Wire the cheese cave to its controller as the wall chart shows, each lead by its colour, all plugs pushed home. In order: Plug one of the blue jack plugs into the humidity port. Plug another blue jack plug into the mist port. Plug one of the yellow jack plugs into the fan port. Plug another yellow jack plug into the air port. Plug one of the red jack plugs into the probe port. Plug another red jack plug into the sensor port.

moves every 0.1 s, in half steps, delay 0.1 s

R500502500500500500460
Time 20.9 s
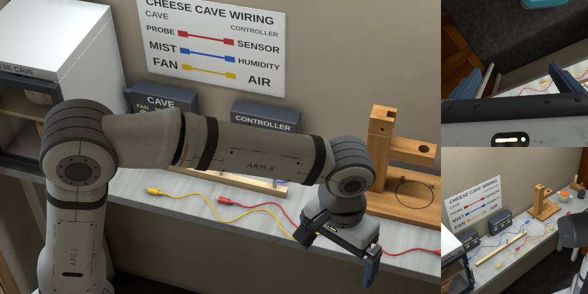C545 R532743418500600500425500566110e442660410

R501506512500504500460
R503514529501508498460
R505524555503514499500
R508532579504522497460
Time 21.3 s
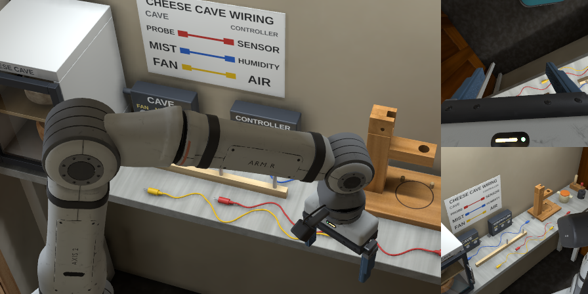C545 R532745425501600501429500570091e444660411

R512538594503526495460
R510542602505528496460
R509542604504530497460
R512542603502530496462
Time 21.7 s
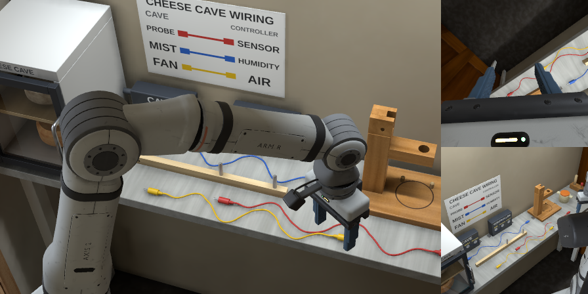C545 R534754446504600502446500584055e450662417

R513542604503530495500
R512542603505530494500
R512542603505530494500
R512542603503530495500
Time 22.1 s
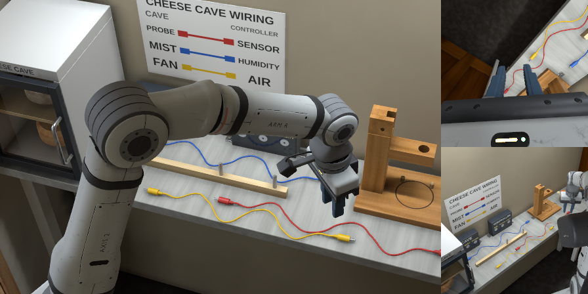C545 R537763469508600503466500594026e457666427

R512544603501528494500
R513542604503528495500
R512542603503530495500
R512542603501530494500
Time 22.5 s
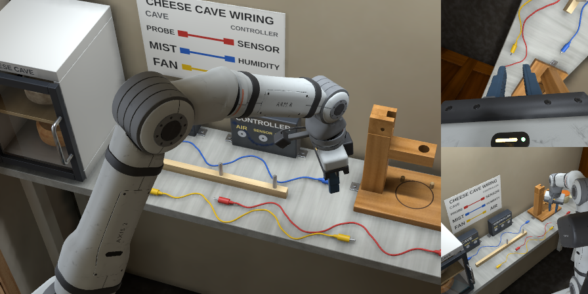C545 R539772491512599501488500599026e465673440

R512542603501528494500
R512542603501528494500
R511548596501530494500
R511558591501532494500
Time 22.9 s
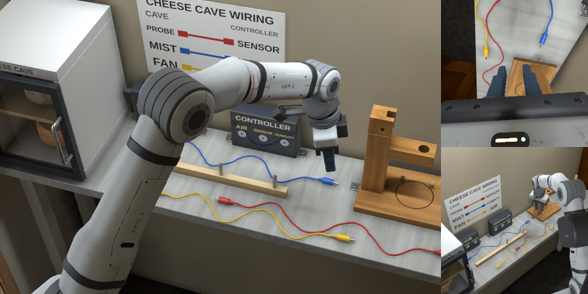C545 R541781514516599498510501600026e471685456

R509570577501530494500
R508584558500528496500
R505578539500524496500
R503560524500516496500
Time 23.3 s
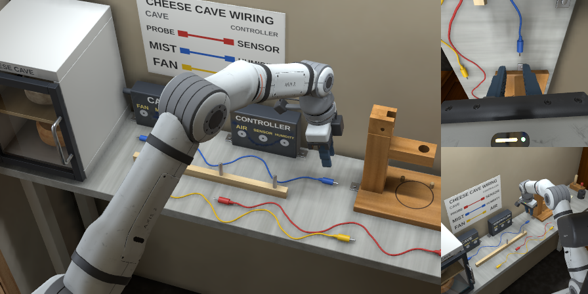C545 R543797527519598493531501595026e476699468

R501534512501508498500
R501514503501504498500
hold
hold
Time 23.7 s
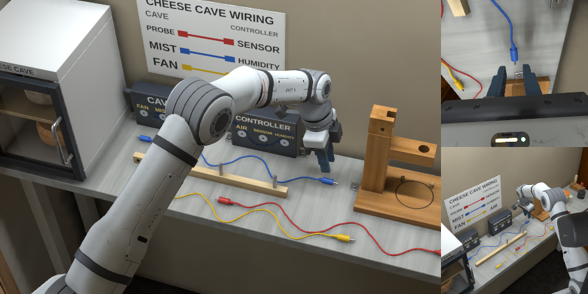C545 R543802529520598493535500594026e477702470

R500502500
R501514498
R501528498
R503544499
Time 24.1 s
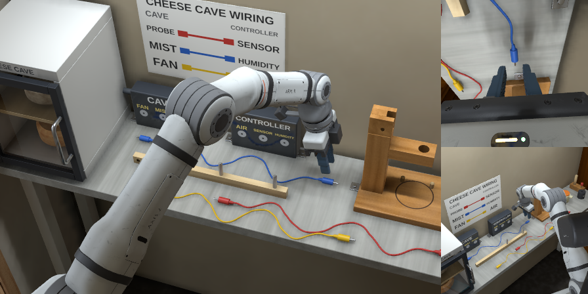C545 R543804529520598493535500594026e477703471

R503554499
R500548500
R500536500
R500522500
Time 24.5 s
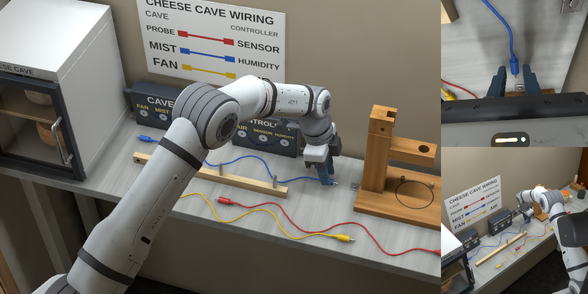C545 R543814529520598493535500594026e479708473

R500514500
hold
hold
R500502500500500500474
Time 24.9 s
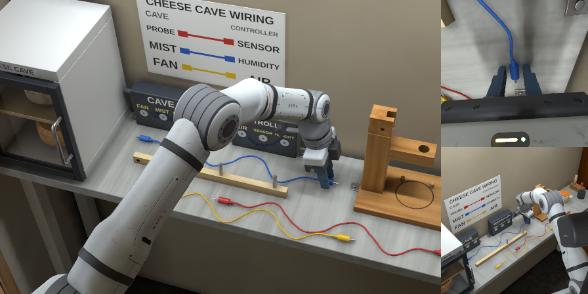C545 R543815529520598493535500594026e480709474

hold
hold
hold
hold
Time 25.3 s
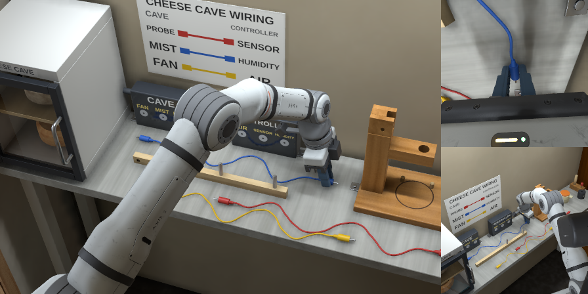C545 R543816529520598493535500594014e480709474

hold
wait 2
R498482499500498500500
R496462500500496500500
R486444502500486500500
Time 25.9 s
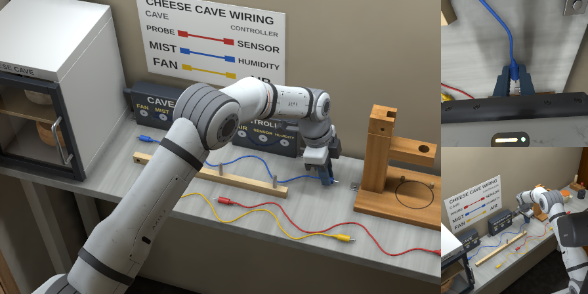C545 R543811529520598493534500594014e479706473

R475438505499474502500
R469444507499466502500
R469456507500464500500
R471472508500464500500
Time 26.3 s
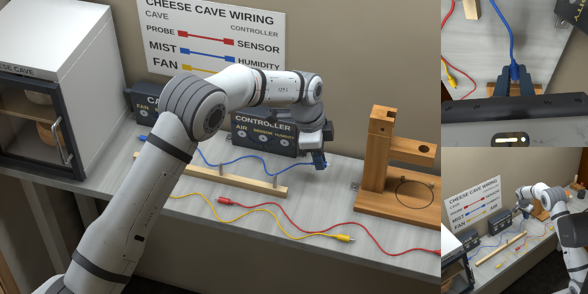C545 R537799530521598498511500599014e473697469

R474482507500464500500
R477492506500462500500
R478496507500462500500
R478498507499464502500
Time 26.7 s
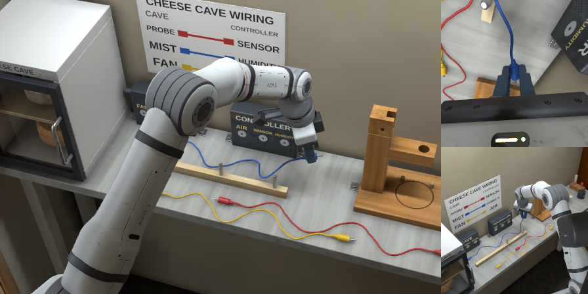C545 R532796531521598504482500598014e469692467

R478496507500464500500
R477496506500462500500
R477498506500462500500
R476498508502464501500
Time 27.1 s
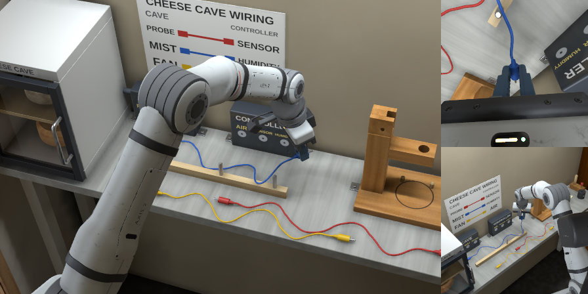C545 R527795533519598509455500590014e467689465

R477498506502464501500
R477496506500462500500
R477498506500462500500
R477504509500464500500
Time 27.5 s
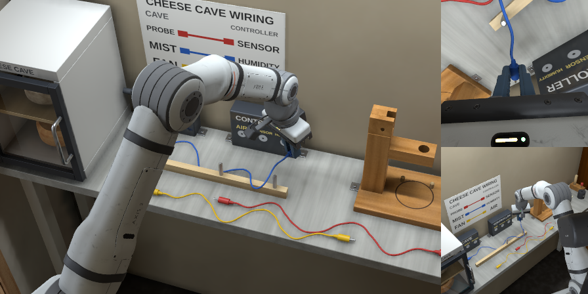C545 R522794534516598514435500576014e465687464

R480510512500464500500
R482520518499462502500
R483528520500464500500
R486534522500466500500
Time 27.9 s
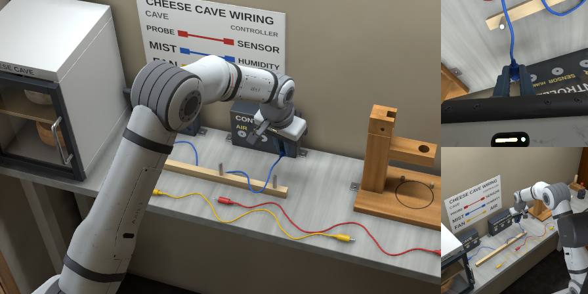C545 R517798538511598518415500552014e465688466

R486536522500470500500
R491530518502476501500
R494522512502484501500
R497512505500492500500
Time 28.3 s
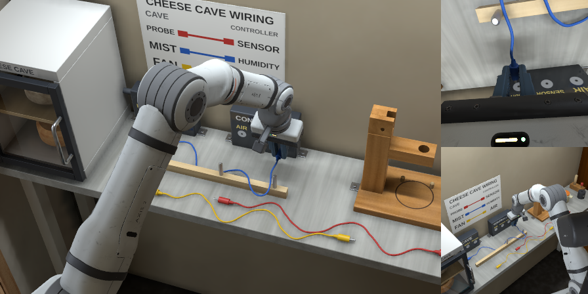C545 R515804542507598520406500535014e467692469

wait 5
R500502500
hold
hold
R503502511500498500500
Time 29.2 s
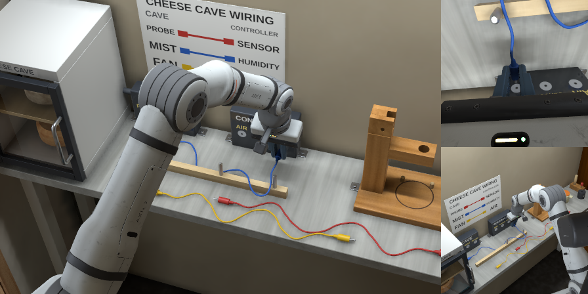C545 R515805542507598520406500534014e467693469

R508504520500496500500
R508504520
R506502514
R504500513
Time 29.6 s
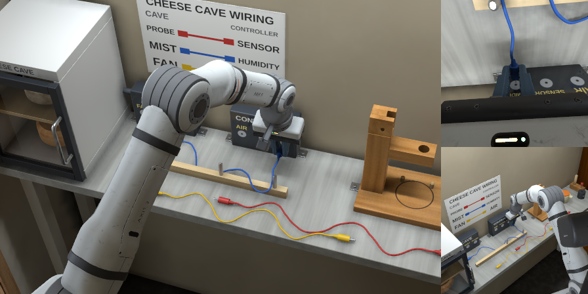C545 R517805546507598520405500533014e468695471

R505502516
R507502517
R508502520
R507502522
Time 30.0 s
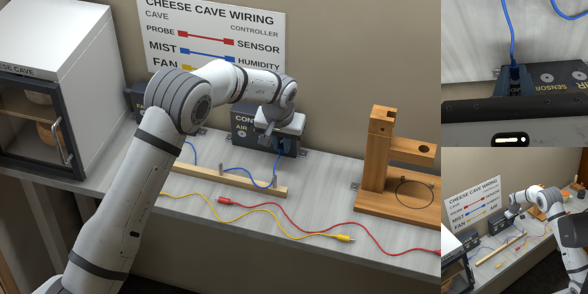C545 R517805548506598519405500533014e468698473

R508502524
hold
hold
R503502508
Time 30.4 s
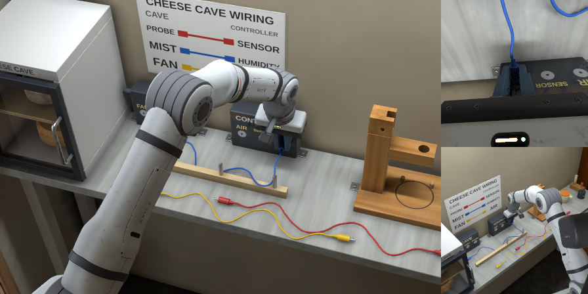C545 R518805549506598518406500533014e469699474

R498502499
R497502496
hold
hold
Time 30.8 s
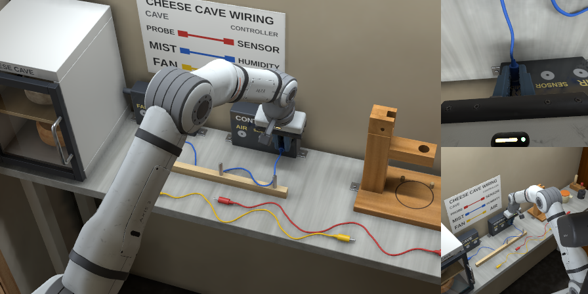C545 R518805549507598520406500533014e468697473

R499502497500500500513
hold
hold
hold
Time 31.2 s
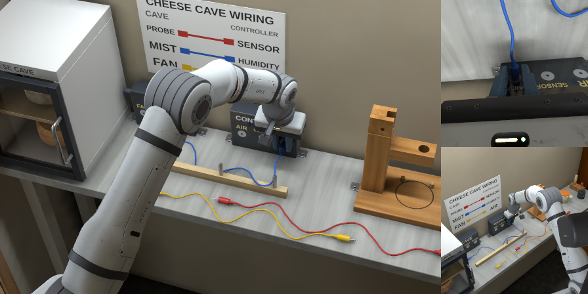C545 R518805549507598520406500533027e468697473

R499492497
R498474495500498500500
R491460479498492499500
R479454458498480499500
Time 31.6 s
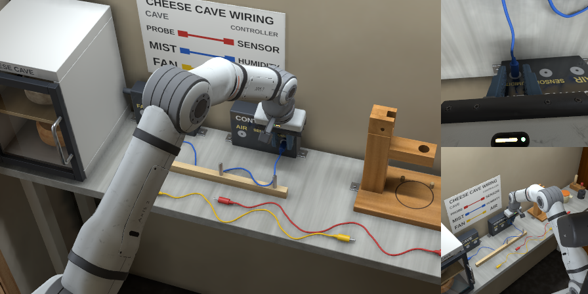C545 R517800547507598520405500530027e467694470

R463458445496472498500
R447468445497466496500
R429480458496464495500
R416490472495464497500
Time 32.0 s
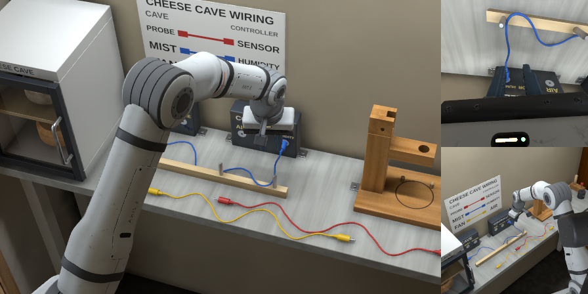C545 R506792536505598519400504507027e459682461

R408496481495464497500
R408500486497462496500
R408500495497462496500
R410500512497464496500
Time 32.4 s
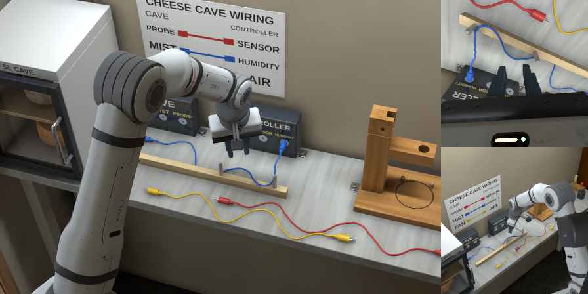C545 R486791533503598518403507478027e449676458

R416502531497464496500
R421502547498464495500
R424502555500464496500
R424502559500464496500
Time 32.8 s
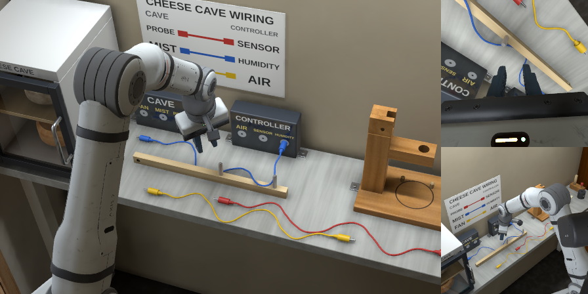C545 R468791542502598517413510452027e442676462

R424504559499464497500
R424504559500464496500
R424504559502464496500
R423502561502464496500
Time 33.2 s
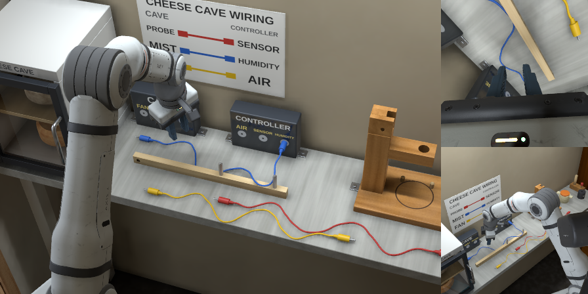C545 R451791555500598517429513430027e435680470

R426508559502464496500
R431516554503464495500
R439532547502466496500
R450548539502466496500
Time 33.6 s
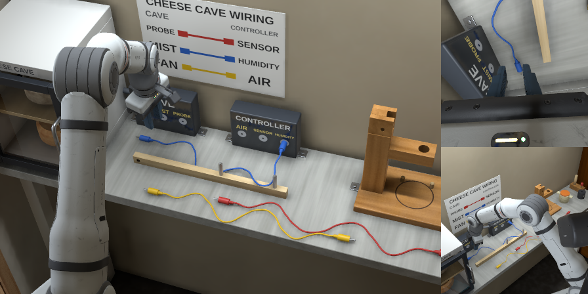C545 R436795566499598518451515414027e429687478

R465552529502472496500
R477544517504480497500
R488530510503488499500
R496514503
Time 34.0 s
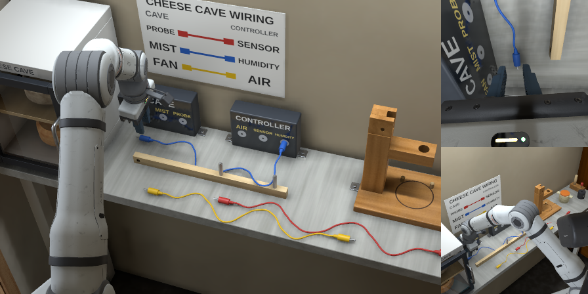C545 R430804571498598519466517408027e427693484

R499504502500498500500
hold
hold
R501512498500500500496
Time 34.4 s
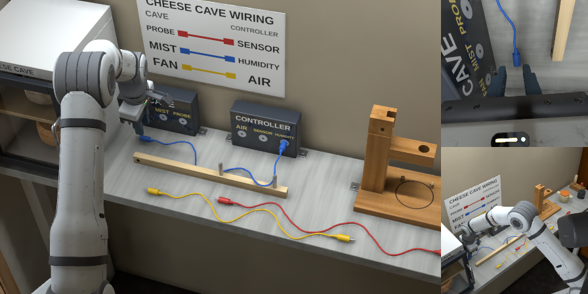C545 R430804571498598519467517407027e427693484

R499522497
R497536501
R498542504
R500536504
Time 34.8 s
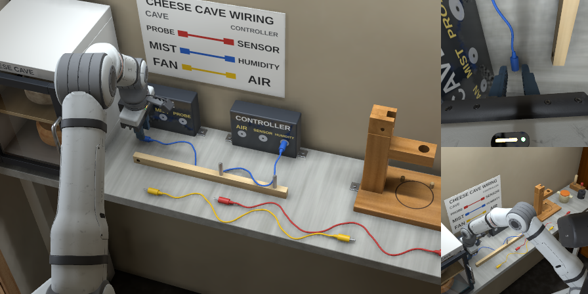C545 R430811571498598519467517407023e427696487

R501528503
R502518501
R502514501
hold
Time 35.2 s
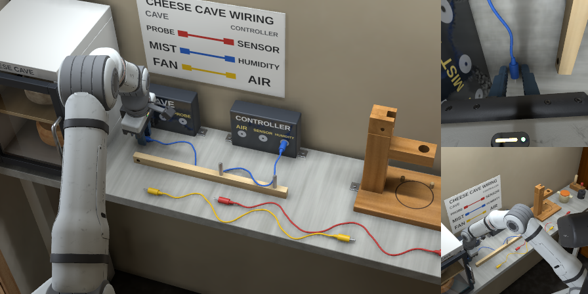C545 R430815572498598519467517407023e427699489

hold
R500502500502500501478
hold
R500502500500500500500
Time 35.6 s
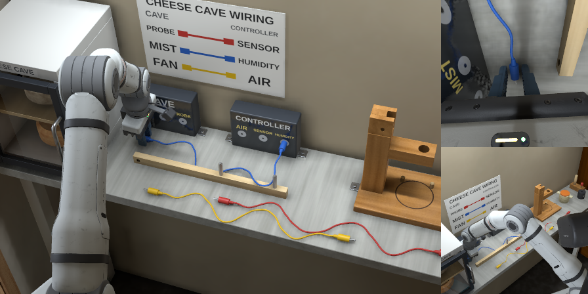C545 R430815572498598520467518407021e427699489

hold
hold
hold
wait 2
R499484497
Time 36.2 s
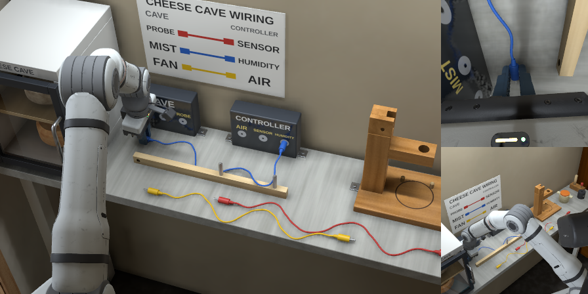C545 R430815572498598519467518407014e427699489

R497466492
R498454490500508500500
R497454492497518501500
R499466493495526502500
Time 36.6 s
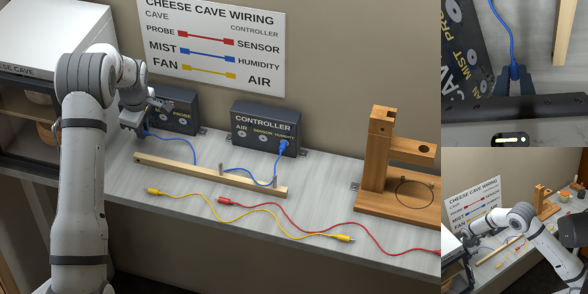C545 R429806570499598519461517410015e426694484

R503476495497532501500
R503482495497534501500
R500482496496536503500
R500482496496536503500
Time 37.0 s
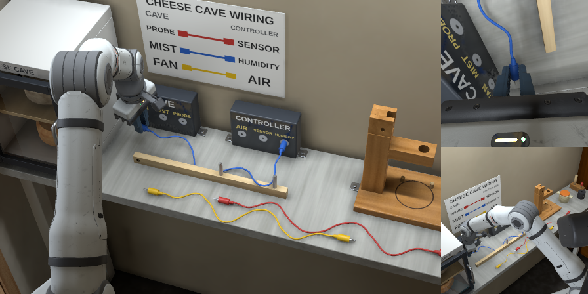C545 R430802569501599517442514420014e426692483

R503482495496534503500
R503484495496534503500
R503484495496536503500
R503486495498536504500
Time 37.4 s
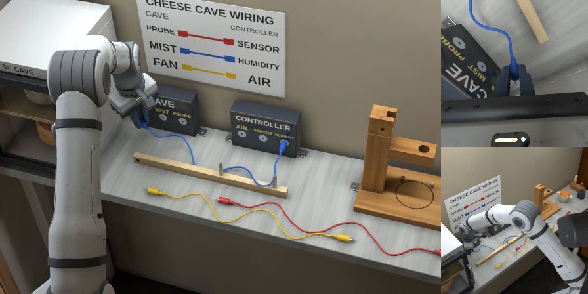C545 R430797568504599513420511441014e425690481

R505486494498536504500
R510488494498536504500
R514488494498534504500
R515490492498534504500
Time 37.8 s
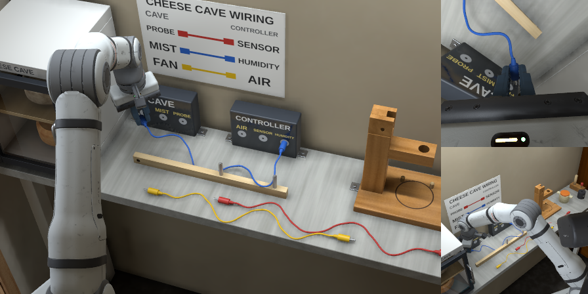C545 R432794567504599511407508464014e426689480

R515492492498536504500
R513498496498536504500
R514506498500536504500
R512516502501536503500
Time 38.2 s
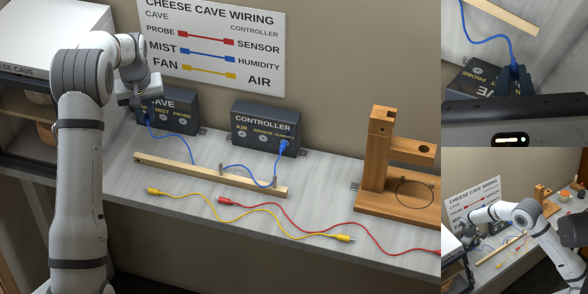C545 R436793566504600509401504491014e427689480

R511524506501534503500
R508530511501532503500
R507532513500530504500
R505534512500530504500
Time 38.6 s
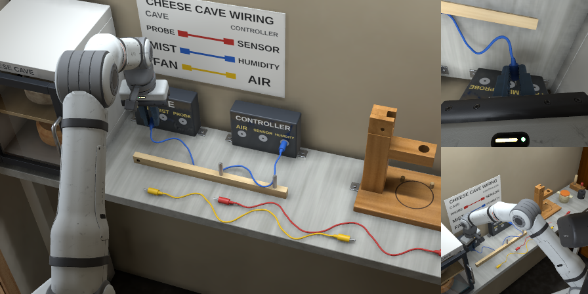C545 R437798567504600508401502513014e428691482

R506532510501528503500
R504526509502522501500
R503518506502516501500
R501512503
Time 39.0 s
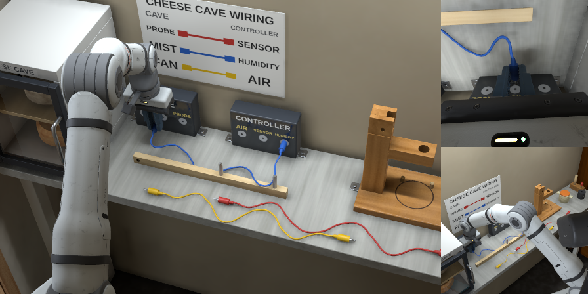C545 R438804570503600508406500533014e429696486

R502504501
hold
hold
R500502504495500502500
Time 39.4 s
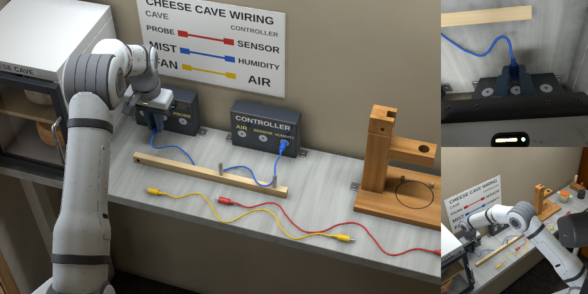C545 R439805570503600508406500533014e430697487

R503502508491502504500
R505502512491502504500
R505502512492500503500
R503500511495500502500
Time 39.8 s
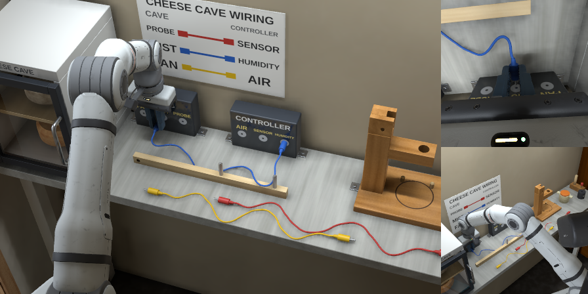C545 R440804572501600502406500534014e431701490

R503502511
R504502513
R506502514
R508500520
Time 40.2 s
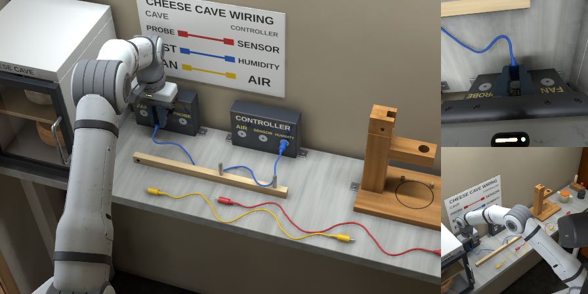C545 R440805575500600500406500534014e431704492

R507500522
R507500522
R509500523
R506500519
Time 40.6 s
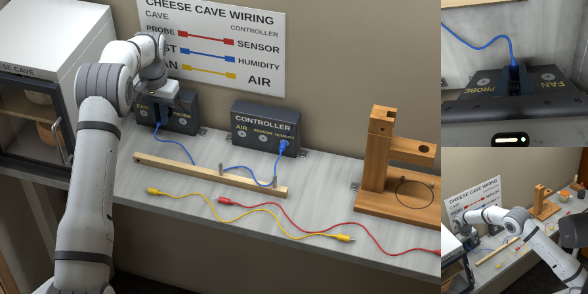C545 R441805577500600499406500534014e432707494

R504500513
R502500505
R499500497
R498500495
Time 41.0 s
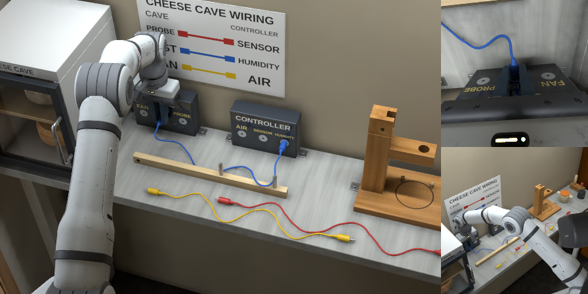C545 R441805577500600500406500534014e432706493

hold
hold
R498500495498500499512
hold
hold
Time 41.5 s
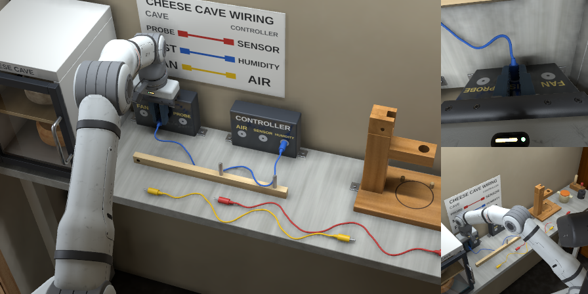C545 R441805577501600500406500534017e431705493

hold
R500500500
R499484497
R497466494502496501500
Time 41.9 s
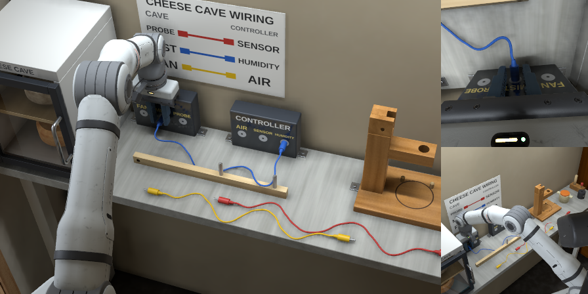C545 R441804576501600500406500534026e431705492

R492462480502484501500
R488468467503474499500
R486474461505468498500
R486478459504464500500
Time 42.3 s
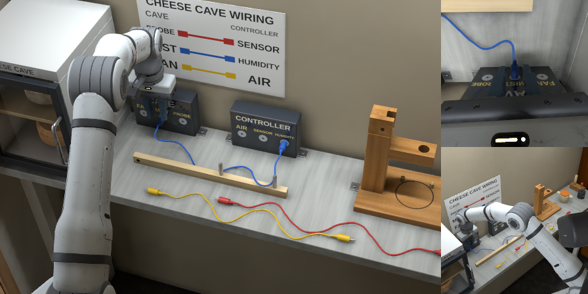C545 R439796571501600503402500521026e430695485

R488482458503462499500
R493488458504464500500
R496494455504464500500
R500498453504464500500
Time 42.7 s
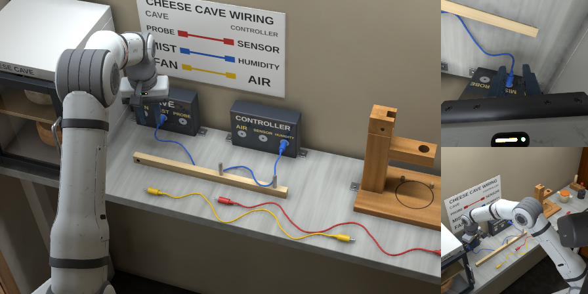C545 R437793562499600506400500493026e429686477

R503500452504462502500
R503500452504462502500
R503502452504464502500
R501502451504464502500
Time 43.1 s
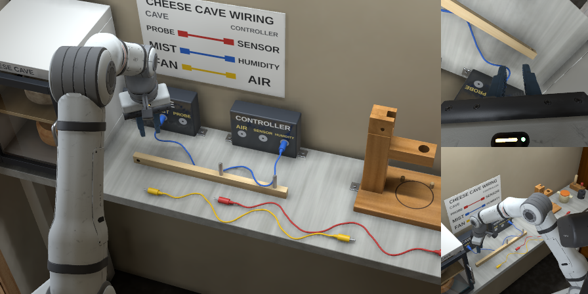C545 R438792551496600509406500465026e430680469

R504502450504464502500
R504502450504464502500
R503502452504464502500
R502504454503462504500
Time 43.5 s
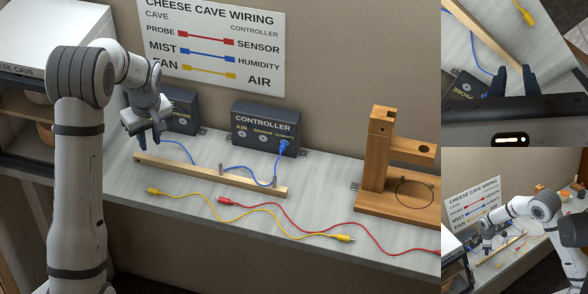C545 R438792540492599511419500441026e431675462

R501508455503462504500
R501516460503464504500
R501528467503464504500
R500538473503464504500
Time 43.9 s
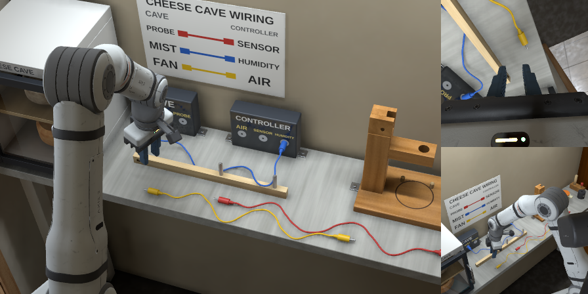C545 R439794531487599510439500421026e433673459

R500542478503464504500
R501540480503466504500
R501532485501474503500
R500522491501484503500
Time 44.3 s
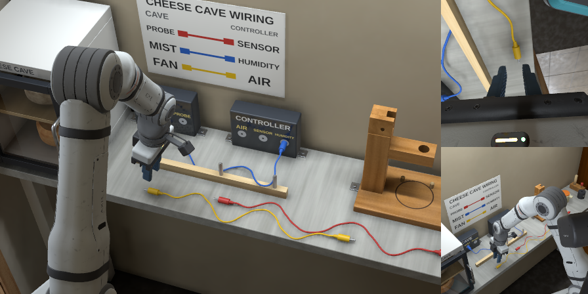C545 R439803526482598508461500408026e435675463

R500510496501492503500
hold
hold
hold
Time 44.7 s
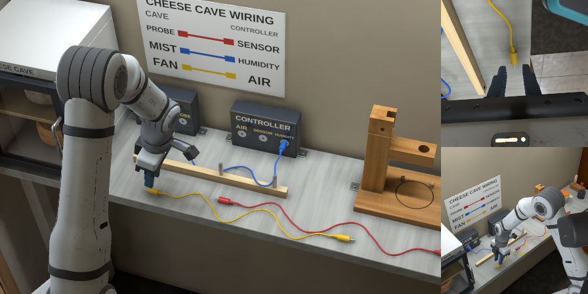C545 R439804526480598507466500406026e436676463

R500512500
R498524499
R497536501
R499542502
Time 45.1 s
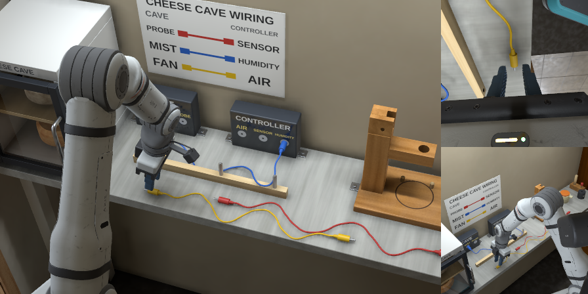C545 R439809526480598507466500406026e437678466

R500538500
R500528500
R500518500
R500512500
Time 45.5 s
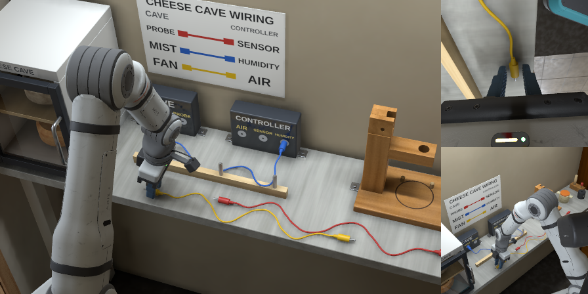C545 R439815526480598507466500406026e438681470

hold
R500504500
R500502500500500500474
hold
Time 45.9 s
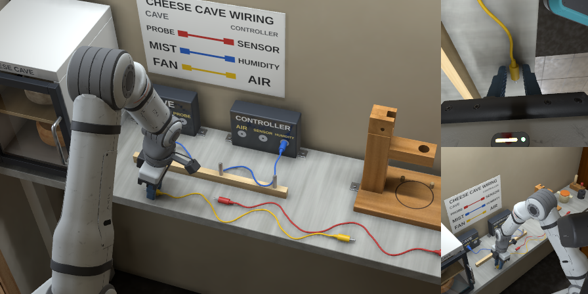C545 R439816526480598507466500406026e438682471

hold
hold
hold
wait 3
R500484500
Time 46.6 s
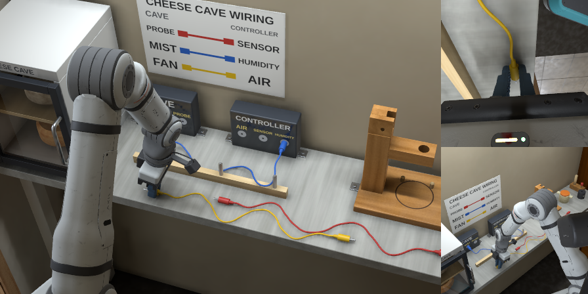C545 R439816526480598507466500406014e438682471

R498466499500504500500
R493450501500514500500
R489444503500526500500
R487442504500532500500
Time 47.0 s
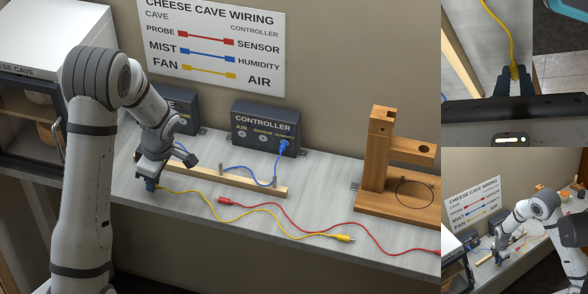C545 R438809526481598508462500408014e436678466

R487442504500534500500
R487444507500536500500
R488448510498538499500
R486458518500538500500
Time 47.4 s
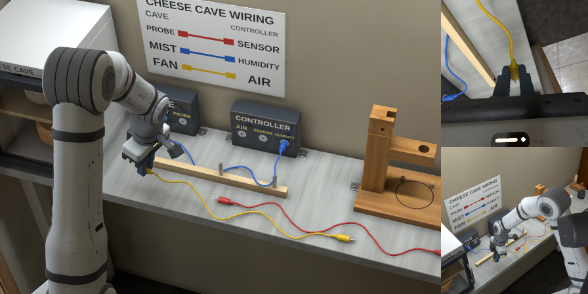C545 R435794527484598514436500423014e431670455

R487468529500536500500
R490482540500536500500
R492494550500536500500
R491502556500536500500
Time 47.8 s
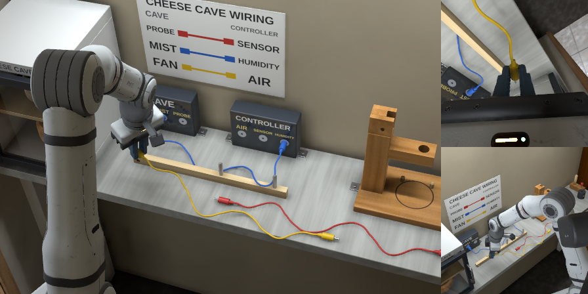C545 R432788535489598517418500443014e429670455

R491504561500536500500
R491506561502538501500
R494506560502538501500
R494506560500536500500
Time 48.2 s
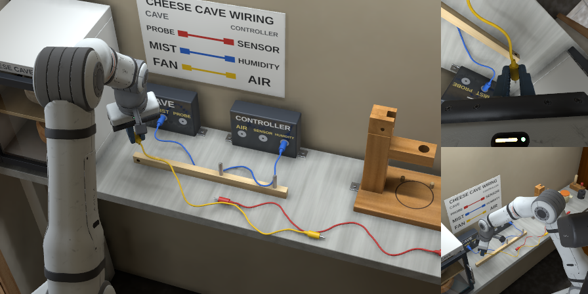C545 R430788548493598520405500469014e427675463

R491506561500536500500
R491506561501536498500
R492508559501536498500
R493518557502538501500
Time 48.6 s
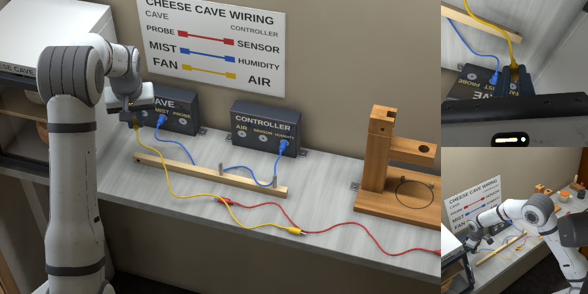C545 R429789561500598521400501495014e425682472

R494532555502538501500
R494548551502534501500
R493560544500532500500
R495558531501524498500
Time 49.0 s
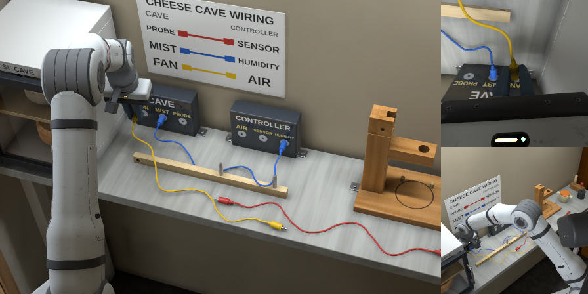C545 R427797572504598520403500522014e423692483

R496544521503516499500
R500522509502508501500
hold
R501502498
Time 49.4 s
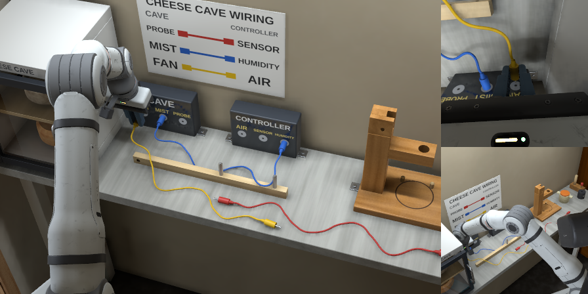C545 R426805576507598520405500533014e422696487

hold
R500502500
R500502504500502500500
R502504510500504500500
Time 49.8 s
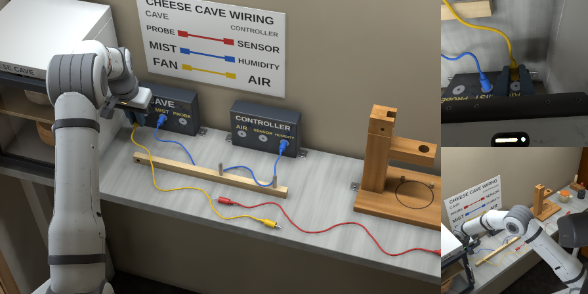C545 R426805577507598520406500533014e422697487

R502502513
R505502512
R505502512
R505502516
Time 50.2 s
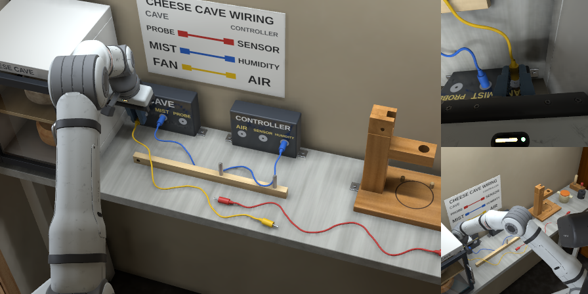C545 R427805579507598520406500534014e423699488

R506500519
R507500522
R507500522
R508502524
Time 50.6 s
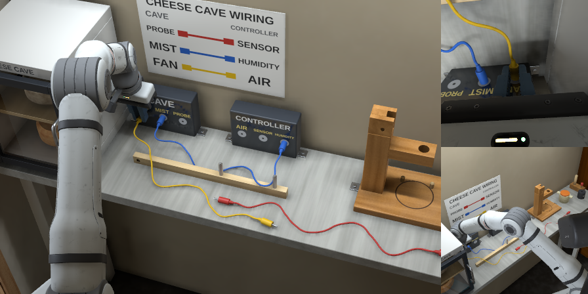C545 R428805581507598518406500534014e423701490

hold
hold
R501502507
R498502499
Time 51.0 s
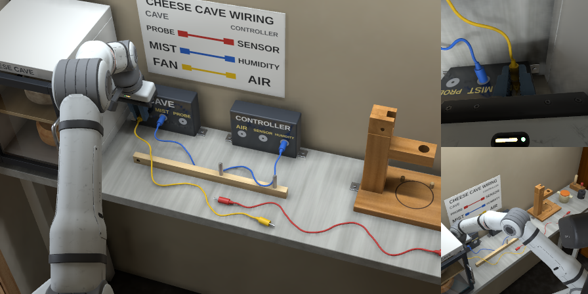C545 R428805582507598519406500534014e423701490

R497502496
hold
hold
R497500496500500500513
hold
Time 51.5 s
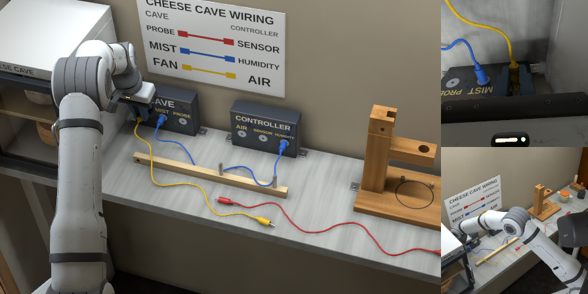C545 R428805582507598520406500534014e423700490

hold
hold
hold
hold
R499492497
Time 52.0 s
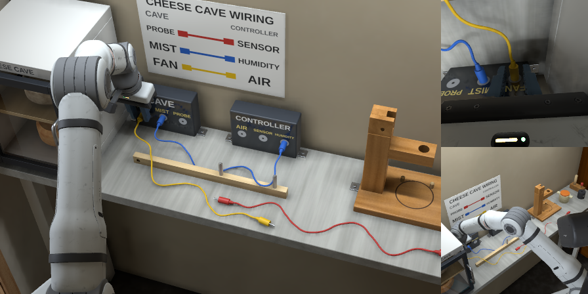C545 R428805581507598520406500534027e423700489

R498474495
R500460475500508500500
R504454445498520499500
R507458422498530499500
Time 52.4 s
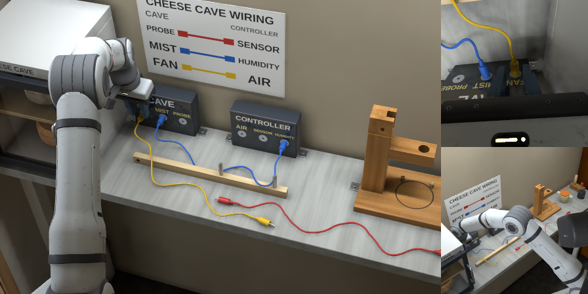C545 R428798577508598520408500538027e423693484

R513470410500536500500
R519482404500538500500
R524492402500538500500
R527498401498538499500
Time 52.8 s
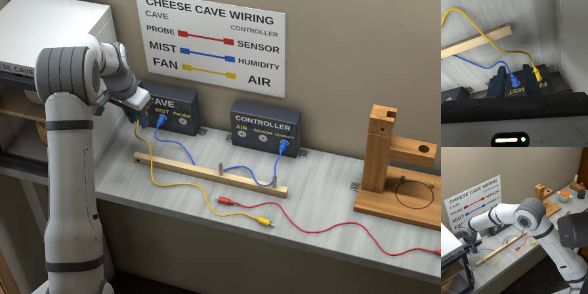C545 R431792558513598517421500561027e423680470

R528500399497540501500
R530500400499540502500
R530498400500538500500
R537500409498538499500
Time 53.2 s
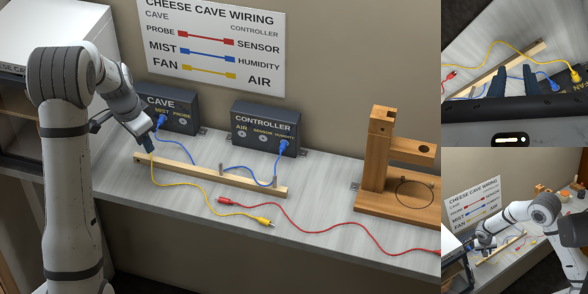C545 R438791536517598513442499582027e425671458

R548500421498538499500
R566502435498538499500
R581502448498538499500
R591504460498538499500
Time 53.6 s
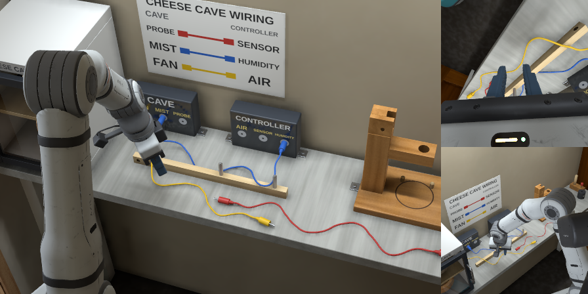C545 R450791520520598507468500595027e430668451

R595504464500538500500
R597504465500538500500
R596504462498538499500
R596504462498538499500
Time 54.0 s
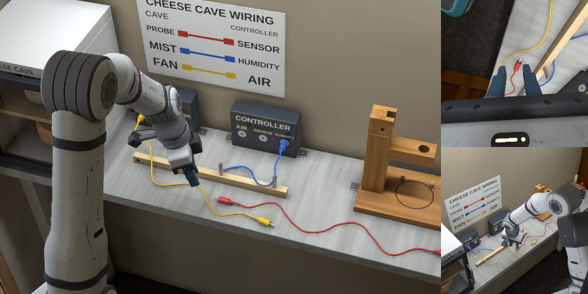C545 R471791512520598501497500600027e438668449

R597504465500536500500
R595506466501536498500
R589512468499538497500
R576528472498538499500
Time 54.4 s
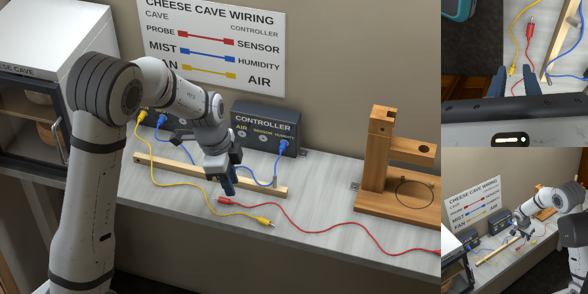C545 R492792504520598495525500597027e448671450

R561546478500536500500
R542554484501530498500
R524548492499522497500
R509532496498512499500
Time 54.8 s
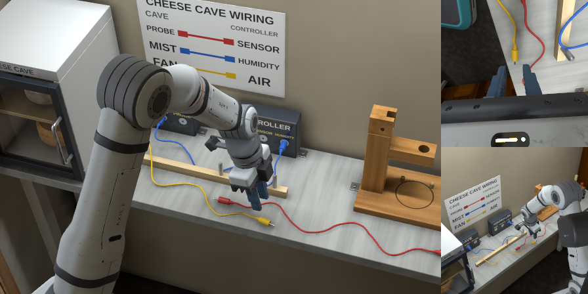C545 R504802500518598490548500588027e457677455

R503516499500504500500
hold
hold
R497520501
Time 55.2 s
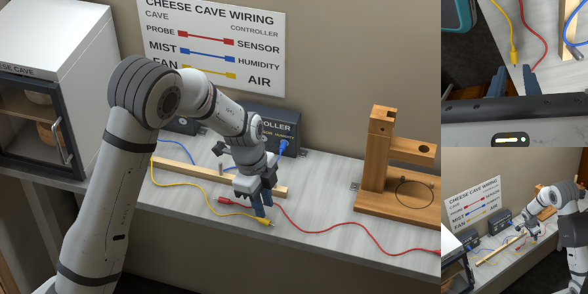C545 R504805500518598489551500586027e458678456

R497540501
R497548501
R499544502
R498532499
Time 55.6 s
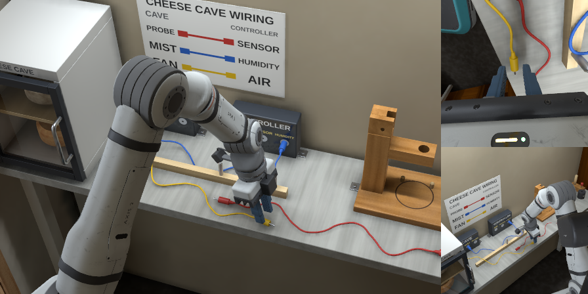C545 R504812500518598489551500586027e460682461

R500518500
hold
hold
R500502500500502500474
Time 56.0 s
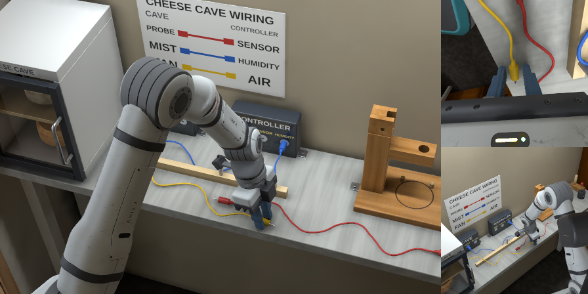C545 R504815500518598489551500586027e461683462

hold
hold
hold
hold
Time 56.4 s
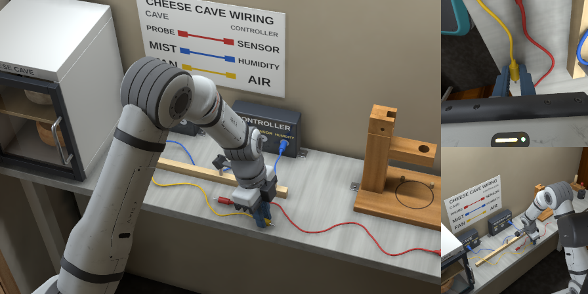C545 R504816500518598489552500586015e461683462

hold
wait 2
R500482500500498500500
R499464502500494500500
R498460512500484500500
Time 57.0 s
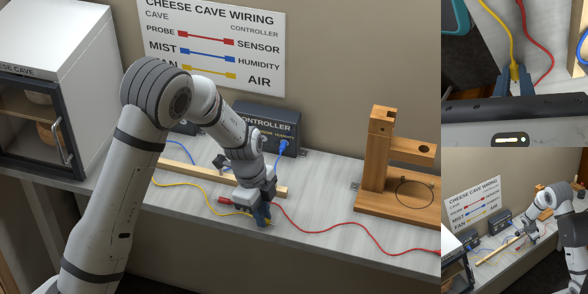C545 R504813500518598489551500586014e460681460

R498466526500472500500
R500470534500464500500
R499472536500462500500
R498472535500462500500
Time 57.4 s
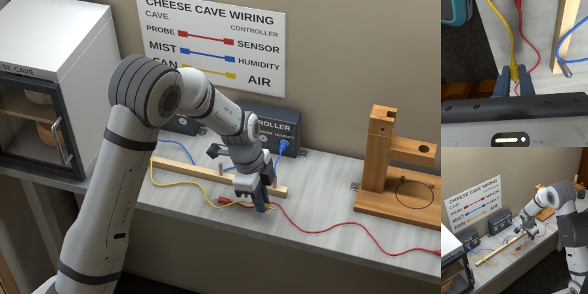C545 R504805506520598493531500595014e456678458

R498472535500462500500
R499474536500464500500
R498476535500464500500
R494480537502462501500
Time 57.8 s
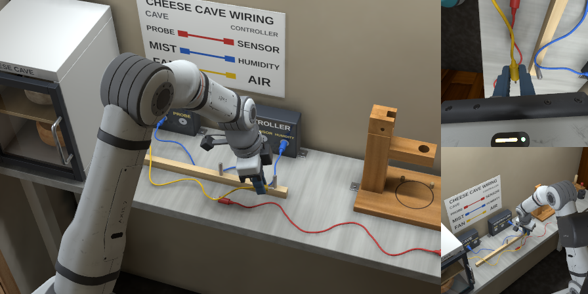C545 R503799513521598499503501600014e454677457

R489484537502462501500
R489490539500462500500
R485494542500462500500
R483496541500462500500
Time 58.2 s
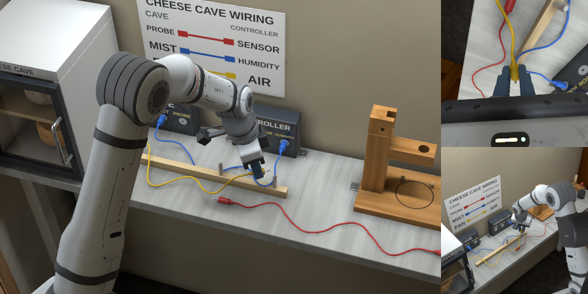C545 R501795522520598505474500597014e453677459

R483496541500462500500
R483496541500462500500
R482496543502462501500
R482496543502462501500
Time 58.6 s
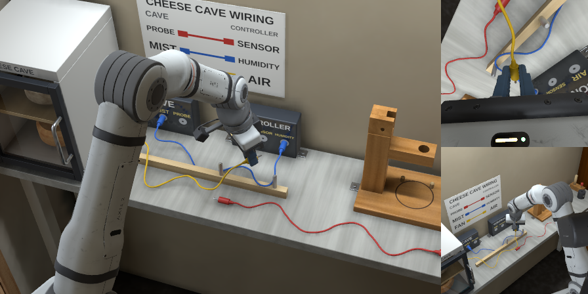C545 R497794531518598511447500585014e451679461

R483496541500462500500
R483498541500462500500
R482500543502462501500
R483508541502462501500
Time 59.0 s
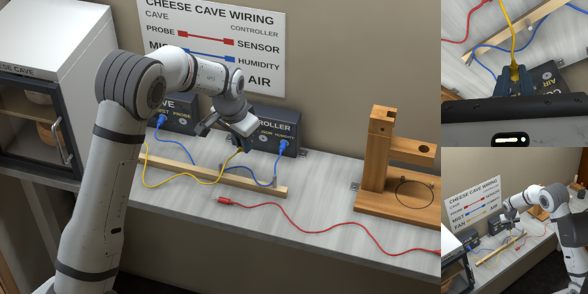C545 R493793540514598515425500566014e451681465

R486518540500464500500
R489538539500464500500
R491552538500466500500
R496550529503474499500
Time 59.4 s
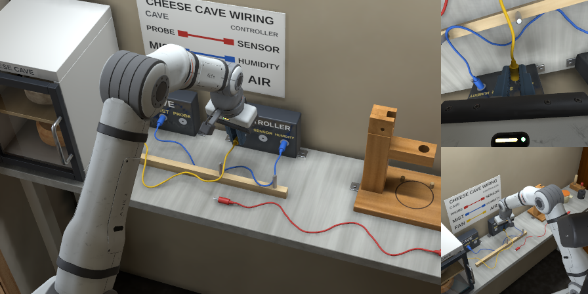C545 R490798549509598519410500543014e453687472

R497538519503482499500
R498520508
R498508504500498500500
hold
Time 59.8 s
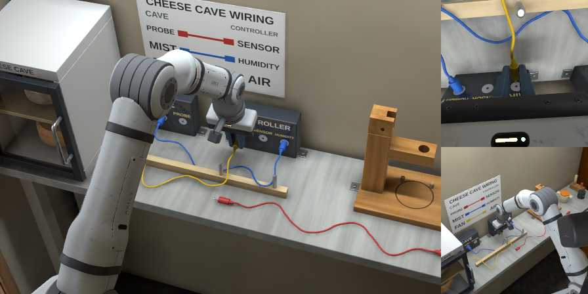C545 R490805553507598520406500533014e454690475

hold
R503500504
R505500507
R505502512
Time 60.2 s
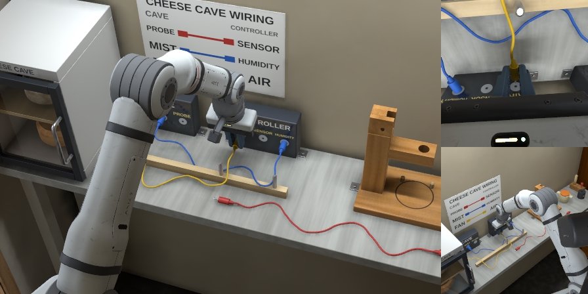C545 R490805553507598520406500533014e454691475

R505502512
R504502513
R506500514
R507500517
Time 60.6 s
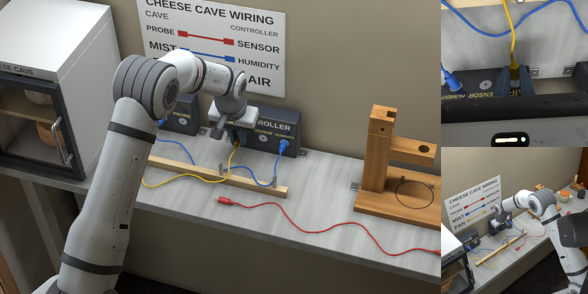C545 R491805556507598520406500533014e455693477

R508500520
R508500520
R509500523
R507500522
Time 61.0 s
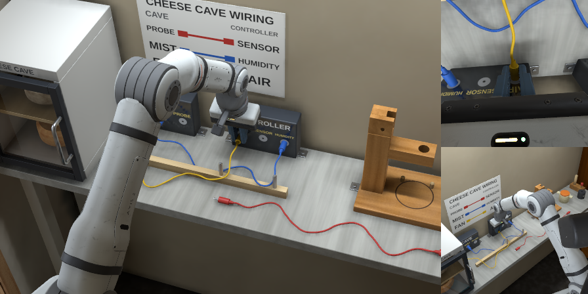C545 R492805558506598519406500533014e455695478

R504500513
R502500505
R499500497
R498500495
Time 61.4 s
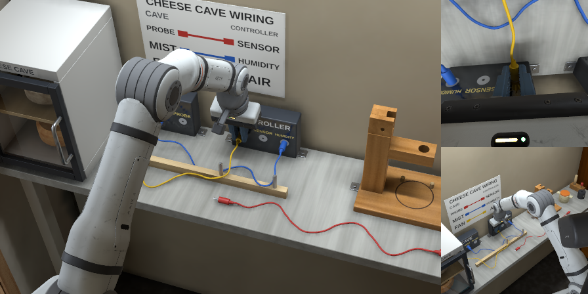C545 R492805558507598519406500533014e455694478

hold
hold
R498500495498500499513
hold
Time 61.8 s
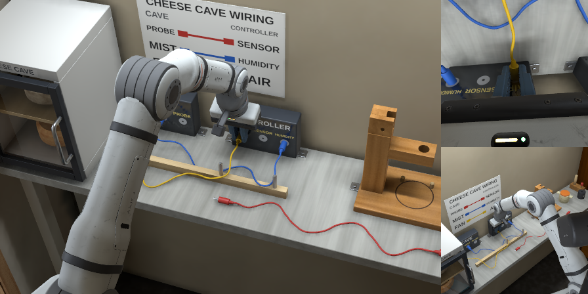C545 R492805558507598520406500533014e455694478

hold
hold
R500494500
R497476496500498500500
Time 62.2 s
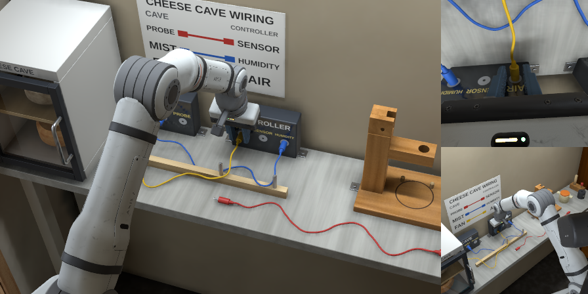C545 R492805558507598520406501533027e455693477

R495464488502490501500
R492466476499480502500
R489472469500470500500
R485478468500466500500
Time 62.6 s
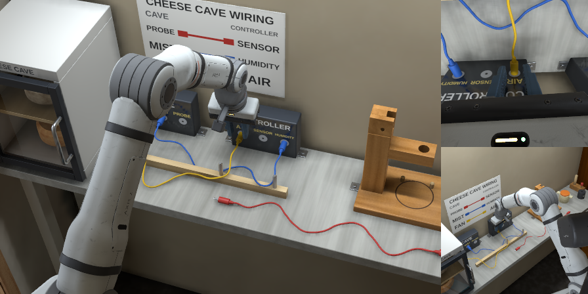C545 R490797554505598520403500523027e453687472

R486482466500464500500
R489484465500462500500
R490488463499464502500
R489494460499464502500
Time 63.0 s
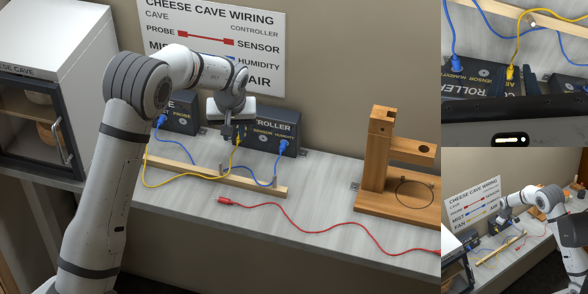C545 R488793547499598521400500495027e453682466

R489498460500464500500
R490500459500464500500
R490500459500464500500
R492502460498462499500
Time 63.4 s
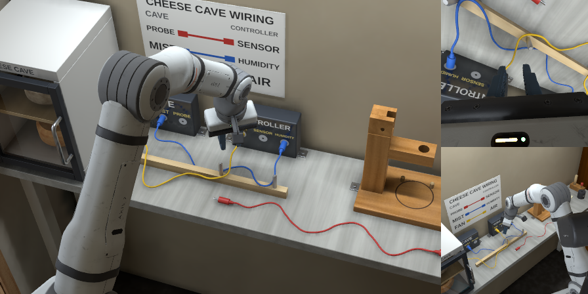C545 R486792538493598520405500468027e453679461

R492502460498464499500
R492502460500464500500
R490502459500464500500
R492504460499464502500
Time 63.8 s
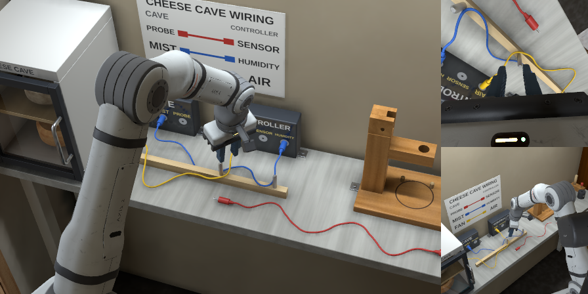C545 R484792529489598518418501443027e452676457

R492510464499464502500
R493518469500464500500
R493528474500464500500
R496534478500464500500
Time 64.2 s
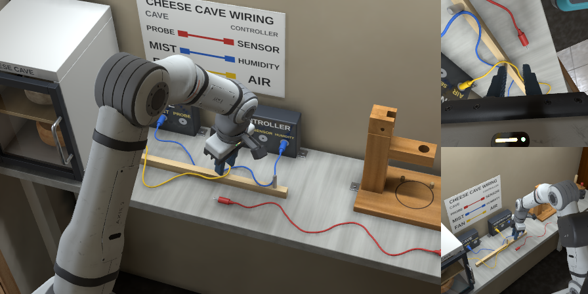C545 R482795522484598514436500423027e454676456

R497538480500464500500
R498538483500466500500
R498530487498472499500
R498522490498480499500
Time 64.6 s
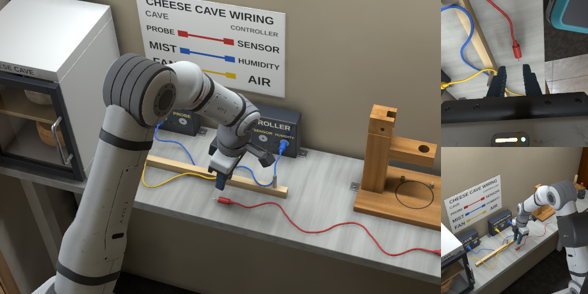C545 R481802517481598509459500409027e456679459

R497514494500488500500
hold
R501504498
R501502498500500500500
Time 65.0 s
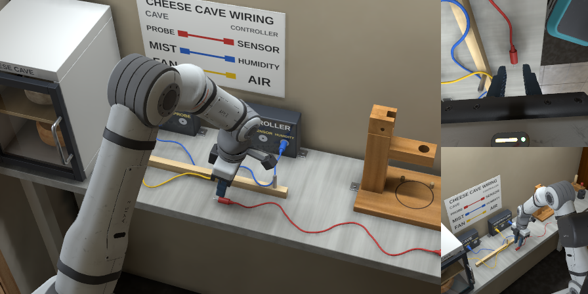C545 R481804516480598507466500406027e457680459

R500502500
R500506500
R500516500
R500530500
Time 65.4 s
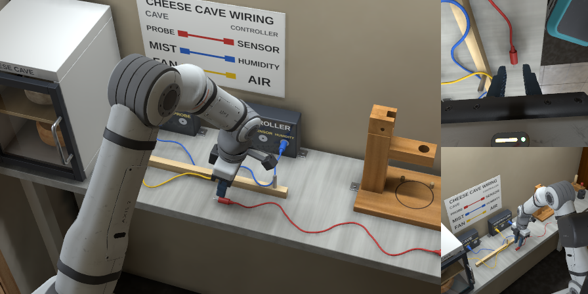C545 R481805516480598507466500406027e457680460

R500540500
R500540500
R500532500
R500524500
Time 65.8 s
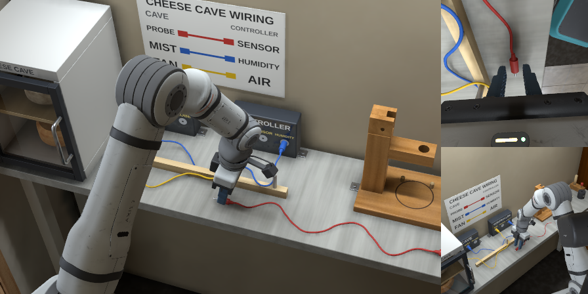C545 R481812516480598507466500406027e460683463

R500516500
R500510500
hold
hold
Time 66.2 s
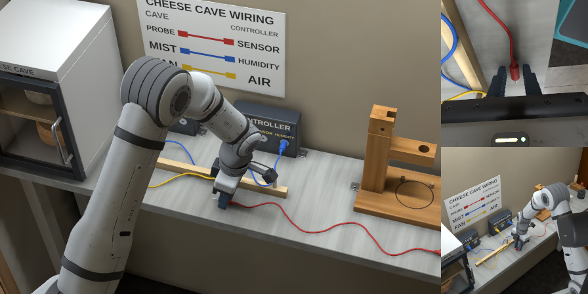C545 R481816516480598507466500406027e461685465

R500502500500498500474
hold
hold
hold
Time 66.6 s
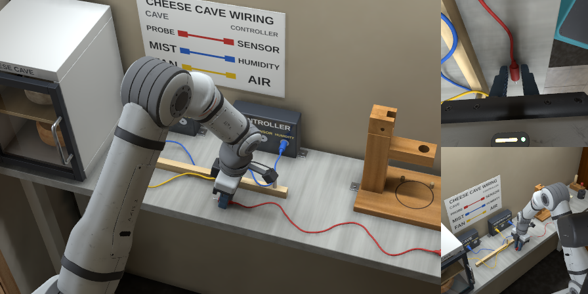C545 R481816516480598507467500406015e461685465

hold
hold
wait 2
R498484499501502498500
R497464501501504498500
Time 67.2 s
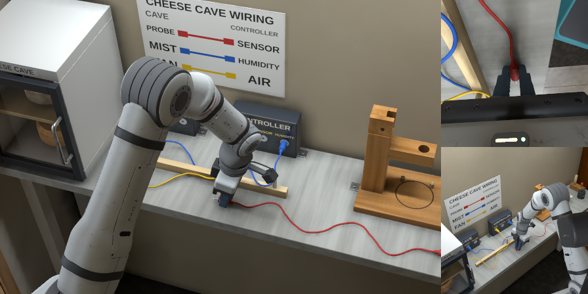C545 R481814516481598507466500406014e460684464

R490452506500514500500
R485450515499526502500
R481452519499534502500
R477456522500536500500
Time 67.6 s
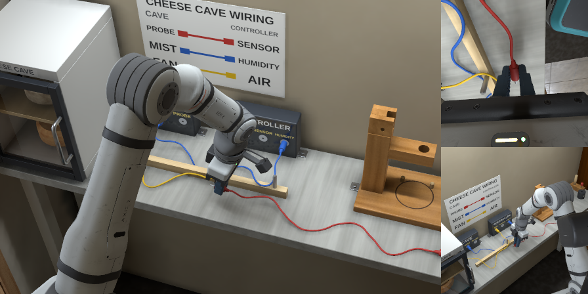C545 R478803519482598510450500413014e455678459

R473462522500536500500
R469468524500536500500
R465476529500536500500
R461482531500536500500
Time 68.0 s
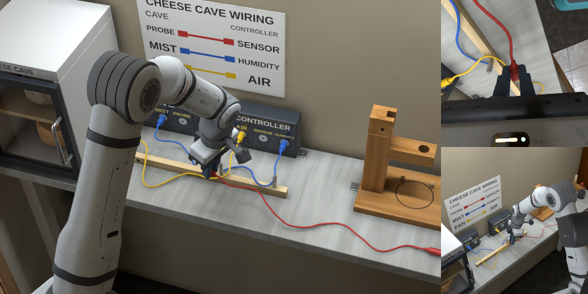C545 R472796525486598515429500430014e448674456

R459490535502536501500
R458492537502538501500
R463494540500538500500
R468496544500536500500
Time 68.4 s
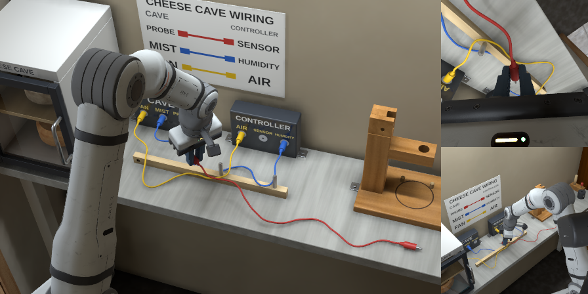C545 R463793533490598518412500453014e442674458

R474498550500536500500
R480498551500536500500
R484500552502536501500
R485500555502538501500
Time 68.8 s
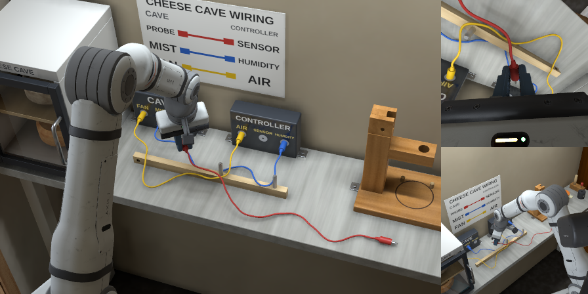C545 R458793544496598521402500478014e439676463

R486500556500538500500
R485502555500536500500
R485510555500536500500
R487518554500538500500
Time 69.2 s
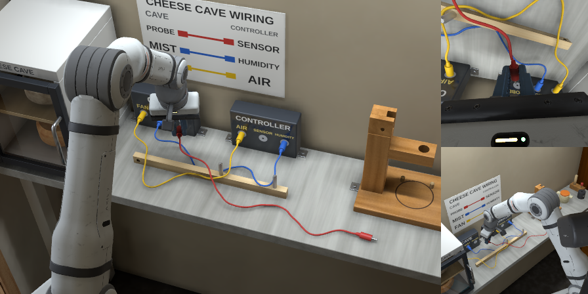C545 R455793556501598521400500506014e437681470

R488538553502536501500
R489552546503532499500
R493552535501524498500
R496540521500516500500
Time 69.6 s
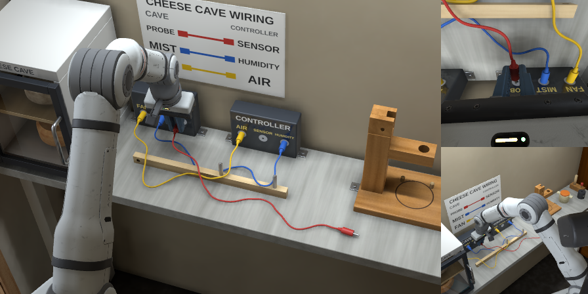C545 R452802566507598520404500530014e435690480

R500522509
R499508502
hold
R500502500500502500500
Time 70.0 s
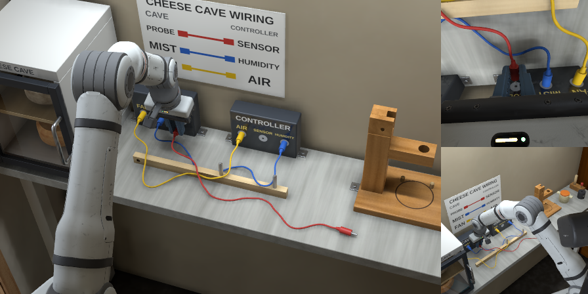C545 R452805567507598520405500533014e435692482

hold
hold
R501500503
R503500506
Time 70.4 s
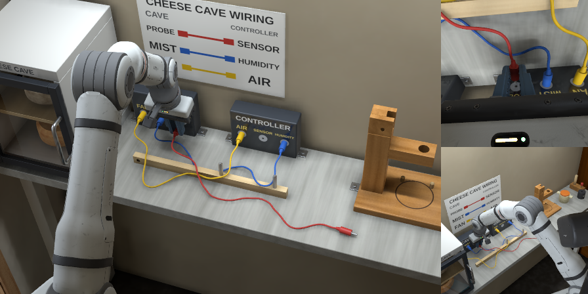C545 R452805567507598520406500533014e435692482

R504502509
R503502511
R505502512
R506502514
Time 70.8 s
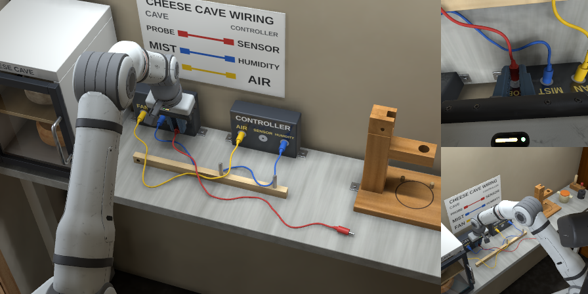C545 R453805570507598520406500533014e436694483

R507500517
R507500522
R507500522
R508502524
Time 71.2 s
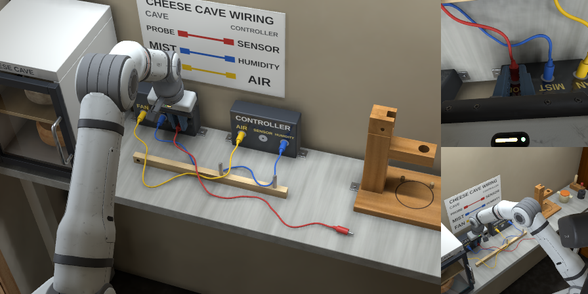C545 R454805572506598518406500534014e436696485

R508502520
R506502514
R503502506
R499502497
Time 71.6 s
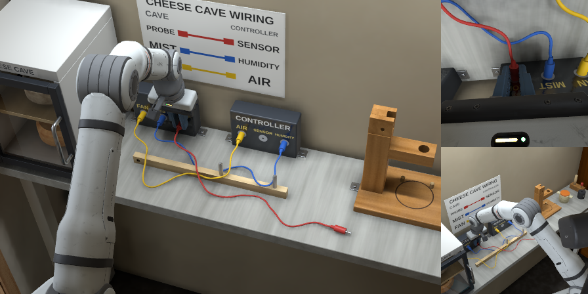C545 R454805572506598519406500534014e436696485

hold
R497500496
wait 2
R497500496500500500513
hold
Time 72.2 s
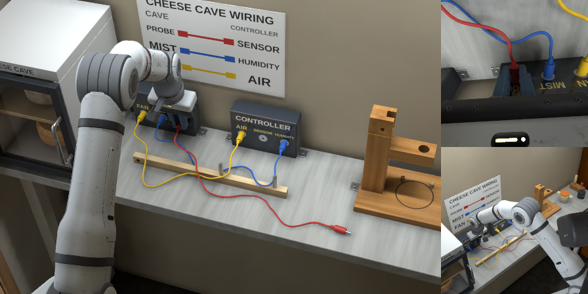C545 R454805572507598520406500534014e436695485

hold
R499500497
hold
hold
R499492497
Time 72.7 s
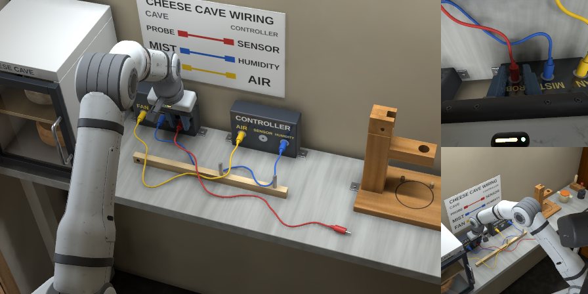C545 R454805572507598520406500533027e436695484

R498476495
R492460476500506500500
R485452447500520500500
R489456422500530500500
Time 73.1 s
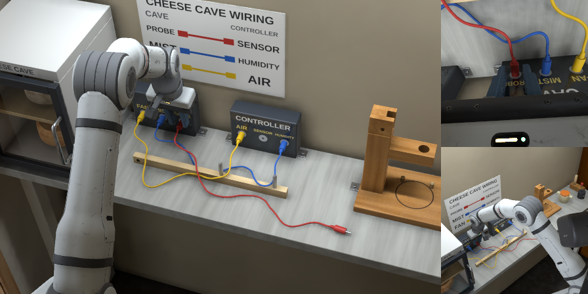C545 R453799568508598520407500537027e434688478

R502468406500534500500
R519482399498536499500
R531492397498536499500
R539498396500536500500
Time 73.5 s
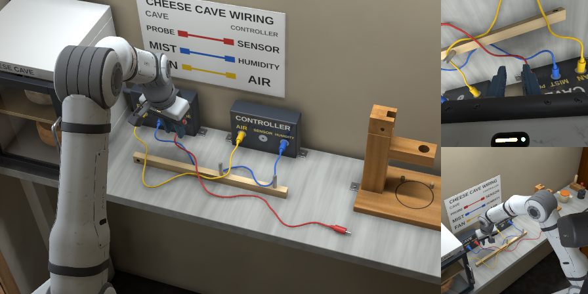C545 R455792548513598517420500560027e434676464

R543500396500538500500
R551500403497538501500
R561500414497538501500
R576502429498538499500
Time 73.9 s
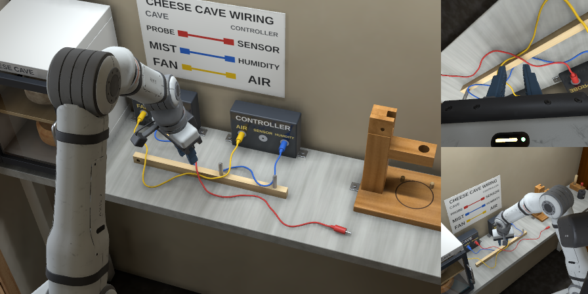C545 R465791526517598513440500580027e437670453

R590502444498536499500
R600502455500536500500
R604504462500536500500
R604504462498536499500
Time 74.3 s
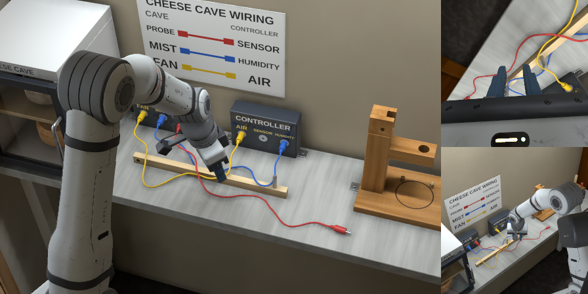C545 R485791514519598508464499593027e445670450

R604504462498536499500
R605502463498536499500
R604504462498536499500
R603504463501536498500
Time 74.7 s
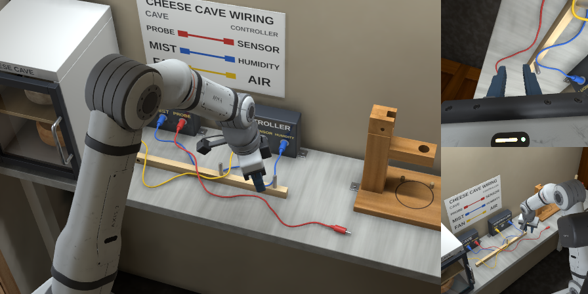C545 R508792506520598502491500600027e455673449

R604502462501536498500
R602504461498536499500
R598512463498536499500
R589528468501536498500
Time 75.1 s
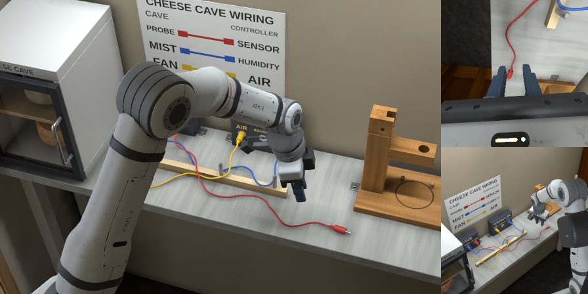C545 R530792498520598496518501598027e467679449

R576546472501534498500
R554554479498530499500
R533550488498522499500
R516534495501512498500
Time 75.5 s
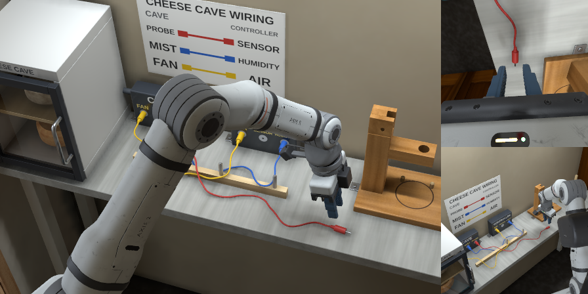C545 R545802492518598491541501591027e478688452

hold
R501504498
hold
hold
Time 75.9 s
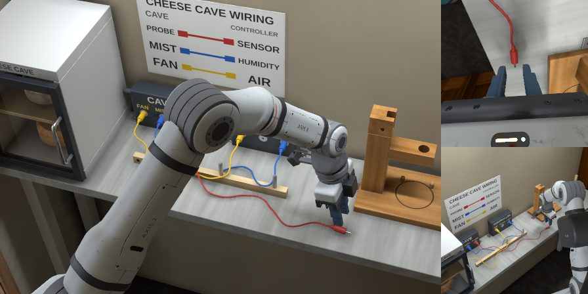C545 R546805492519598491544500590027e479689452

R498520499
R497540501
R499548502
R500544500
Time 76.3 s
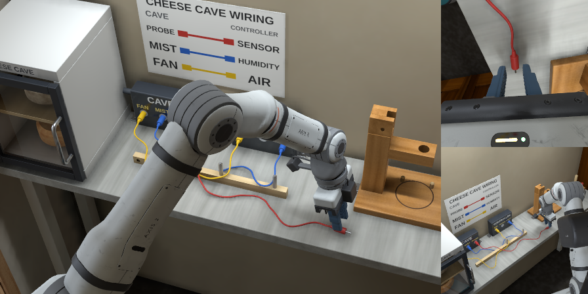C545 R546811492518598491544500590027e481692454

R500530500
R500516500
R500508500
hold
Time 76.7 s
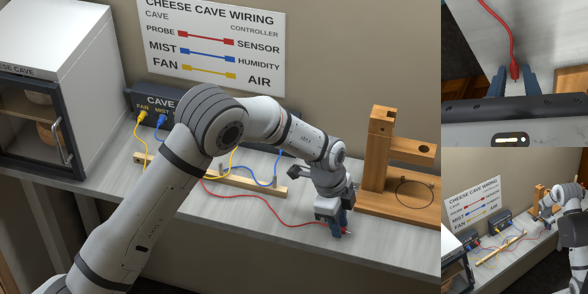C545 R546816492519598491544500590027e482694456

hold
R500500500500500500474
hold
R500502500
hold
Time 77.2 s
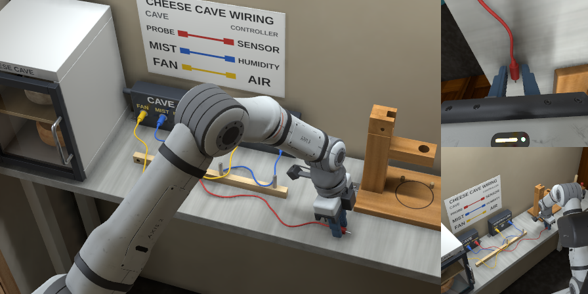C545 R546815492519598491544500590019e482694456

hold
hold
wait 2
R498484499
R496466500500498500500
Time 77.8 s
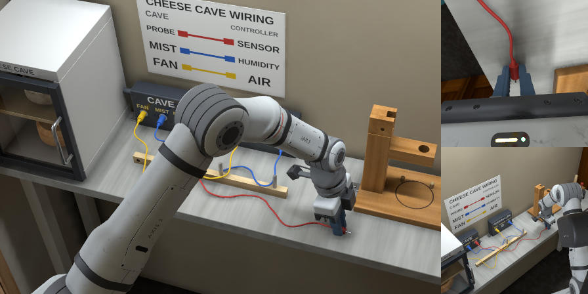C545 R546815492518598491544500590014e482693455

R486450502500486500500
R476442503500474500500
R466442505500466500500
R459448506500464500500
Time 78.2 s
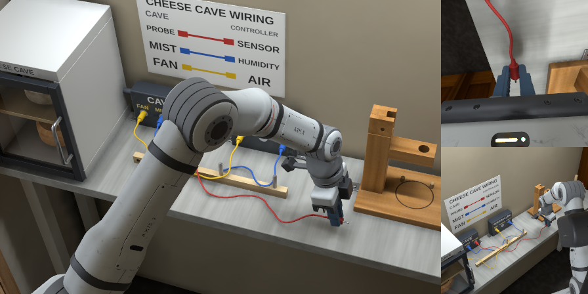C545 R542803492520598494532500595014e475684451

R452460509499464502500
R447472511499464502500
R441482514500464500500
R434490518500464500500
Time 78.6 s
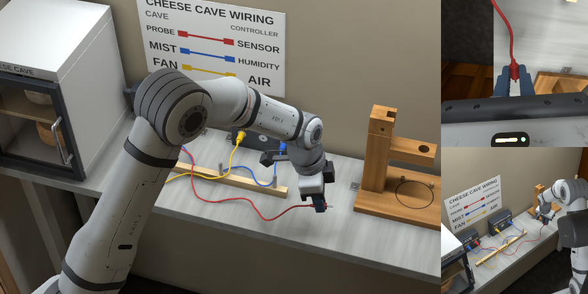C545 R532795494521598499504500600014e465677447

R433494519499464502500
R439494522499464502500
R448496531500462500500
R455496542502462501500
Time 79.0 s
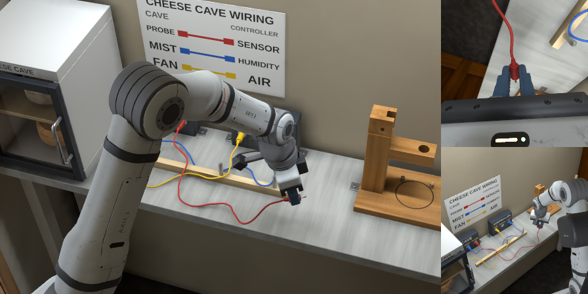C545 R518793499520598504477501597014e458673447

R466498552501464503500
R477500560500464500500
R482502565500464500500
R484500569502464501500
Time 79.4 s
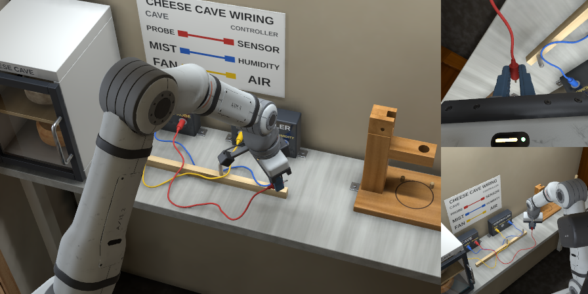C545 R511792511518598510451501587014e456674451

R486500570502464501500
R486500570500464500500
R484500569500462500500
R484500569502462501500
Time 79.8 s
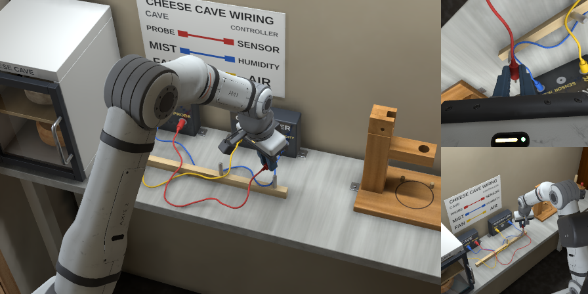C545 R507792526515598514429501570014e457679458

R484508569502464501500
R487518568500464500500
R487538563500466500500
R489554555503470499500
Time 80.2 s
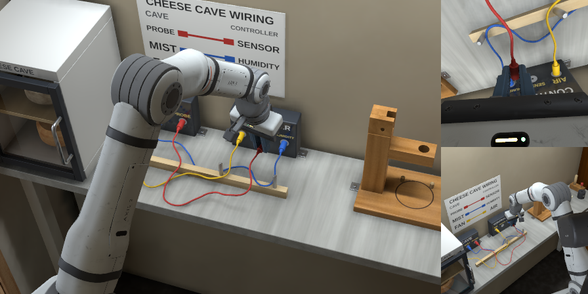C545 R504795541510598517412500547014e458686467

R495552540503478499500
R497540523500486500500
R499522511
hold
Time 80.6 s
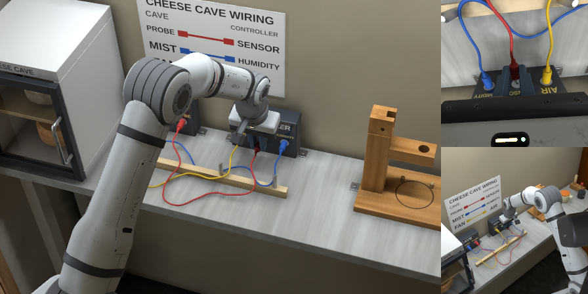C545 R503804548507598519406500534014e460692473

R500502500
R499502497
hold
R502502501502498501500
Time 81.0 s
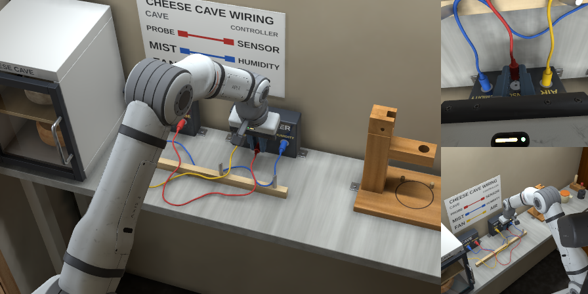C545 R503805549507598519406500534014e460692473

R503502506
R504502509
R503502511
R504500513501500498500
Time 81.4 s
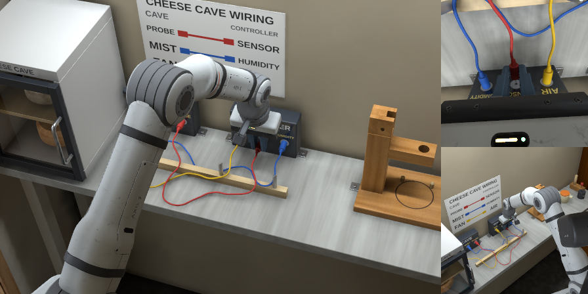C545 R503805550507598520406500533014e461693474

R506500514
R507500517
R508500520
R508500520
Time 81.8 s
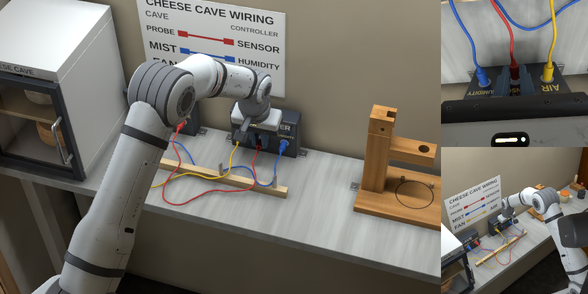C545 R504805553507598519406500533014e462695475

R509500523
hold
hold
R502500505
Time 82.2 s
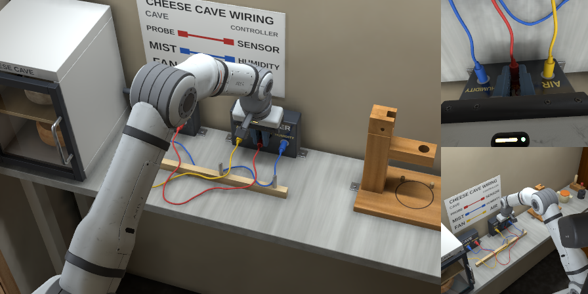C545 R505805554506598519406500533014e462696476

R499500497
R498500495
hold
R498500495
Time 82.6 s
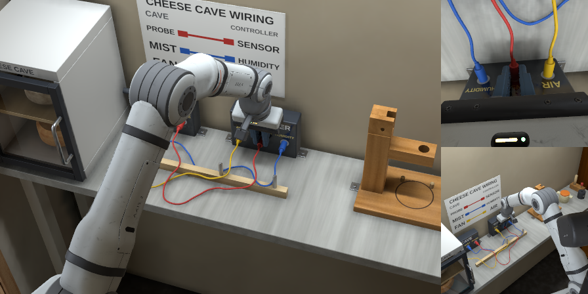C545 R505805554507598521406500533014e461695475

hold
R498500495500500500513
hold
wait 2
R499500497
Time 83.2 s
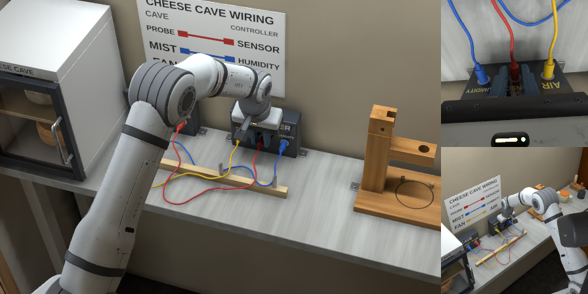C545 R505805553507598521406500533027e461695475

R499486497
R497466489
R485454468
R471450444
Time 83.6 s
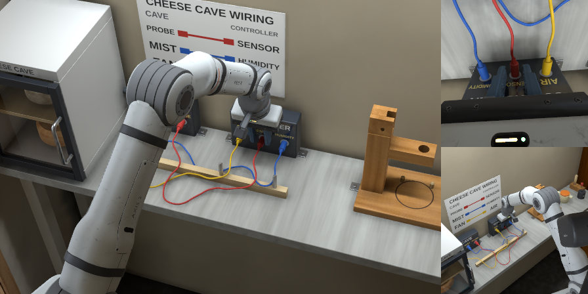C545 R504800551507598521406500533027e459690471

R453446435
R439446436497500501540
R428450444497500501540
R423450453499500502540
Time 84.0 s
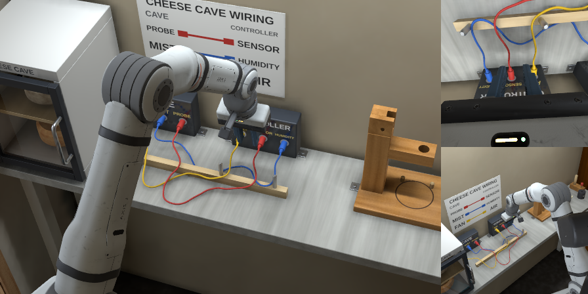C545 R493788538508598520406500533030e450676458

R422452459500498500536
R426456464
R443466470
R461478480
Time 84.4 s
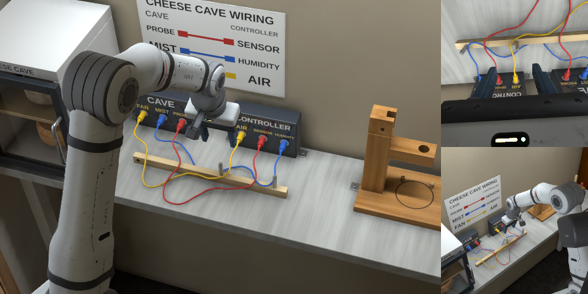C545 R477777529508597521405501533066e440667446

R481492490
hold
R500502500499500502500
hold
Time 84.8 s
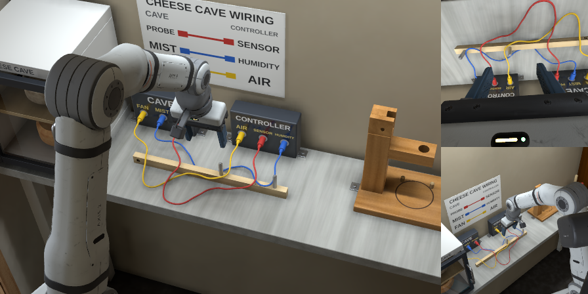C545 R474775527507598520405500533070e438666444

hold
hold
hold
hold
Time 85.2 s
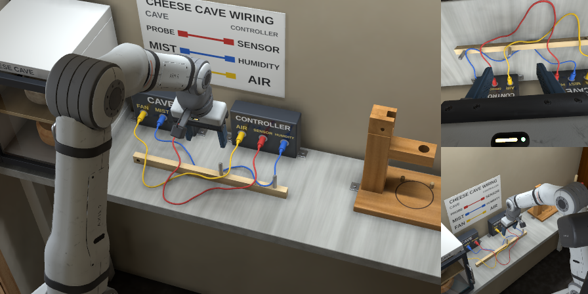C545 R474775527507598520405500533070e438666444

hold
hold
hold
hold
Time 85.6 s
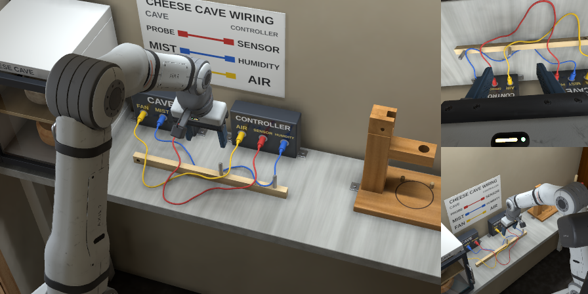C545 R474775527507598520405500533070e438666444

done
